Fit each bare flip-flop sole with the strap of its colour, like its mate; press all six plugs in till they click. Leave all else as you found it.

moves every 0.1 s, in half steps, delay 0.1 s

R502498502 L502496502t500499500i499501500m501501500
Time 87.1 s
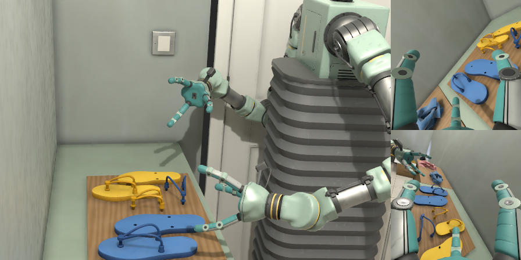C519 R498607624466510406406498534142t500418647i571541647m429541647e577633701 L517635530408507539539515591142t500582647i571459647m429459647e632595512

R514490499493496493500 L499494506494500501500t500491500i492505500m508505500
R531480491484488481500 L493490513484500500500t500488500i490506500m510506500
R555462485471478467500 L481482528466500497500t500489500i490505500m510505500
R573448481461470453500 L468474543445500495500t500492500i491505500m510505500
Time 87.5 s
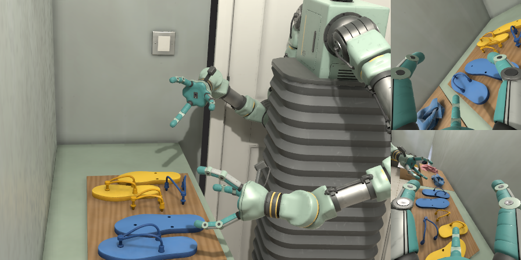C519 R501605623470507405405505530142t500418647i571541647m429541647e577634700 L516635531408509538539519590127t500572647i562464647m438464647e632595512

R589434486453462444500e519506464 L455468556427500495500t500494500i490506500m510505500
R598424491450454436500e522506458 L450464563417500494500t500495500i490506500m509506500
R605414502448446435500e522506456 L446462567413500494500t500495500i491506500m509506500
R608406512447440433500e522504458 L446460567411502492500t500493500i490506500m510506500
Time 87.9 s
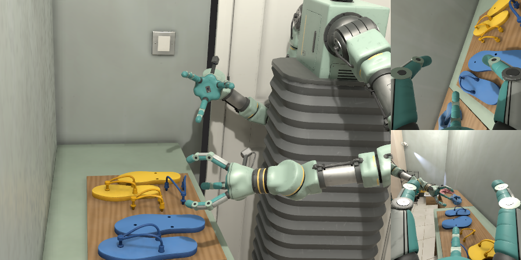C519 R516595620491488401409541504142t500418647i571541647m429541647e581635696 L509631540409526531541552575104t500563647i550471647m449471647e628591509

R607404526450434434500e522504458 L446460565411504490500t500492500i490506500m510506500e386458466
R602404539454432438500e522502458 L448462563410508486500t500491500i490505500m510506500e380476481
R593410550459432444500 L449464561412512482500t500491500i490506500m510506500e376500502
R584418556461434451500e516502478 L450466565412514480500t500492500i496502500m504502500
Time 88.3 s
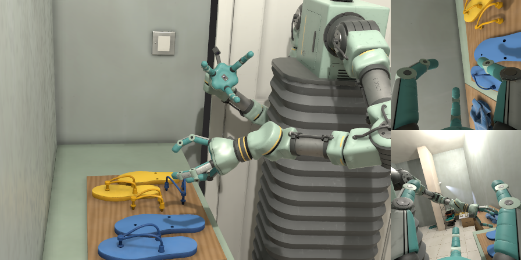C519 R534578624516460410437566459142t500418647i571541647m429541647e585635689 L499625550411543516546579541079t500553647i539478647m461478647e612586504

R570430558466440459500e512502495 L450466565417518476500t500492500i495503500m505502500
R557444555473448468500e510502499 L448466567425522469500t500488500m504502500
R538460543482462478500 L448468561438530458500t500496499i493504498m507504498
R523476526 L447470559449536445500t500483496i477513492m523513492
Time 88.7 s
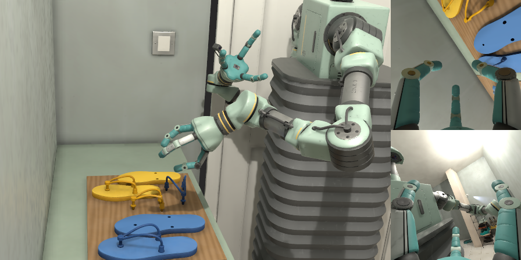C519 R545567634532439427471567432142t500418647i571541647m429541647e588636687 L491621560420559501559580497062t500541647i533481647m467481647e590590509

L449472555460540435500t500497499i497502499m503502499
R504496504498498500500 L449474557467542429500t500486497i489506496m511507496
L449474557473546428500t500504502i512493504m488493504
L449474557479550428500i510494503m490494503
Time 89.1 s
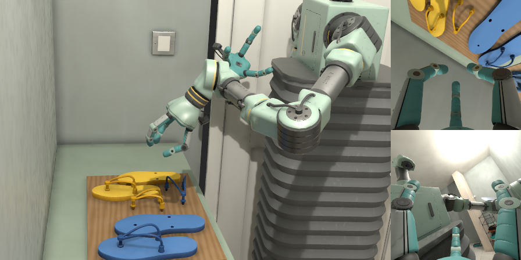C519 R547565636534436431478566428142t500418647i571541647m429541647e588636686 L482618569446584499579550465036t500530644i521488643m479488643e564585518

L451474557485550429500
L453476555489550431500
L462480548492542440500
L473484537496532456500
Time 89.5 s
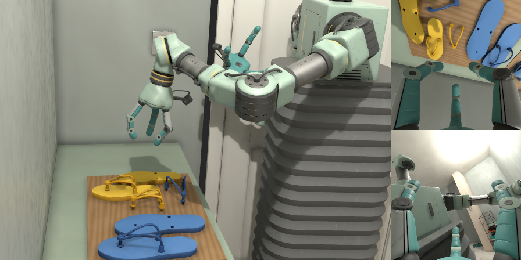C519 R547565636534436431478566428142t500418647i571541647m429541647e588636685 L475616578484599501578513439057t500537647i532482647m468482647e541573532

L486488523497520472500
L495492513
hold
hold
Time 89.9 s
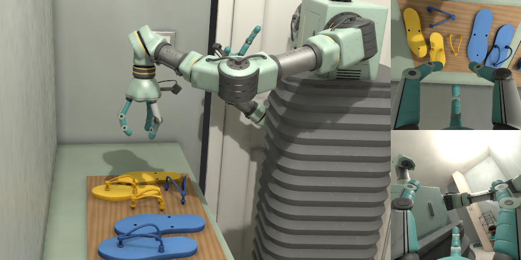C519 R547565636534436431478566428142t500418647i571541647m429541647e588636685 L472614582500600500571500430057t500537647i532482647m468482647e531566544

hold
hold
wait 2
R504496504
L504494502
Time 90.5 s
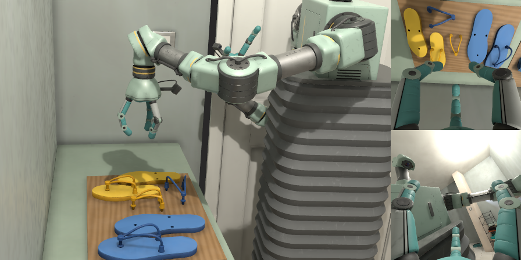C519 R547565636534436431478566428142t500418647i571541647m429541647e588636686 L472614582500600500571500430057t500537647i532482647m468482647e531566544

R504496504
hold
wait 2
R502502502e496506500 L502502504e497512508
R504516502e496518498 L502516504e497526508
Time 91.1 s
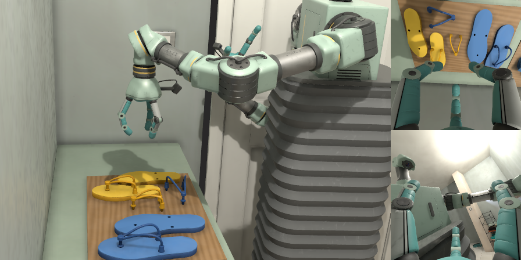C519 R547565636534436431478566428142t500418647i571541647m429541647e588636686 L472614582500600500571500430057t500537647i532482647m468482647e531566544

R504536502e498536500 L504536504e499542508
R502550502e498548500 L504550502e499552506
R502552502e496554500 L502552502e498554504
R502542502e492550497 L502540500e496548504
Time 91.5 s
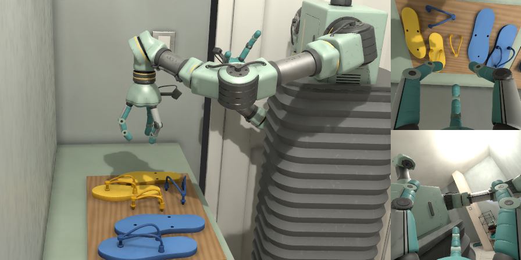C519 R547570636534436431478566428142t500418647i571541647m429541647e589640686 L472619582500600500571500430057t500537647i532482647m468482647e531571545

L502522500
hold
hold
hold
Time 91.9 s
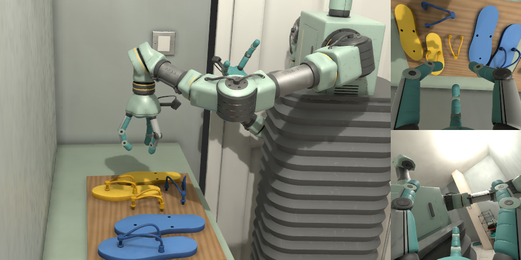C519 R547575636534436431478566428142t500418647i571541647m429541647e588647685 L472625582500600500571500430057t500537647i532482647m468482647e531578544

hold
hold
hold
R503512506501500506500
R507528511501500514500
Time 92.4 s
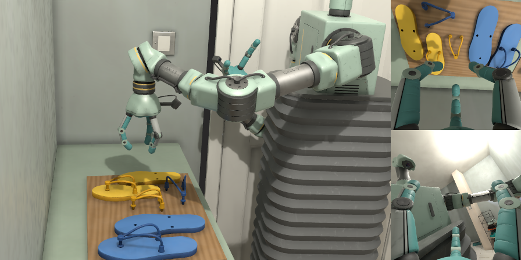C519 R547575636534436431478566428142t500418647i571541647m429541647e589646685 L472625582500600500571500430057t500537647i532482647m468482647e531577544

R509546515502500524500
R512554519501500530500
R510554519501500530500
R510546517500500524500
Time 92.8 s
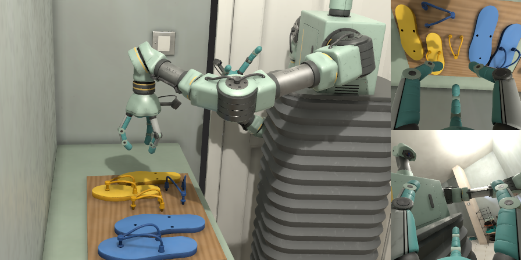C519 R548581638541441431471564428142t500418647i571541647m429541647e587647692 L472625582500600500571500430057t500537647i532482647m468482647e531577544

R507530511501500516500
hold
hold
hold
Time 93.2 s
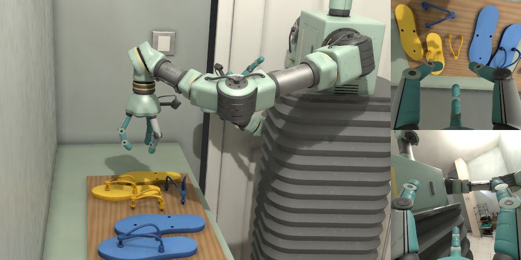C519 R549588640547446430464560429142t500418647i571541647m429541647e585646698 L472625582500600500571500430057t500537647i532482647m468482647e531577544

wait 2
R502498502 L502498502
R502506502e495508494 L502506502e497510506
R502522502e495524494 L502520502e497524506
R502540502e498542496 L502540502e497544506
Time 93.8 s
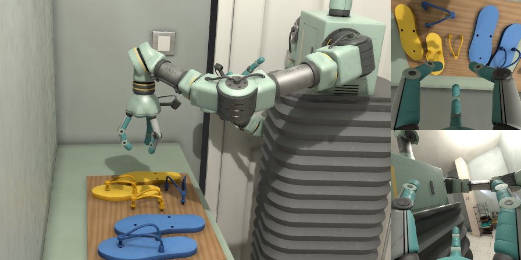C519 R549589640547446430464560429142t500418647i571541647m429541647e585646698 L472625582500600500571500430057t500537647i532482647m468482647e531577544

R502558502e498554502 L502556502e499558506
R502562502e498558504 L502562502e499564506
R502562502e498558502 L502560502e499562506
R502556502e496556500 L502556502e498560504
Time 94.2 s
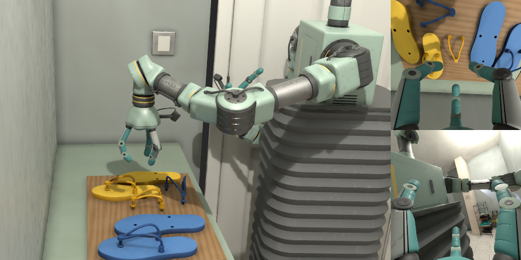C519 R549598640547446430464560429142t500418647i571541647m429541647e586654698 L472635582500600500571500430057t500537647i532482647m468482647e531586545

R502552500e496554498 L504552502e498556504
R502550500e494552501 L504550500e498554504
R502550500e494552501 L504548500e498554504
R502542502e494552497 L502542500e496550504
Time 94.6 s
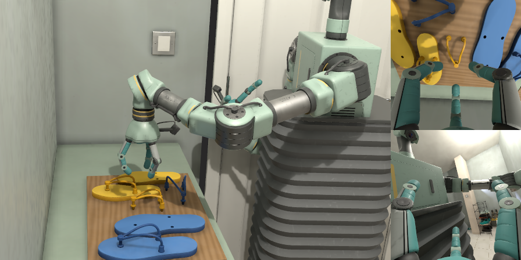C519 R549608640547446430464560429142t500418647i571541647m429541647e586663698 L472644582500600500571500430057t500537647i532482647m468482647e531595545

R502528502e491544495 L502528502e496536504
hold
hold
hold
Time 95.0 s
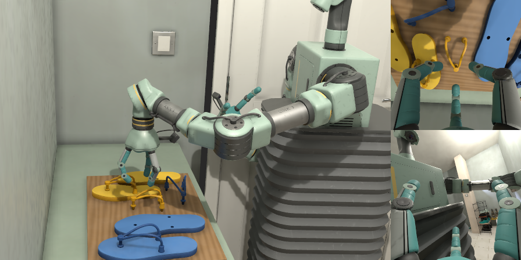C519 R549613640547446430464560429142t500418647i571541647m429541647e585671697 L472649582500600500571500430057t500537647i532482647m468482647e531602544

hold
hold
hold
L490510497t500495500i496503500m504503500
L477522494i491505500m509505500
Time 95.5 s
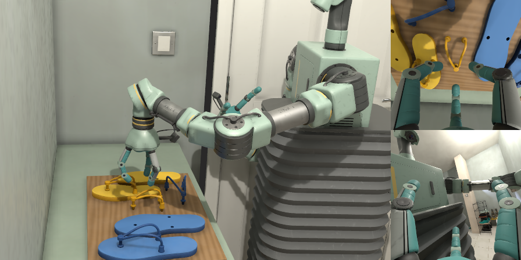C519 R549612640547446430464560429142t500418647i571541647m429541647e585671697 L472649582500600500571500430057t500537647i532482647m468482647e531602544

L469538491t500495500i496502500m504503500
L469548493t500495500i495502500m505503500
L479558494498500502500t500495500i497502500
L492562499t500492497i488507496m512506496
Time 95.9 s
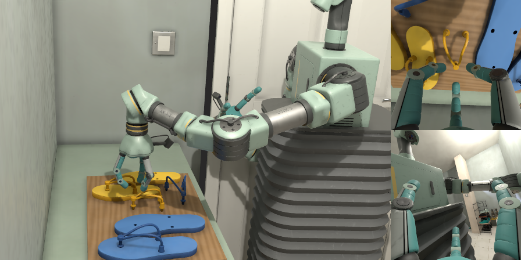C519 R549612640547446430464560429142t500418647i571541647m429541647e585671697 L468654580501600501571500430044t500530647i526485647m474485647e530604548

L500558500t500498500i498501500m502501500
L502548502
L502530502m496498502
L502514502500500500500
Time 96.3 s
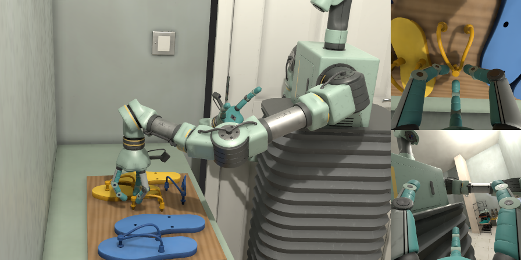C519 R549612640547446430464560429142t500418647i571541647m429541647e585671697 L466665580500600500571500430033t500526646i521488646m479488646e531610551

hold
hold
hold
L506498501t500495500i496503500m505503500
L508502501
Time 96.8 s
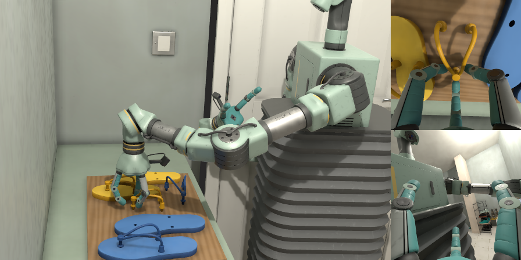C519 R549612640547446430464560429142t500418647i571541647m429541647e585671698 L466667580500600500571500430036t500526647i522487647m478487647e531611551

Lt500495500i496503500m505503500
Lt500495500i495502500m505503500
Lt500495500i495502500m505503500
L502494500t500495500i495503500m505503500
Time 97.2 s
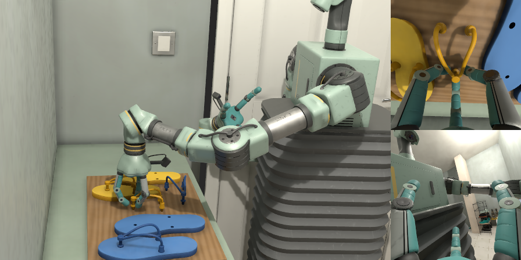C519 R549613640547446430464560429142t500418647i571541647m429541647e585671698 L467667580500600500571500430022t500519647i517490647m484491647e531612551

L502488502t500495500i495503500m505503500
L502474502t500495500i495503500m505503500
L503448506t500495500i495503500
L501422512t500496498i495503497m506503497
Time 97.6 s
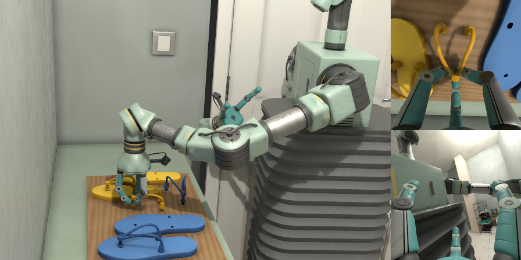C519 R549613640547446430464560429142t500418647i571541647m429541647e585671698 L467665580500600500571500430010t500513647i512493647m489494647e531611551

L500402520t500487494i484510490m517510490
L499398530t500484491i480512486m521512486
L496420561t500485492i481511487m520512486
L493450595t500489494i484509490m517509489
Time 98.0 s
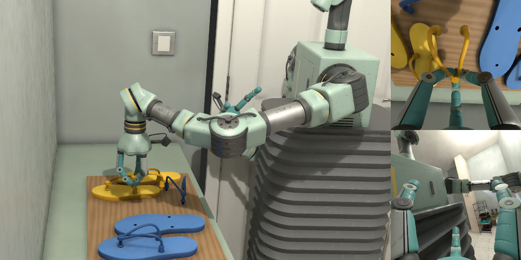C519 R549612640547446430464560429142t500418647i571541647m429541647e585671698 L466651583500600500571500430002t500509645i508495645m492496646e529603550

L490478626i485509491
L487488638500498500500m516509490e465492614
L487494644
L487496640
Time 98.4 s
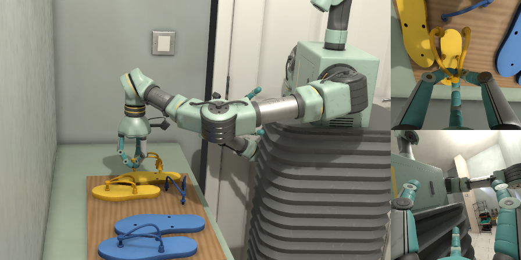C519 R549613640547446430464560429142t500418647i571541647m429541647e585671698 L464647603500600500572500430002t500509645i508495646m492496646e523598562

L491510621
L493524597t500490495i486508491m515509490
L498538566
L500540542m515508491
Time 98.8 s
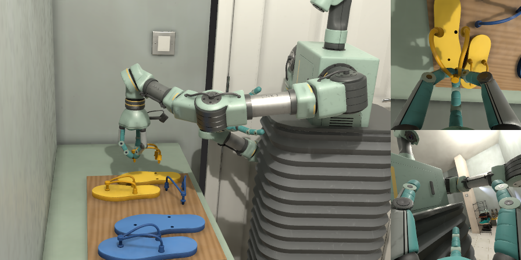C519 R549613641547446430464560429142t500418647i571541647m429541647e585671697 L462649623500600500572500430002t500509645i508495646m492496646e520597581

L500528520t500491495i487508492
L501512508
hold
hold
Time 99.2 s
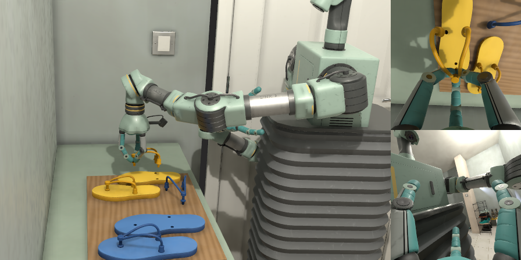C519 R549613640547446430464560429142t500418647i571541647m429541647e585671698 L461654627500600500572500430002t500509645i508495646m492496646e520600588

hold
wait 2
L506496495
hold
hold
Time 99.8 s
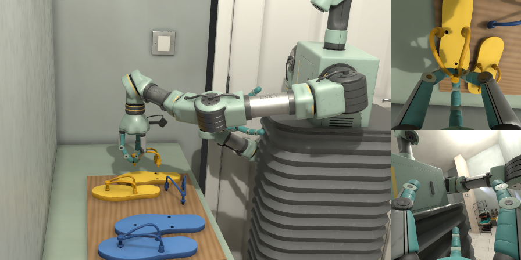C519 R549613640547446430464560429142t500418647i571541647m429541647e585671698 L461654627500600500572500430002t500509645i508495646m492496646e520600588

hold
Lm514508491
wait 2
L504516498505498506500
L504534498511498511500
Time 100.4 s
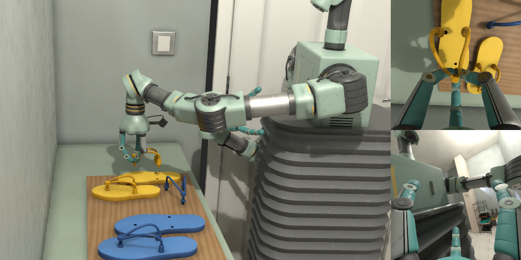C519 R549613640547446430464560429142t500418647i571541647m429541647e585671698 L462654627500600500572500430002t500509645i508495646m492496646e520600587

L502548496513498513500
L497544494513500513500
L496530496
L496518498
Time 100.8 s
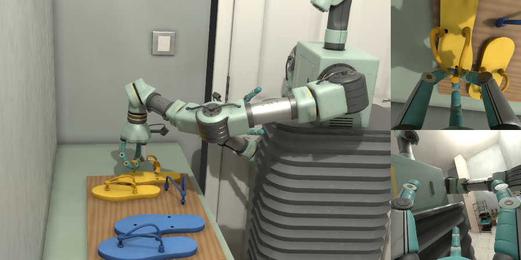C519 R549613640547446430464560429142t500418647i571541647m429541647e585671698 L461660626494600506572508431002t500509645i508495646m492496646e522606582

L496508500
L500506500
L502508500
L504510500
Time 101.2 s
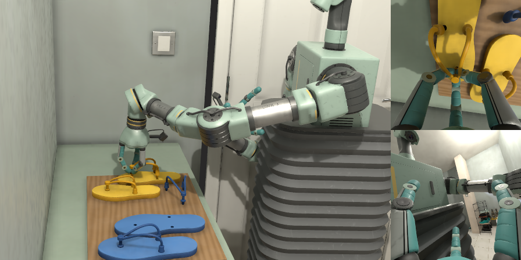C519 R549613640547446430464560429142t500418647i571541647m429541647e585671698 L460663626492599508572511431002t500509645i508495646m492496646e522608581

L504518500
L504524500
L504532500t500489494i485509490m516509489
L504536500t500487493i483510488m519511487
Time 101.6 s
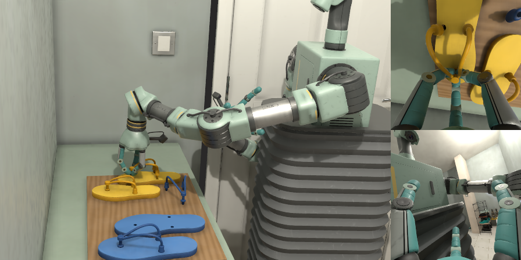C519 R550612640547446430464560429142t500418647i571541647m429541647e585671697 L460665626492599508572511431002t500509645i508495646m492496646e523609582

L504538500t500485492i480512485m522512484
L504538500t500484491i478513483m524514482
L504532500t500483491i477514483
L504530500t500483490i477514482m525514481
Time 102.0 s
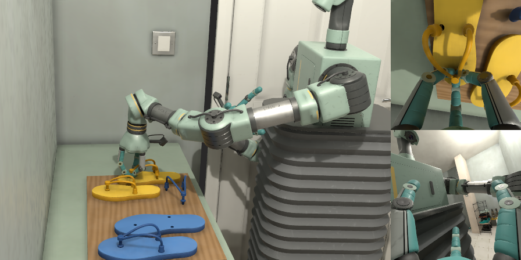C519 R550612640547446430464560429142t500418647i571541647m429541647e585671698 L460667626491599508572512431002t500508644i508495646m492495646e523610582

L504516500
L504500500
L504496500
hold
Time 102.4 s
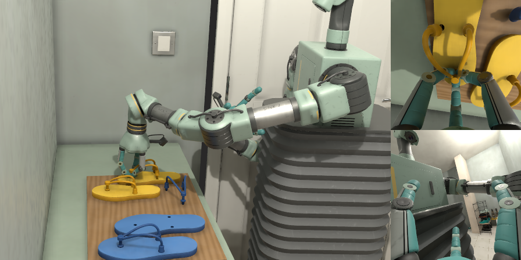C519 R550613640547446430464560429142t500418647i571541647m429541647e585671698 L460667626491599508572512431002t500508644i508495646m492496646e523610583

hold
hold
hold
hold
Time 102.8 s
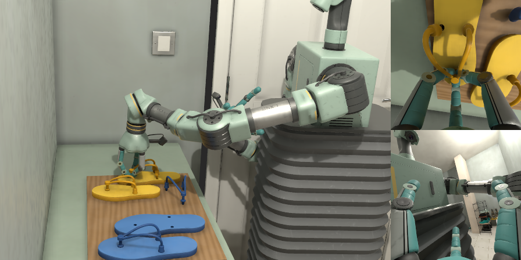C519 R549613640547446430464560429142t500418647i571541647m429541647e585671698 L460667626492599508572511431002t500508644i508495646m492495646e523610582

hold
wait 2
L504496498t500485491i478513484m523513483
L504494498t500494496i489507491m512507491
L504492498t500508501i504498499m496498499
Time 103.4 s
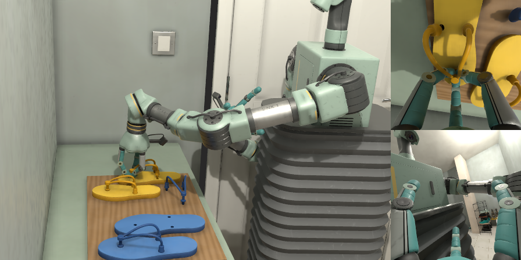C519 R549613640547446430464560429142t500418647i571541647m429541647e585671698 L460667626492599508572511431002t500508644i508495646m492495646e523610582

L502488500t500515502i512494501m488493501
L502466500500498500500t500515502i513492502m486492501
L500442500498494498500i510494502
L498408500491482491500t500502501i504498501m496497501
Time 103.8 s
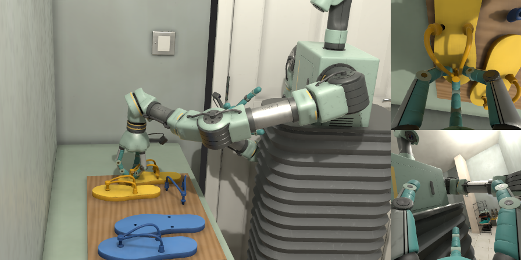C519 R549613640547446430464560429142t500418647i571541647m429541647e585671698 L460665626492599508572511431024t500521646i517490646m483491646e523609582

L498392500487466485500
L520410504487448485500t500499500m501500500
L551448507489434493500
L577484509490426499500
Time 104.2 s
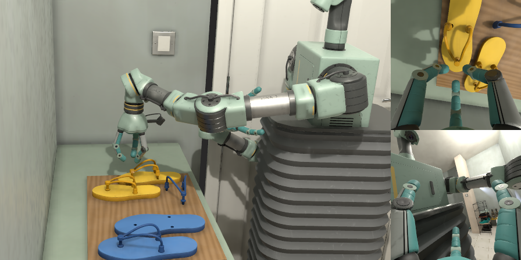C519 R549612640547446430464560429142t500418647i571541647m429541647e585671697 L460650626498600501582503443032t500524647i521488647m479488647e520598586

L589500508492422503500
L593506507494422505500
L591508509494422505500
L581514508494430505500
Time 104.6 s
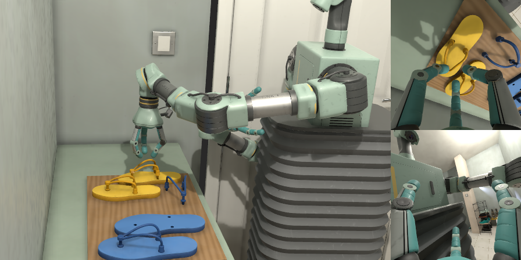C519 R549613640547446430464560429142t500418647i571541647m429541647e585671698 L473649628498600495598502482031t500523647i521488647m480488647e520598578

L563524508496440504500
L530540501498460502500
L500554498
L481558494
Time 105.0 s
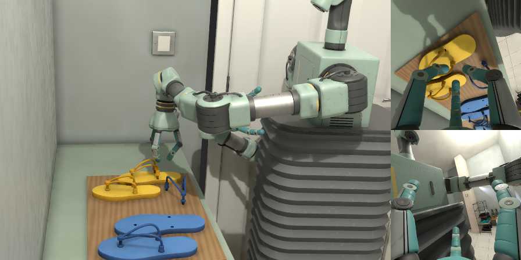C519 R549613640547446430464560429142t500418647i571541647m429541647e585671698 L484653629497600492598505518031t500523647i521488647m480488647e521597573

L479552494500498500500
L488532497
L496514498
hold
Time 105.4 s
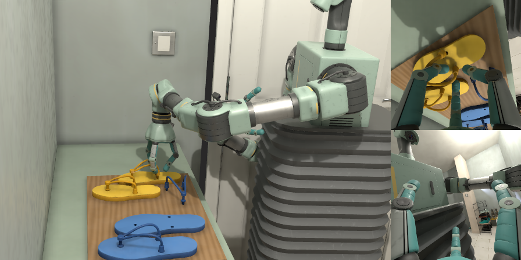C519 R549613640547446430464560429142t500418647i571541647m429541647e585671698 L480662628498600492598504521031t500523647i521488647m480488647e522603575

hold
hold
hold
hold
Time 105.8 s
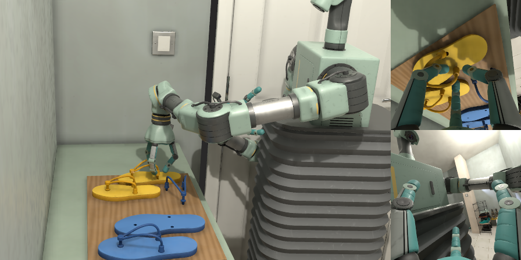C519 R549613640547446430464560429142t500418647i571541647m429541647e585671697 L480662628497600492598504521031t500523647i521488647m480488647e522603575

L500498500
hold
hold
hold
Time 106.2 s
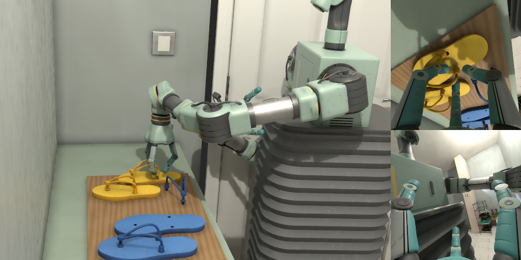C519 R549613640547446430464560429142t500418647i571541647m429541647e585671697 L480662628497600492598504521031t500523647i521488647m480488647e522603575

hold
L504500500t500496500i495502500m503502500
L506502497t500489500i490506500m510506500
Lt500491496i488507494m511507495
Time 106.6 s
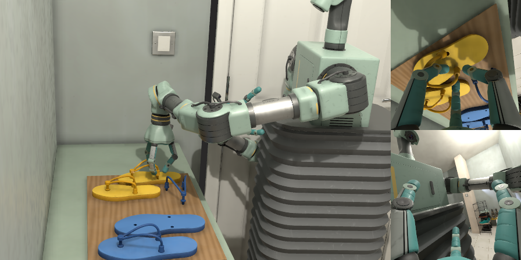C519 R549613640547446430464560429142t500418647i571541647m429541647e585671698 L480663628497600492598504521030t500523647i520489647m480488647e522603575

Lt500498500i497502499m502501500
Lt500499500i497501499m502501499
Lt500486494i482510490m517510490
L504494500t500473483i468518474m532518474
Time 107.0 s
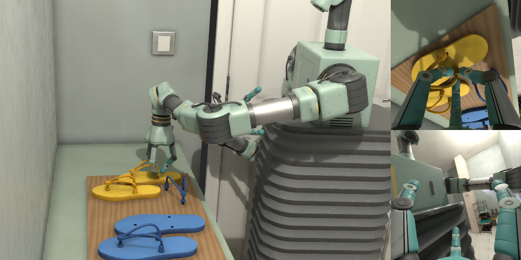C519 R549613640547446430464560429142t500418647i571541647m429541647e585671698 L480663628497600492598504521013t500516646i512493645m487493645e522604575

L504492498t500469477i465521464m535520465
L503490490t500470478i466520466m534519467
L502490484t500471479i466520467m533519468
L502492484t500471479i466520466m533520468
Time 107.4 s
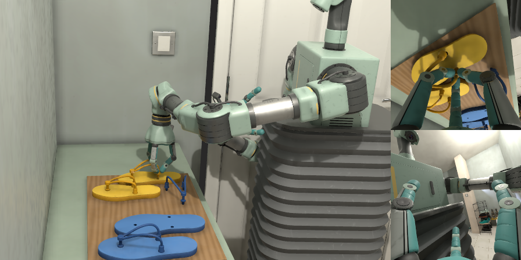C519 R549613640547446430464560429142t500418647i571541647m429541647e585671698 L480663628497600492598504521005t500512644i509494644m491494643e522603574

Lm533520467
hold
hold
L502496500498500502500
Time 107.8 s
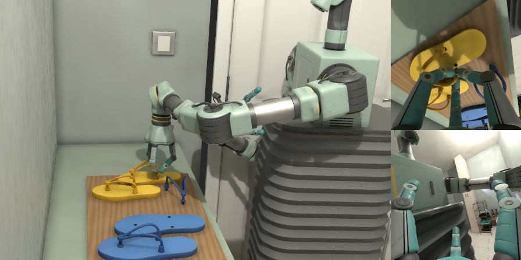C519 R549613640547446430464560429142t500418647i571541647m429541647e585671698 L480662626497600492598504521005t500512644i509494644m491495643e522603572

hold
hold
L502496500500500500500
L502498502504500502500
L504502504509500507500
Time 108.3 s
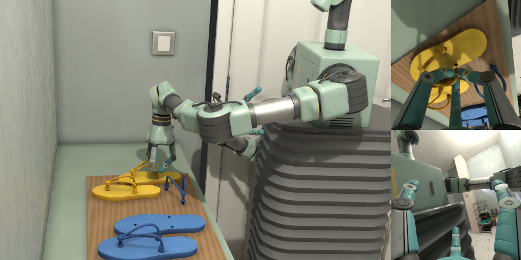C519 R549613640547446430464560429142t500418647i571541647m429541647e585671698 L480662626497600491598505521005t500512644i509494644m491495643e522603572

L506504503511500511500
L506506503
L504506502
L502510502
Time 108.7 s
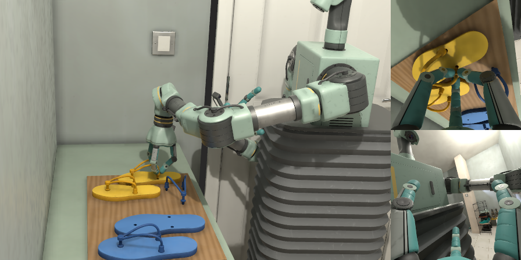C519 R549613640547446430464560429142t500418647i571541647m429541647e585671698 L481663626492600496597508521005t500512644i509494644m491495643e523605569

L502516500
L502522500e507526507
L502528498
L502536498
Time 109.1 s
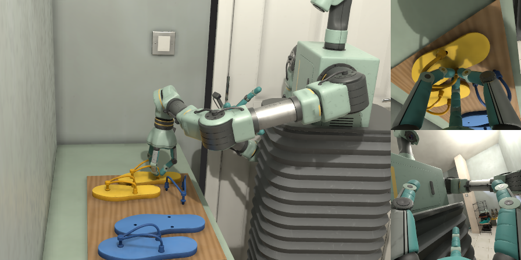C519 R550612640547446430464560429142t500418647i571541647m429541647e585671698 L481665627492600496597509521005t500512644i509494644m492495643e523607570

L502538498
L502538498
L502538496
hold
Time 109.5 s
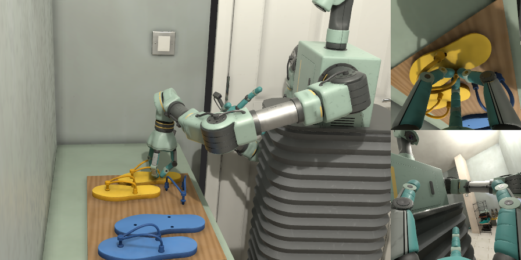C519 R550612640547446430464560429142t500418647i571541647m429541647e585671698 L481667627491600497597509521005t500511644i508494644m492495642e524610570

L502522498
L502504498
L502496498
L502496500
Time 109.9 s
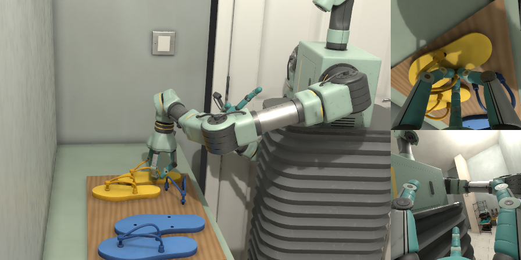C519 R550613640547446430464560429142t500418647i571541647m429541647e585671698 L481667627492600497597509521005t500512644i508494644m492495642e524610570

hold
hold
hold
hold
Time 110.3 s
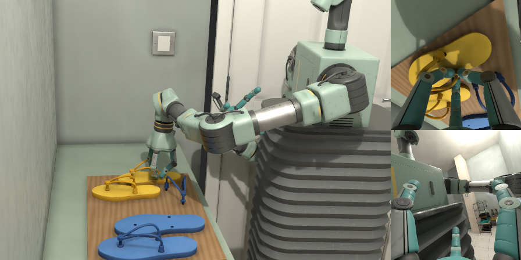C519 R549613640547446430464560429142t500418647i571541647m429541647e585671698 L480667627492600496597508521005t500512644i508494644m491495643e524609570

L502496500t500473482i468520470m531518472
L502494500t500481488i476515480m523513482
L502488500t500498498i495504496m505503497
L504480500t500510502i510495502m490494503
L512464501t500511502i512494502m488493503
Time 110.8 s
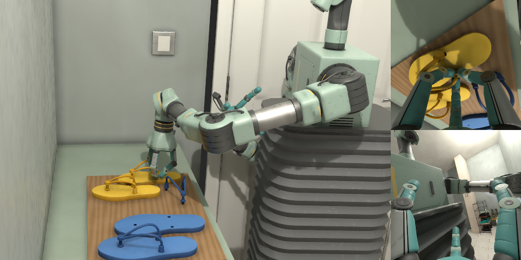C519 R549613640547446430464560429142t500418647i571541647m429541647e585671698 L481666627492600496597508521007t500513644i509494644m491495643e524608570

L524448504t500511503i513493503m487492504
L541432512t500505501i506497501m494497501
L550422523498500498500t500501500m499499500
L535436551495500494500t500499500i499501500
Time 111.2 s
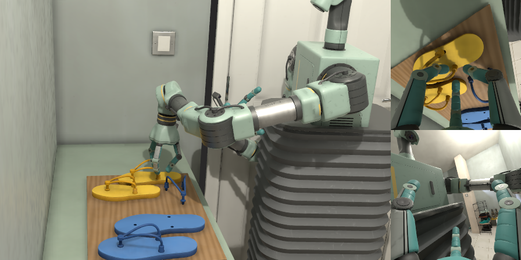C519 R549613640547446430464560429142t500418647i571541647m429541647e585671698 L483659627492600496597509521033t500525647i521488647m478488647e523603568

L511462575493498491500t500499500e480464586
L485496574493498491500e485494602
L469522553493498493500
L462538522
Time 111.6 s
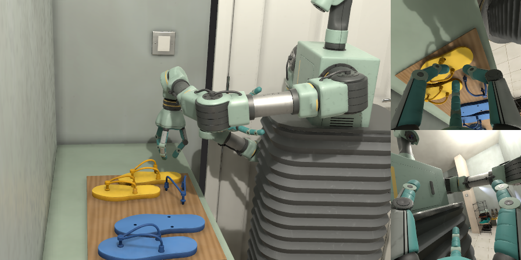C519 R550613640547446430464560429142t500418647i571541647m429541647e585671697 L487652637496600493597506522031t500524647i520488647m479488646e520596578

L460546502
L465544491
R504498498 L471538491
L483524494
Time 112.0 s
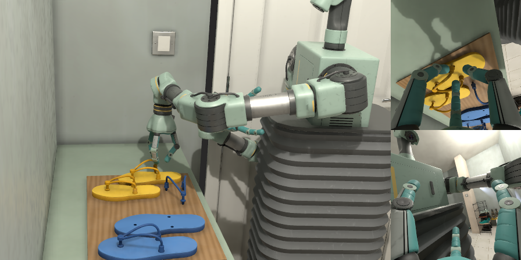C519 R549613641547446430464560429142t500418647i571541647m429541647e585671697 L480659639498600491597504522031t500524647i520489647m479488646e520601586

hold
L500502498
hold
hold
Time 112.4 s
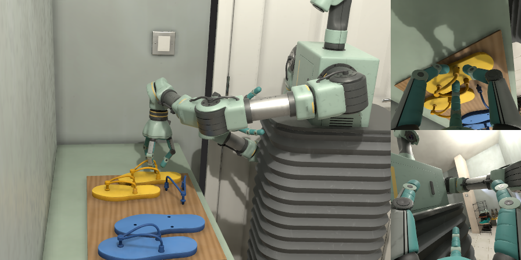C519 R549613641547446430464560429142t500418647i571541647m429541647e585671698 L477663639497600491597504522031t500524647i520489647m479488646e521603587

L502500498t500496500i496502500m503502500
L504502498t500488500i490505500m510506500
Li491505500
Lt500491496i489507494m511506495
Lt500498500i497502500m502501500
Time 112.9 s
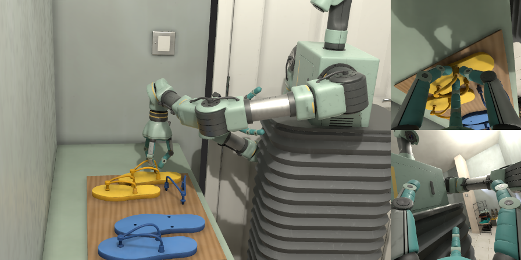C519 R549613641547446430464560429142t500418647i571541647m429541647e585671698 L478663639497600492597505522014t500514647i513492647m486492647e521603587

L502496500t500494498i493504497m506504497
L502494500t500486494i484509491m515509492
L502490498t500478487i474515480m526515481
L505488491t500481488i476514482m523513483
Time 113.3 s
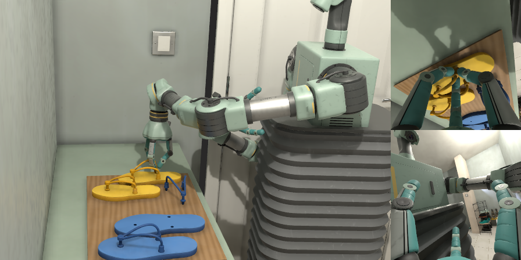C519 R549613641547446430464560429142t500418647i571541647m429541647e585671698 L478663639497600492597505522008t500511646i510494646m489494646e521603587

L507490485500500502500t500486491i482511487m517510488
L507492485t500491496i488508493m510506494
L505496489t500492496i489507493
L504496496m510506495
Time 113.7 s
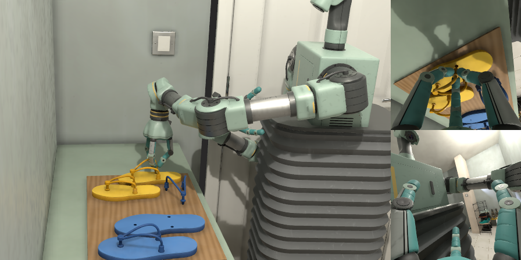C519 R549613641547446430464560429142t500418647i571541647m429541647e585671698 L478662637497600492597505522007t500511646i510494646m490494645e521603584

Li490507494m509505495
hold
Lt500492496i491509494m507504496
Lm505503497
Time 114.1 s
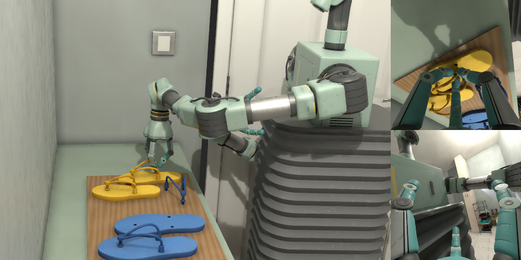C519 R549613641547446430464560429142t500418647i571541647m429541647e585671698 L478662637497600492597505522007t500512646i510492646m491495645e521603584

Lt500494497i493506496
Lt500496498i496504498m502501499
hold
L504498498498500504500
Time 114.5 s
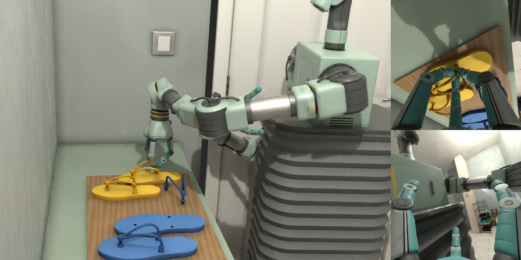C519 R549613641547446430464560429142t500418647i571541647m429541647e585671698 L478662637496600492597505522004t500511646i509493645m492495644e521603584

L506498499495500515500
L506498499492500521500
L506502497492500519500
L504504498
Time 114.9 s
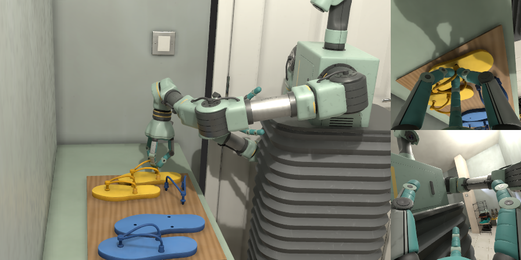C519 R549613641547446430464560429142t500418647i571541647m429541647e585671698 L478662637491599490597511522005t500511646i509493646m492495644e521603583

L504508498
L502514498
L502524498
L504532498
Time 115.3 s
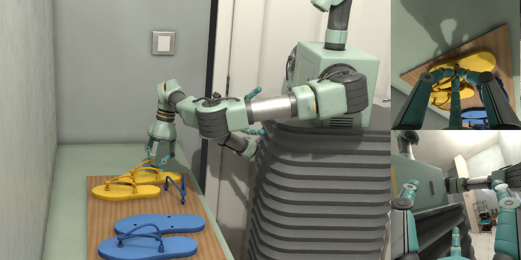C519 R550613641547446430464560429142t500418647i571541647m429541647e585671698 L478662637486598487596517522005t500510645i509493646m492495644e521603583

L506540495
L504540496m502503499
L503542494
L501538494
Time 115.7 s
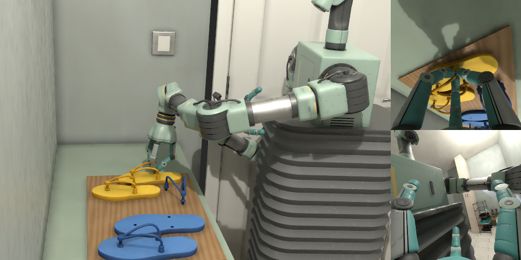C519 R550612641547446430464560429142t500418647i571541647m429541647e585671698 L478665637485598487596518521005t500511645i508492645m492495644e521605583

L501538494
L501532494
L501516494
L501502494
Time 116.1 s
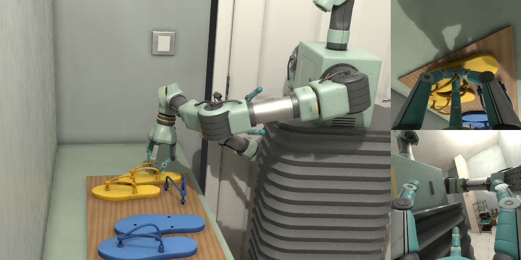C519 R550612641547446430464560429142t500418647i571541647m429541647e585671698 L478665637484598488596518521005t500512645i507493644m491495643e522606583

L501500494
hold
L504504496
hold
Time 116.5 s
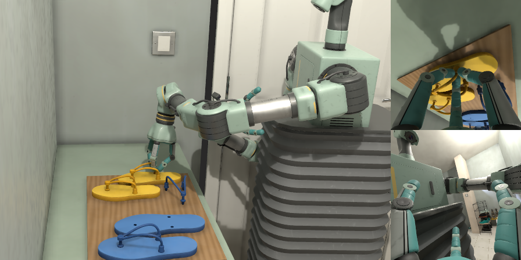C519 R549613641547446430464560429142t500418647i571541647m429541647e585671698 L478665637486598487596517521005t500512646i508494645m492496644e521605583

hold
L502514496
L502524496
L502534496
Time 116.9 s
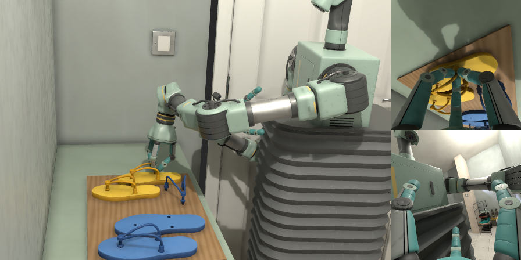C519 R550613641547446430464560429142t500418647i571541647m429541647e585671698 L478665637486598487596517521005t500512646i508493645m492496644e521605583

L504542496
L502546496
L501548494
L501548494
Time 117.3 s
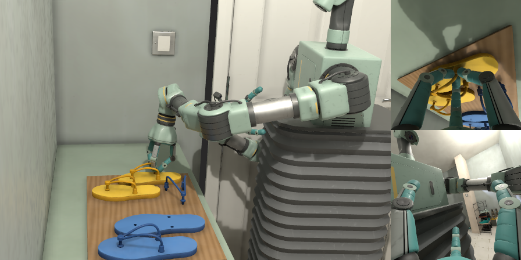C519 R550612640547446430464560429142t500418647i571541647m429541647e585671698 L478666637484598487596518521006t500512646i507492644m491495643e522606583

L501540494t500494498i496506498m505502499
L499506494t500496500i493509496m508504497e504510500
L504482496t500495499i492510495m509505495
L504478496m510506495
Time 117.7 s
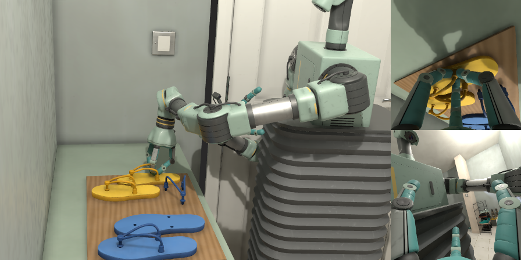C519 R549613641547446430464560429142t500418647i571541647m429541647e585671698 L478668637486598487596517521007t500509644i509490646m489494646e522607584

Lt500492496i490511493m510506494
Li489511492m511506493
L504490500t500490495i488511492m512506493
Lt500491496m511506494
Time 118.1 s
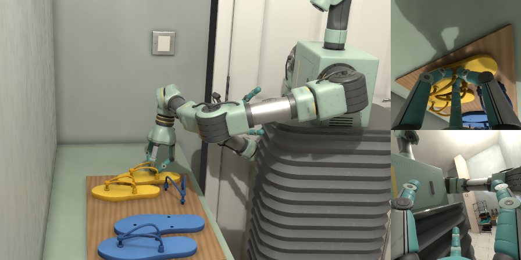C519 R549613640547446430464560429142t500418647i571541647m429541647e585671698 L478666636486598487596516522007t500510645i509490646m490494646e522606583

Li489510493
Li489511493
Lt500490495i488511492m512506492
hold
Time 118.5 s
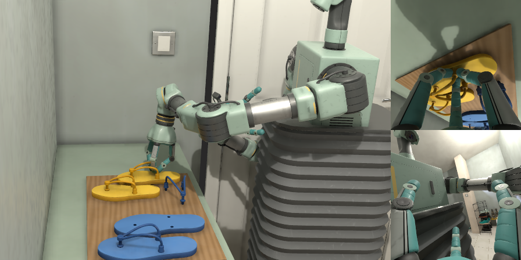C519 R549613641547446430464560429142t500418647i571541647m429541647e585671698 L478666636486598487596516522007t500510645i509490646m490494646e522606583

hold
L504500500t500491496i489511493m511506494
L502502500
L502504500
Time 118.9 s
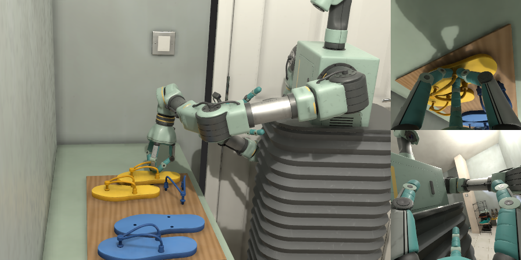C519 R549613641547446430464560429142t500418647i571541647m429541647e585671698 L478666636486598487596516522007t500510645i509490646m490494646e522606583

Lt500492496i490510493m510505494
Lt500493496i491510494m509505495
Lt500494497i492509495m507504496
Li493509495
hold
Lt500497499i496504498m504502498
L504494498t500500499i499500500m501500500
L504488498t500501500i501499500m499499500
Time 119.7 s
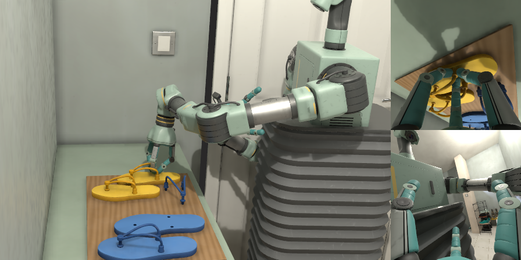C519 R549613641547446430464560429142t500418647i571541647m429541647e585671698 L478667637486598487596516522008t500510646i509490647m489494647e522606583

L502478498t500503500i502499500m498499500
L502458500t500504500i503499499m497498499
L504432500504498498500t500507500i506498499m494497499
L512410495511494489500t500506501i506500500m495497500
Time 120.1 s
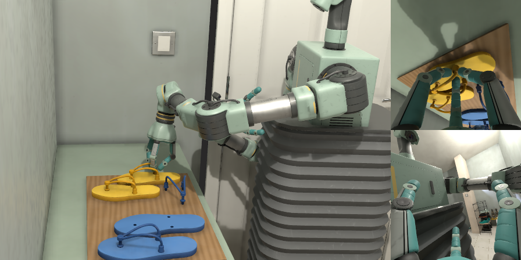C519 R549613641547446430464560429142t500418647i571541647m429541647e585671698 L478663636486598487596516521015t500514645i512488646m487492646e521605583

L525392486522488478500t500505501
L540404456526478475500
L554434415520464482500i502501500
L565468381511452491500t500501500e527478359
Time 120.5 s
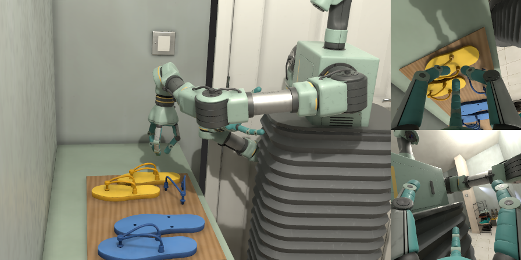C519 R549613641547446430464560429142t500418647i571541647m429541647e585671698 L483647633497600497595504530024t500520646i517489647m482490646e520594576

L571488361504446496500e540488352
L573494357500444498500e551486355
L571496357500444498500e561488360
L561508380500452498500
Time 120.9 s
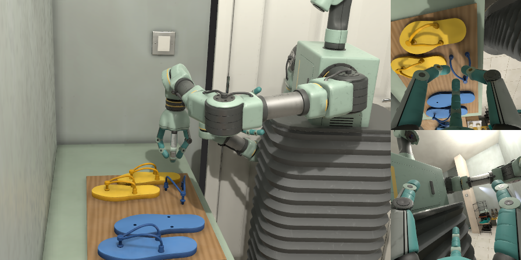C519 R549613640547446430464560429142t500418647i571541647m429541647e585671698 L494645611499600500582501557025t500521646i518489647m482490646e525590552

L544526417500464498500
L524532456500480498500
L510524483
hold
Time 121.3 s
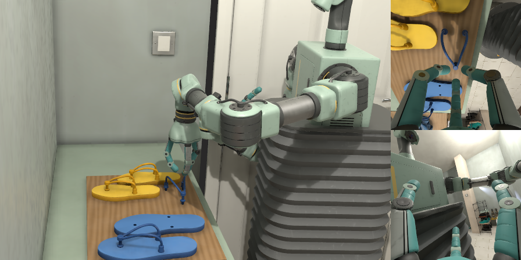C519 R550613640547446430464560429142t500418647i571541647m429541647e585671698 L501648597500600501569500572025t500521646i518489646m482490646e534591536

L502502502498500500500
L502498502
hold
L502498500t500505500i504498500m496497500
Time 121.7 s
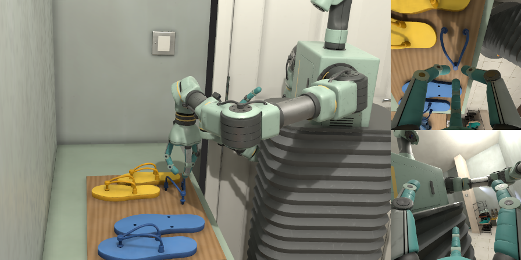C519 R549613640547446430464560429142t500418647i571541647m429541647e585671698 L501649597500600500569500573025t500521646i518489647m482490646e535592535

L505510489t500506500i505498500m495497500
L506522479500498500500i504498500
L509538471
L510548473
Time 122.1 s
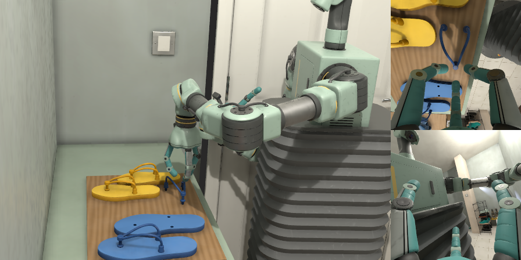C519 R549613640547446430464560429142t500418647i571541647m429541647e585671698 L501652595500600500568500573036t500527646i522487647m478487646e535593534

L508558481
L505560491
L502556498
L502546502
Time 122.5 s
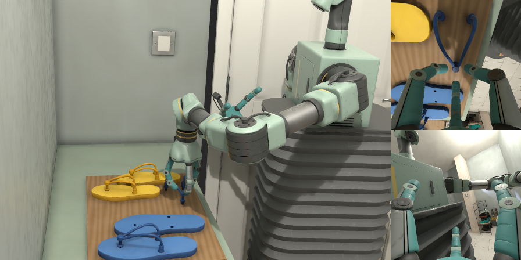C519 R549613640547446430464560429142t500418647i571541647m429541647e585671698 L502661592500600500568500573037t500527646i523487647m478487646e538599532

L502530502
hold
hold
hold
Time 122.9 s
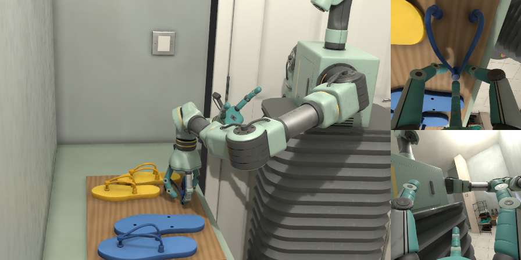C519 R549613640547446430464560429142t500418647i571541647m429541647e585671698 L502667592500600500568500573037t500527646i523487647m478487646e539603533

hold
L500500504t500495500i496502500m504502500
L501502506
L501502506t500495500i496502500m504502500
Lt500495500i496502500m504502500
Lt500496500i496502500m504502500
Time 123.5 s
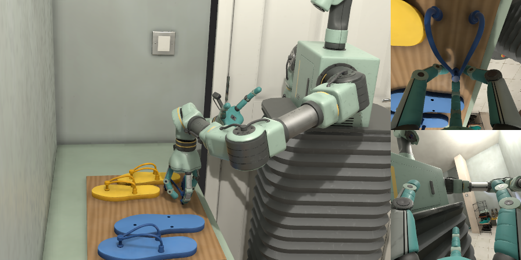C519 R549613640547446430464560429142t500418647i571541647m429541647e585671698 L502667592500600500568500573028t500522646i519489647m481489646e539604533

L502496502t500495500i496503500m504503500
L502486500t500495500i496503500m504503500
L500472500500502500500t500495500i496503500m504503500e498492498
L495442492500512500500t500495500i495502500m504502500
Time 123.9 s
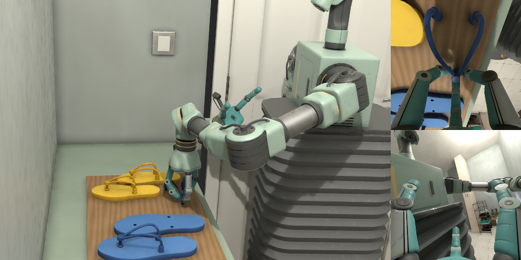C519 R549613640547446430464560429142t500418647i571541647m429541647e585671698 L502667593500600500568500573017t500516646i515492647m485492647e539604533

L491418485500524500500t500495500i495502500m504502500
L479418468500542502500t500499499i498501499m502501499
L470438455500558500500t500491496i488508493m512507494
L460468441500570500500t500483490i477514484m522513485
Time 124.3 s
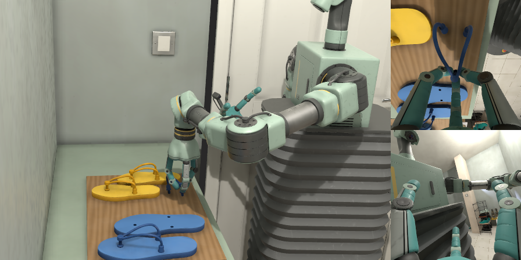C519 R549613640547446430464560429142t500418647i571541647m429541647e585671698 L500657590500600500576500565011t500512647i512492648m488493647e539598531

L456484434500578500500t500476485i470518476m530517476e513516489
L453494432500582500500t500477485i470517475m530517475e515528491
L453496432500582500500i470517475m530516475
L453496432500582500500i471517476m529516476
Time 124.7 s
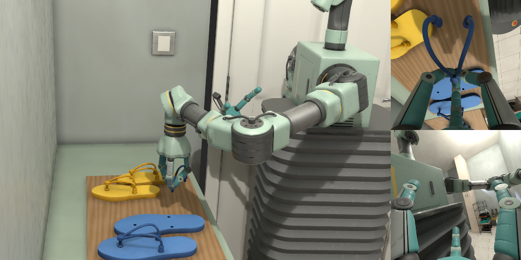C519 R549613640547446430464560429142t500418647i571541647m429541647e585671698 L493653580500600500596500529001t500507644i508495645m492496645e541598528

L453496430498582500500i472516476
L453496430498584502500t500480487i472516477m528515477
L453498432498584502500
L453498432500582502500i473516478m527515478
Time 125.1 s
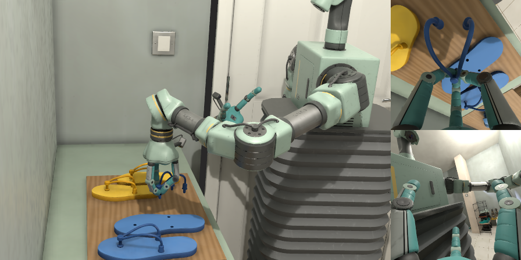C519 R549613640547446430464560429142t500418647i571541647m429541647e585671698 L485652568500600500598500482001t500507644i508495645m492496645e542601528

L456498434500578500500
L460502439500566500500t500481488m527515479e488522523
L467506451498552500500e488520523
L479506470i473515479
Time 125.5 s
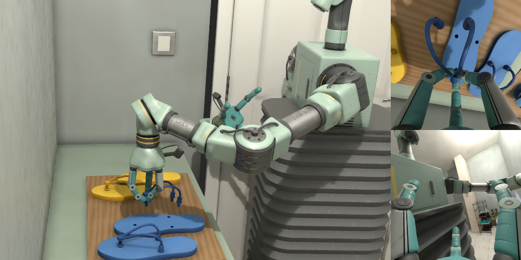C519 R549613640547446430464560429142t500418647i571541647m429541647e585671698 L477653557500600501581500441001t500507644i508495645m492496645e542604530

L491502485498514500500t500483490i476514482m524513482
Lt500487493i481511487m519510487
hold
L502496502500500502500t500487493
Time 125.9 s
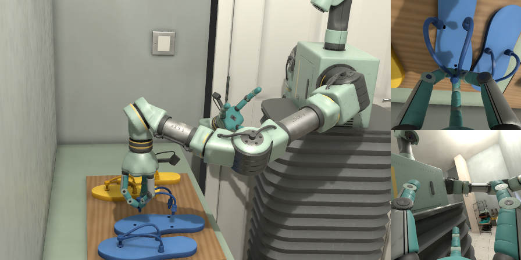C519 R549613640547446430464560429142t500418647i571541647m429541647e585671698 L474654552501600500572500431001t500507644i508495645m492496645e541606532

Li481511488m518510488
hold
Lt500488493i482510488
Lm517509488
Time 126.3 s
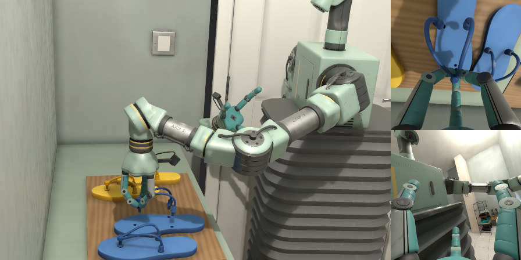C519 R549613640547446430464560429142t500418647i571541647m429541647e585671698 L474654552500600500572500431002t500508645i509495646m492496645e541606531

L504496504t500489494i483510489m517509489
L505494506i483509489m516509490
hold
hold
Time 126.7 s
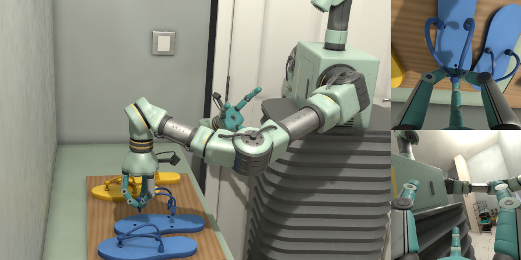C519 R549613640547446430464560429142t500418647i571541647m429541647e585671697 L474654552500600501572501431002t500508645i509495646m491496645e541606531

hold
Li484509490m516508490
Lt500490494
hold
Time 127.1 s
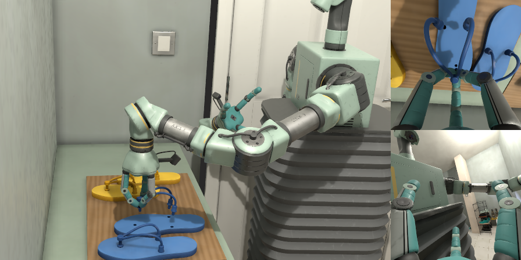C519 R549613640547446430464560429142t500418647i571541647m429541647e585671698 L474654553500600500573501431002t500508645i509495646m491496645e541606531

L502508502502500504500
L504530500509500509500
L502544496513500513500
L495544494513500511500t500489494i483509489m517509489
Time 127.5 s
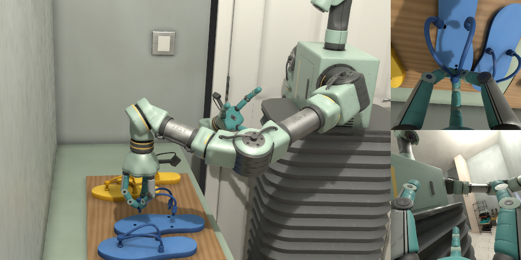C519 R549613640547446430464560429142t500418647i571541647m429541647e585671698 L474655553498600502572503431002t500508645i509495646m491496645e542607531

L489532493509500507500
L485520495504500504500
L490512499
L494506503
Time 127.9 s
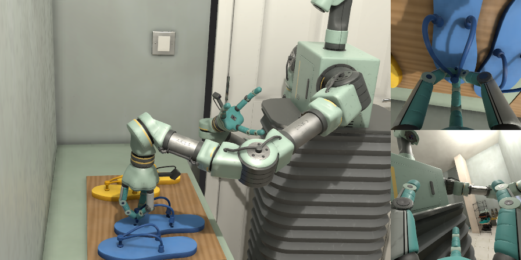C519 R550613640547446430464560429142t500418647i571541647m429541647e585671698 L472662552493599508572510432002t500508645i509495646m491496645e545612530

L500506504
L502510502
L502516502
L502522502
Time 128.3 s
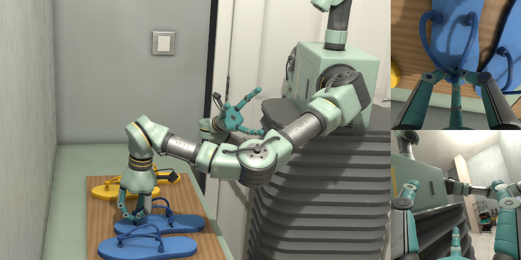C519 R549613640547446430464560429142t500418647i571541647m429541647e585671698 L471664552493599508572511431002t500508645i509495646m491496645e544613531

L502528502t500488493i482510488m518509488
L502534502t500486492i480512486m520511486
L504538502t500484491i477513483m523512484
L504540502t500482489i475514481m525513482
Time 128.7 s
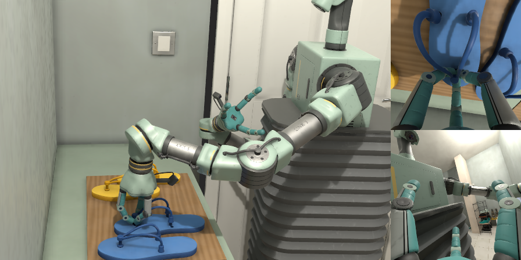C519 R550612640547446430464560429142t500418647i571541647m429541647e585671698 L471666552492599508572512432002t500508644i509496645m492497645e544614532

L504536502i475514480m525513481
hold
L504526500
L504508502t500480488i473515479m526513480
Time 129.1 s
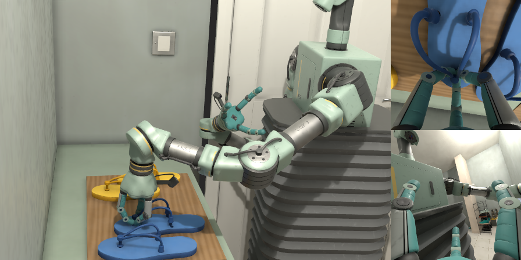C519 R550612641547446430464560429142t500418647i571541647m429541647e585671698 L471667552491599509572512432002t500508644i509496645m492497645e544615532

L504500502t500480487i472515478m527514479
L504498502
hold
Li473515478
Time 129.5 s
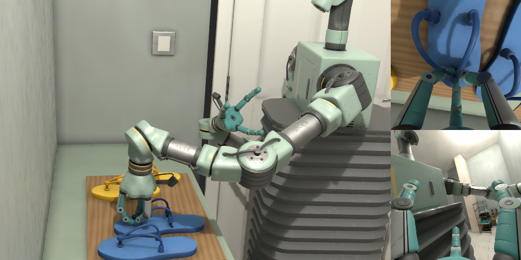C519 R549613640547446430464560429142t500418647i571541647m429541647e585671698 L471667552493599509572511431001t500508644i509495645m492497645e544615532

hold
hold
Lt500481488i474515479m526514480
L502496500t500488492i481510486m518509487
Lt500504499i498501496m502500497
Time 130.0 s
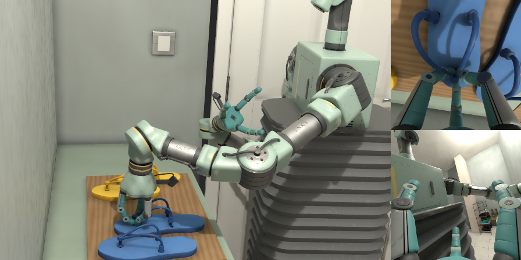C519 R549613640547446430464560429142t500418647i571541647m429541647e585671698 L471667552493599509572511431001t500508644i508495645m492497645e544615532

L502494500t500514502i510494501m490493502
L502490502t500516503i513492502m488491503
L502482502i513492503m488491503
L502462502498498500500i506496501m494496501
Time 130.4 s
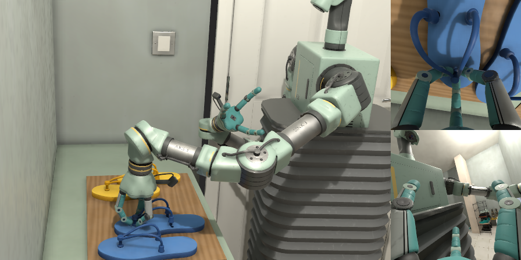C519 R549613640547446430464560429142t500418647i571541647m429541647e585671697 L471667552493599508572511432020t500519646i516491645m485492646e544614532

L500436502496492496500t500501500i501499500m498499500
L498406502491478491500
L502394504487464485500t500499500i499501500
L527416508485446487500
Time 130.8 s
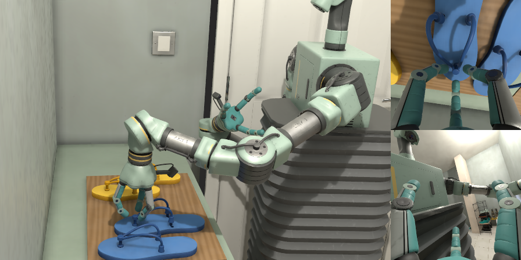C519 R549613640547446430464560429142t500418647i571541647m429541647e585671698 L471658551494600506575508434032t500524647i521488647m479488647e543609531

L559454510487434493500
L587488510490426501500
L600502513494424505500
L604506512494422505500
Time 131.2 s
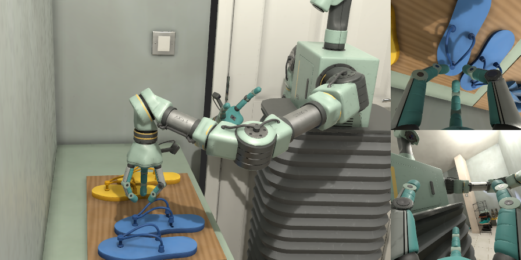C519 R549613640547446430464560429142t500418647i571541647m429541647e585671698 L478648552499600497593500463031t500523647i521488647m479488647e543600526

L600510515496424504500e552492451
L586516514496432504500
L563526510496444504500
L530540503498462502500
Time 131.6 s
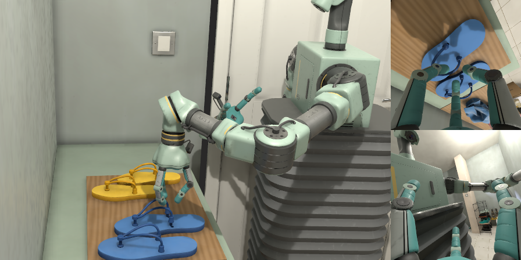C519 R550613640547446430464560429142t500418647i571541647m429541647e585671698 L494650554497600493600503504031t500523647i521488647m479488647e553598517

L500554500
L484556498
L480550498
L486530499
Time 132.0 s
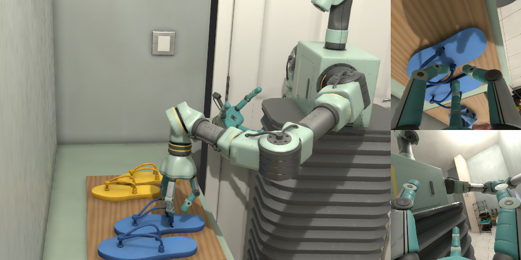C519 R550613640547446430464560429142t500418647i571541647m429541647e585671698 L497658554498600492598504521031t500523647i521488647m479488647e554602517

hold
hold
hold
hold
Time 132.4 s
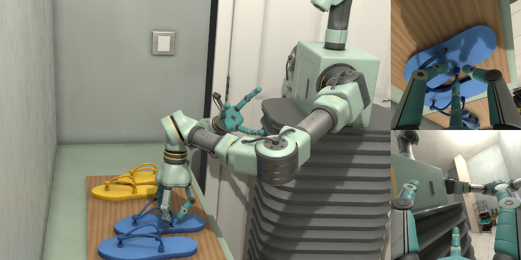C519 R549613640547446430464560429142t500418647i571541647m429541647e585671698 L495663554498600492598504521031t500523647i521488647m479488647e554605518

hold
L504500502498500500500t500491500i493504500m508504500
L504502502t500496498i495502498m505503498
Lt500484493i481511490m519511490
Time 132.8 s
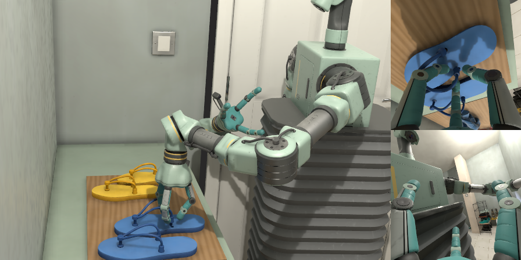C519 R549613640547446430464560429142t500418647i571541647m429541647e585671698 L495663554497600492598504521028t500521647i519489647m480489647e554605518

L504500502t500495500i496502500m504503500
Lt500500502i501500503m499500503
Lt500494497i491505495m509505495
L502496502t500479486i473516478m528516478
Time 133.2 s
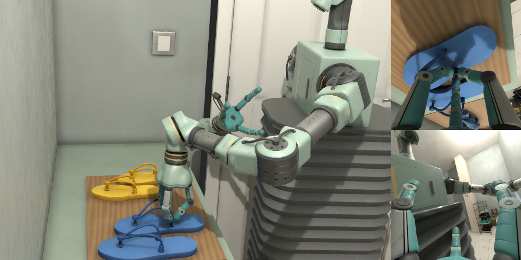C519 R549613640547446430464560429142t500418647i571541647m429541647e585671698 L495663554497600492598504521012t500514646i512493646m488493646e554605518

L502492500t500469478i464521465m536521465
L503488492i465520467m534520467
L504488484i465520467m534520467
Lt500471479
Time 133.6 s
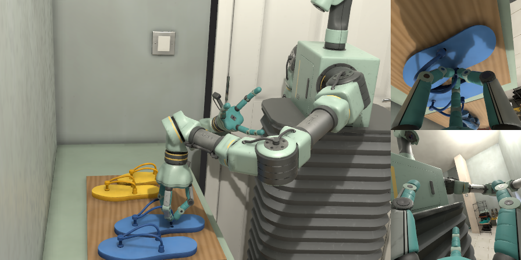C519 R549613640547446430464560429142t500418647i571541647m429541647e585671698 L495663553498600492598504521005t500511644i509494644m491495643e554605518

L503494492i465521466
hold
hold
hold
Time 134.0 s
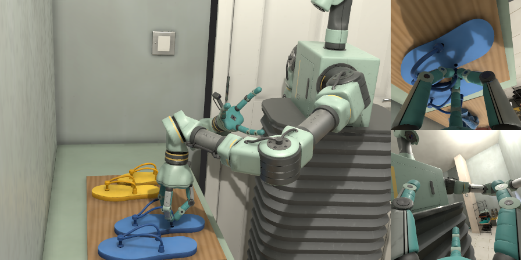C519 R549613640547446430464560429142t500418647i571541647m429541647e585671698 L496662551498600492598504521005t500511644i509494644m491495643e555604517

L505500506504500500500
L505502508508500497500
L505504508508500497500
L503504506
L502504504
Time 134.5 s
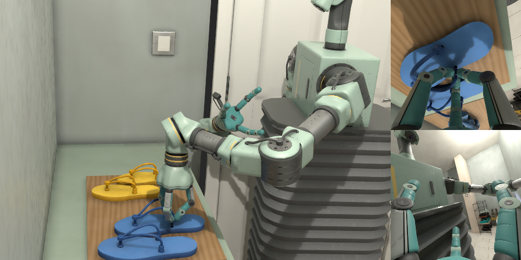C519 R549613640547446430464560429142t500418647i571541647m429541647e585671698 L496663552499600495598502521005t500511644i509494644m491495643e556605516

L502504504
L502506502
L502510502
L502516502
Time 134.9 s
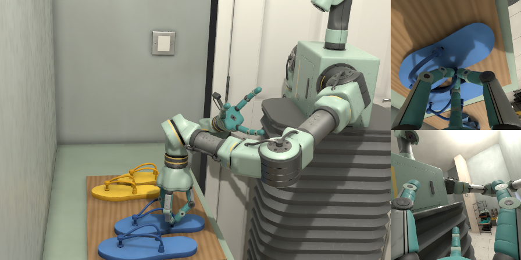C519 R549613640547446430464560429142t500418647i571541647m429541647e585671698 L496664552499600495598502521005t500511644i509494644m491495643e556605517

L502524502
L502530502
L504534502
L504536502
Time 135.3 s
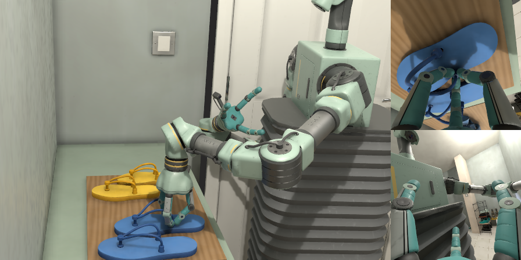C519 R550613640547446430464560429142t500418647i571541647m429541647e585671698 L496667552498600495598503521005t500511644i509494644m491495643e556607517

L504532502
L504532502
L504530502
L504514502
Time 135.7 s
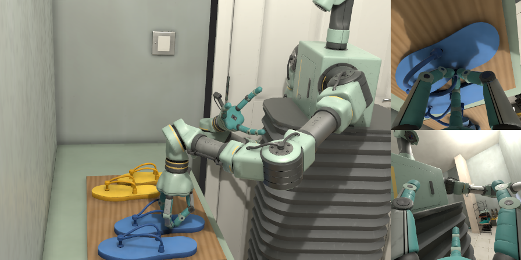C519 R550612641547446430464560429142t500418647i571541647m429541647e585671698 L496667552497600495598504521005t500511644i509494643m491495643e556608517

L504500502
L504496502
hold
L504498502500500500500
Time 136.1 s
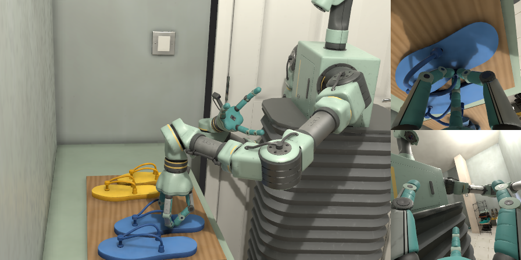C519 R549613640547446430464560429142t500418647i571541647m429541647e585671698 L496667552499600496598502521005t500511644i509494644m491495643e556607517

hold
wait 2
L502496502t500474482i468520470m531518471
L502494502t500488493i483511488m517510488
L502490502t500506501i503499500m497498500
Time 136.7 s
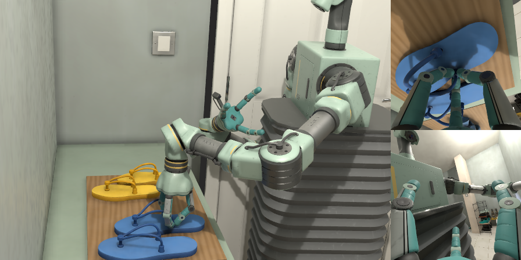C519 R549613640547446430464560429142t500418647i571541647m429541647e585671698 L496667552499600496598502521005t500511644i509494644m491495644e556607517

L504482502t500512503i511495503m489493503
L510466503t500513503i512493503m488492503e500490496
L521450506t500509502
L538430515t500502500i503498501m496498501
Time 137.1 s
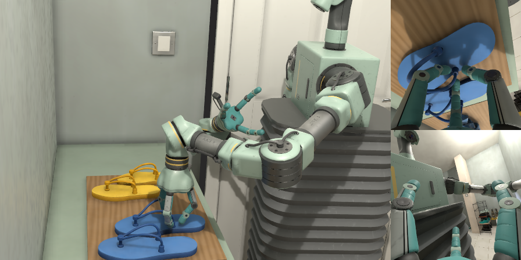C519 R549613640547446430464560429142t500418647i571541647m429541647e585671698 L497664552499600496598502521029t500523647i519489646m481489646e556606516

L551418525
L537432555496500500500
L512460581494500501500m501500500
L484494584492500501500
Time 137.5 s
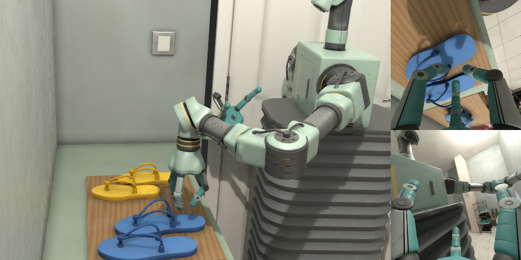C519 R550612640547446430464560429142t500418647i571541647m429541647e585671698 L503653557498600495598503521032t500524647i521488647m479488647e558599513

L468518565
L461536532
L461546510e479544534
L464546497500500502500
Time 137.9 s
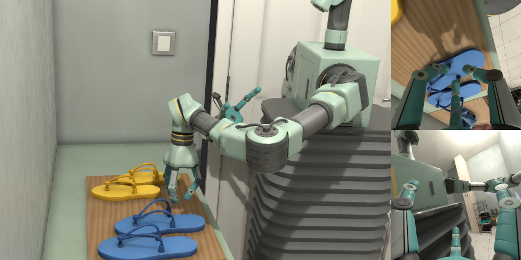C519 R549613640547446430464560429142t500418647i571541647m429541647e585671698 L498656567498600492598504521031t500524647i521488647m480488647e548599521

L469540495
L480526498
hold
hold
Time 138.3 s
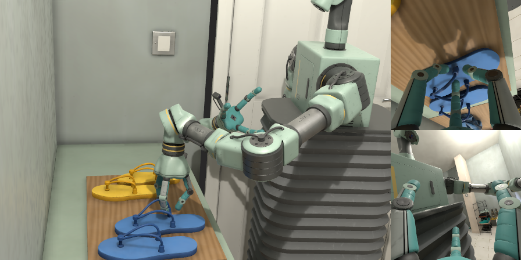C519 R549613640547446430464560429142t500418647i571541647m429541647e585671698 L493663566498600492598504521031t500524647i521488647m480488647e547606525

hold
hold
L504500502t500492500i492505500m507505500
L504504502t500496499i495503498m504503498
Lt500485493i480511489m519511489
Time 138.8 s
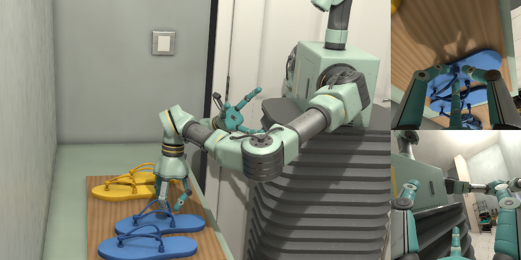C519 R549613640547446430464560429142t500418647i571541647m429541647e585671698 L492663566497600492598504521024t500520647i517490647m483490647e547606525

L504500502t500496500i495503500m504502500
Lt500500502i500500503m499499503
Lt500494497i491505495m509505495
L502494502t500480487i475515479m525515480
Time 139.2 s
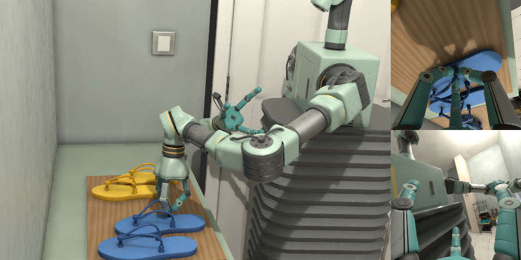C519 R549613640547446430464560429142t500418647i571541647m429541647e585671698 L493664566497600492598504521012t500515646i511493646m488493646e547607525

L502490500t500469478i464521464m536521465
L503488494506500501500i466520467
L505488487512500501500i466519467
L505492487512500501500t500473481i468518470m532520470
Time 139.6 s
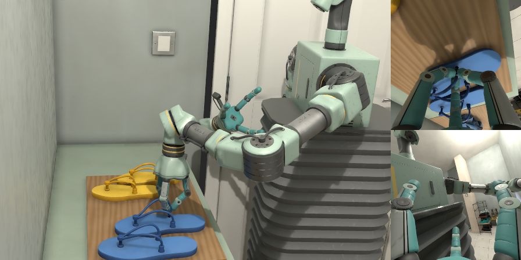C519 R549613640547446430464560429142t500418647i571541647m429541647e585671698 L493663566497600493598504521005t500512644i508496643m491493643e548606524

L503494494508500501500t500478486i473515478m527517478
L502496500t500480488i475514481m525516481
Li475514480
hold
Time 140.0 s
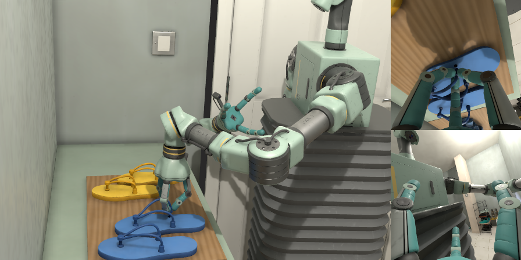C519 R550613640547446430464560429142t500418647i571541647m429541647e585671698 L493662564497600498598504521006t500512644i508496644m491493644e550606522

hold
L501498506496500502500
L501500510493500507500
L501502512491500507500
L503502510
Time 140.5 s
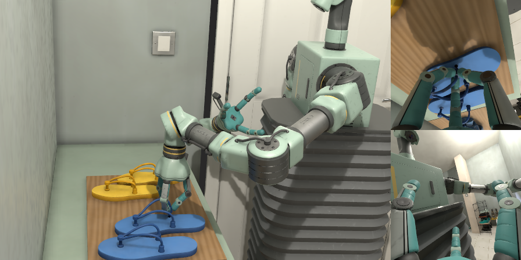C519 R549613640547446430464560429142t500418647i571541647m429541647e585671698 L493662565496600497598505521006t500512644i509496644m491493644e550607522

L503504506
L502504504
L502506502
L502510502
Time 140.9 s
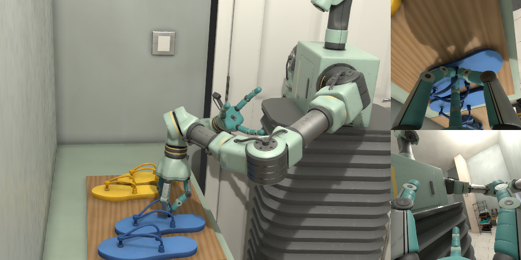C519 R549613640547446430464560429142t500418647i571541647m429541647e585671698 L493663566494600494598508521006t500512644i509496644m491493644e549607523

L502518502
L502524502
L502532502t500476485i471516475m529518475
L502534502t500473482i468518471m532520471
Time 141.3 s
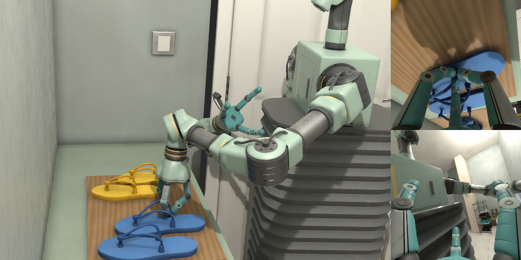C519 R550613640547446430464560429142t500418647i571541647m429541647e585671698 L493665566493600494597508521006t500512644i509496644m491493644e550609523

L504536500t500471479i466519466m534521466
L504538500
hold
L502528500i466519468m533521468
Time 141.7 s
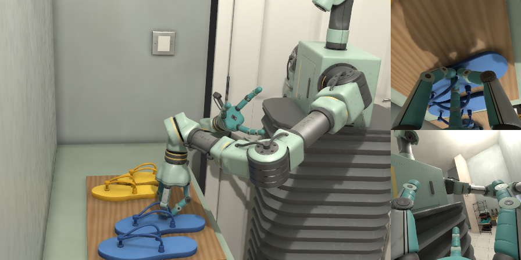C519 R550612640547446430464560429142t500418647i571541647m429541647e585671698 L493667566492600494597509521005t500511643i508496643m492493643e550610524

L502512500
L502498500
L502494500
hold
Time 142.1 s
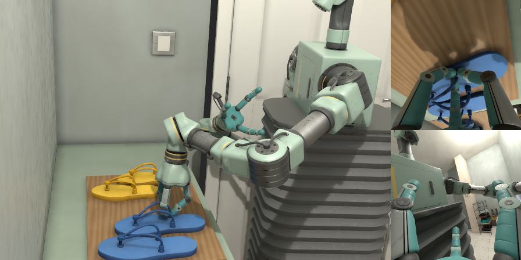C519 R550613640547446430464560429142t500418647i571541647m429541647e585671698 L493667566493600494597508521005t500511643i508496643m492493643e550610524

L504496502
hold
Lt500473482i468518470m532521470
Lt500478487i473515478m527518478
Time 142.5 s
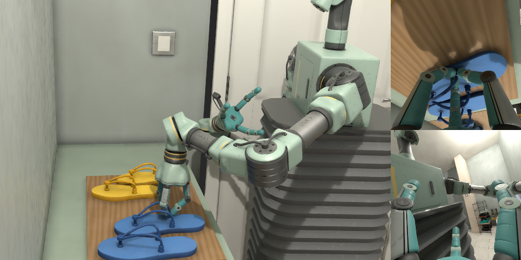C519 R549613640547446430464560429142t500418647i571541647m429541647e585671698 L493667566494600494598508521005t500511643i508496643m492493644e550609523

Lt500480488i475514480m525517480
Lt500480488m524517480
L502496502t500486492i482509487m517513487
L502494502t500499499i497501498m503504497
L502490502t500508502i508494502m492497502
L500482502t500510503i510493503m490496503
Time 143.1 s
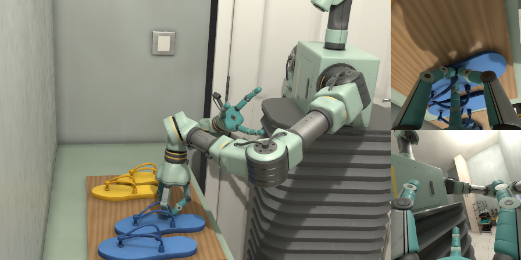C519 R549613640547446430464560429142t500418647i571541647m429541647e585671698 L493667566494600494598508521008t500513645i510495644m490493644e550609523

L500468502t500509503i510493503m489496503
L502450502t500504500i505497501m495498501
L508424503t500500499i501499500
L515402505500500504500m501500500e495448486
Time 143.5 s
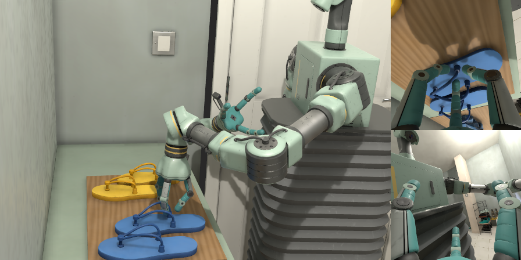C519 R549613640547446430464560429142t500418647i571541647m429541647e585671698 L493662566493600494598508521029t500523647i519489647m481489647e549606523

L516392504503502516500t500499500
L513396505505502534500
L504406504509502551500
L498416504512502563500
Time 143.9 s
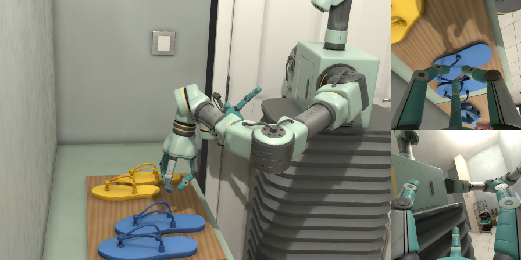C519 R549613640547446430464560429142t500418647i571541647m429541647e585671698 L495645566482598496596518520027t500521646i519489646m481489647e551598518

L492422503515502569500
L490424503515504573500
L488426503515504573500
L488428503515504573500
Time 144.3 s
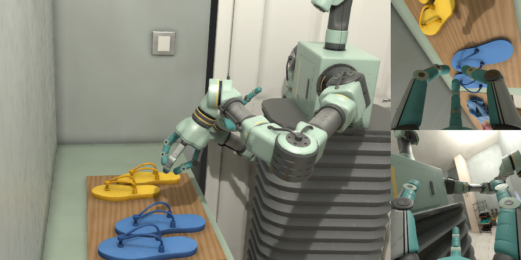C519 R550613640547446430464560429142t500418647i571541647m429541647e585671698 L492632567446584503583552522027t500521646i519489646m481489647e562599511

L490438503512502563500
L492450503509502549500
L496468502505500530500
L498482502
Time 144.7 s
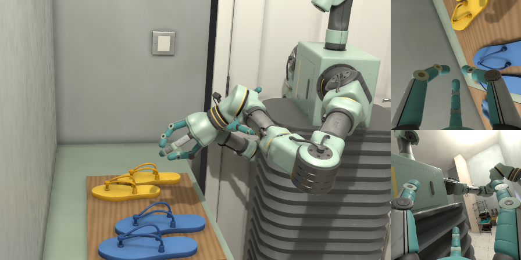C519 R550613640547446430464560429142t500418647i571541647m429541647e585671698 L489622567421561509561575525027t500521646i519489646m481489647e573603506

L500492504501500506500
hold
hold
hold
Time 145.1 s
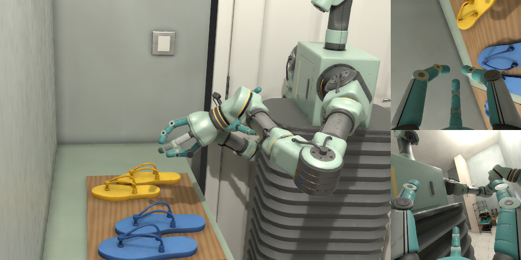C519 R549613640547446430464560429142t500418647i571541647m429541647e585671698 L489620567419557510558578526027t500521646i519489646m481489647e575604505

hold
hold
L502498502
hold
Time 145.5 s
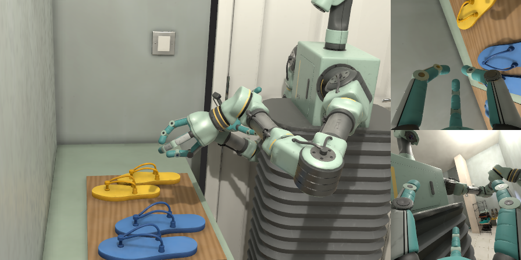C519 R549613640547446430464560429142t500418647i571541647m429541647e585671698 L489620567419557510558578526027t500521646i519489646m481489647e575604505

hold
hold
hold
hold
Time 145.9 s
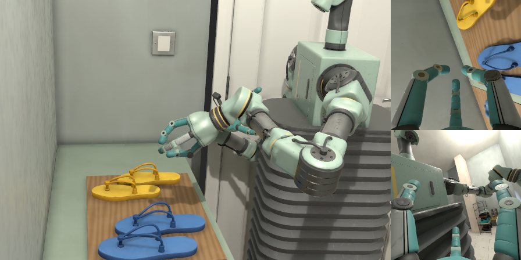C519 R549613640547446430464560429142t500418647i571541647m429541647e585671698 L489621567419557510558578526027t500521646i519489646m481489647e575604505

done
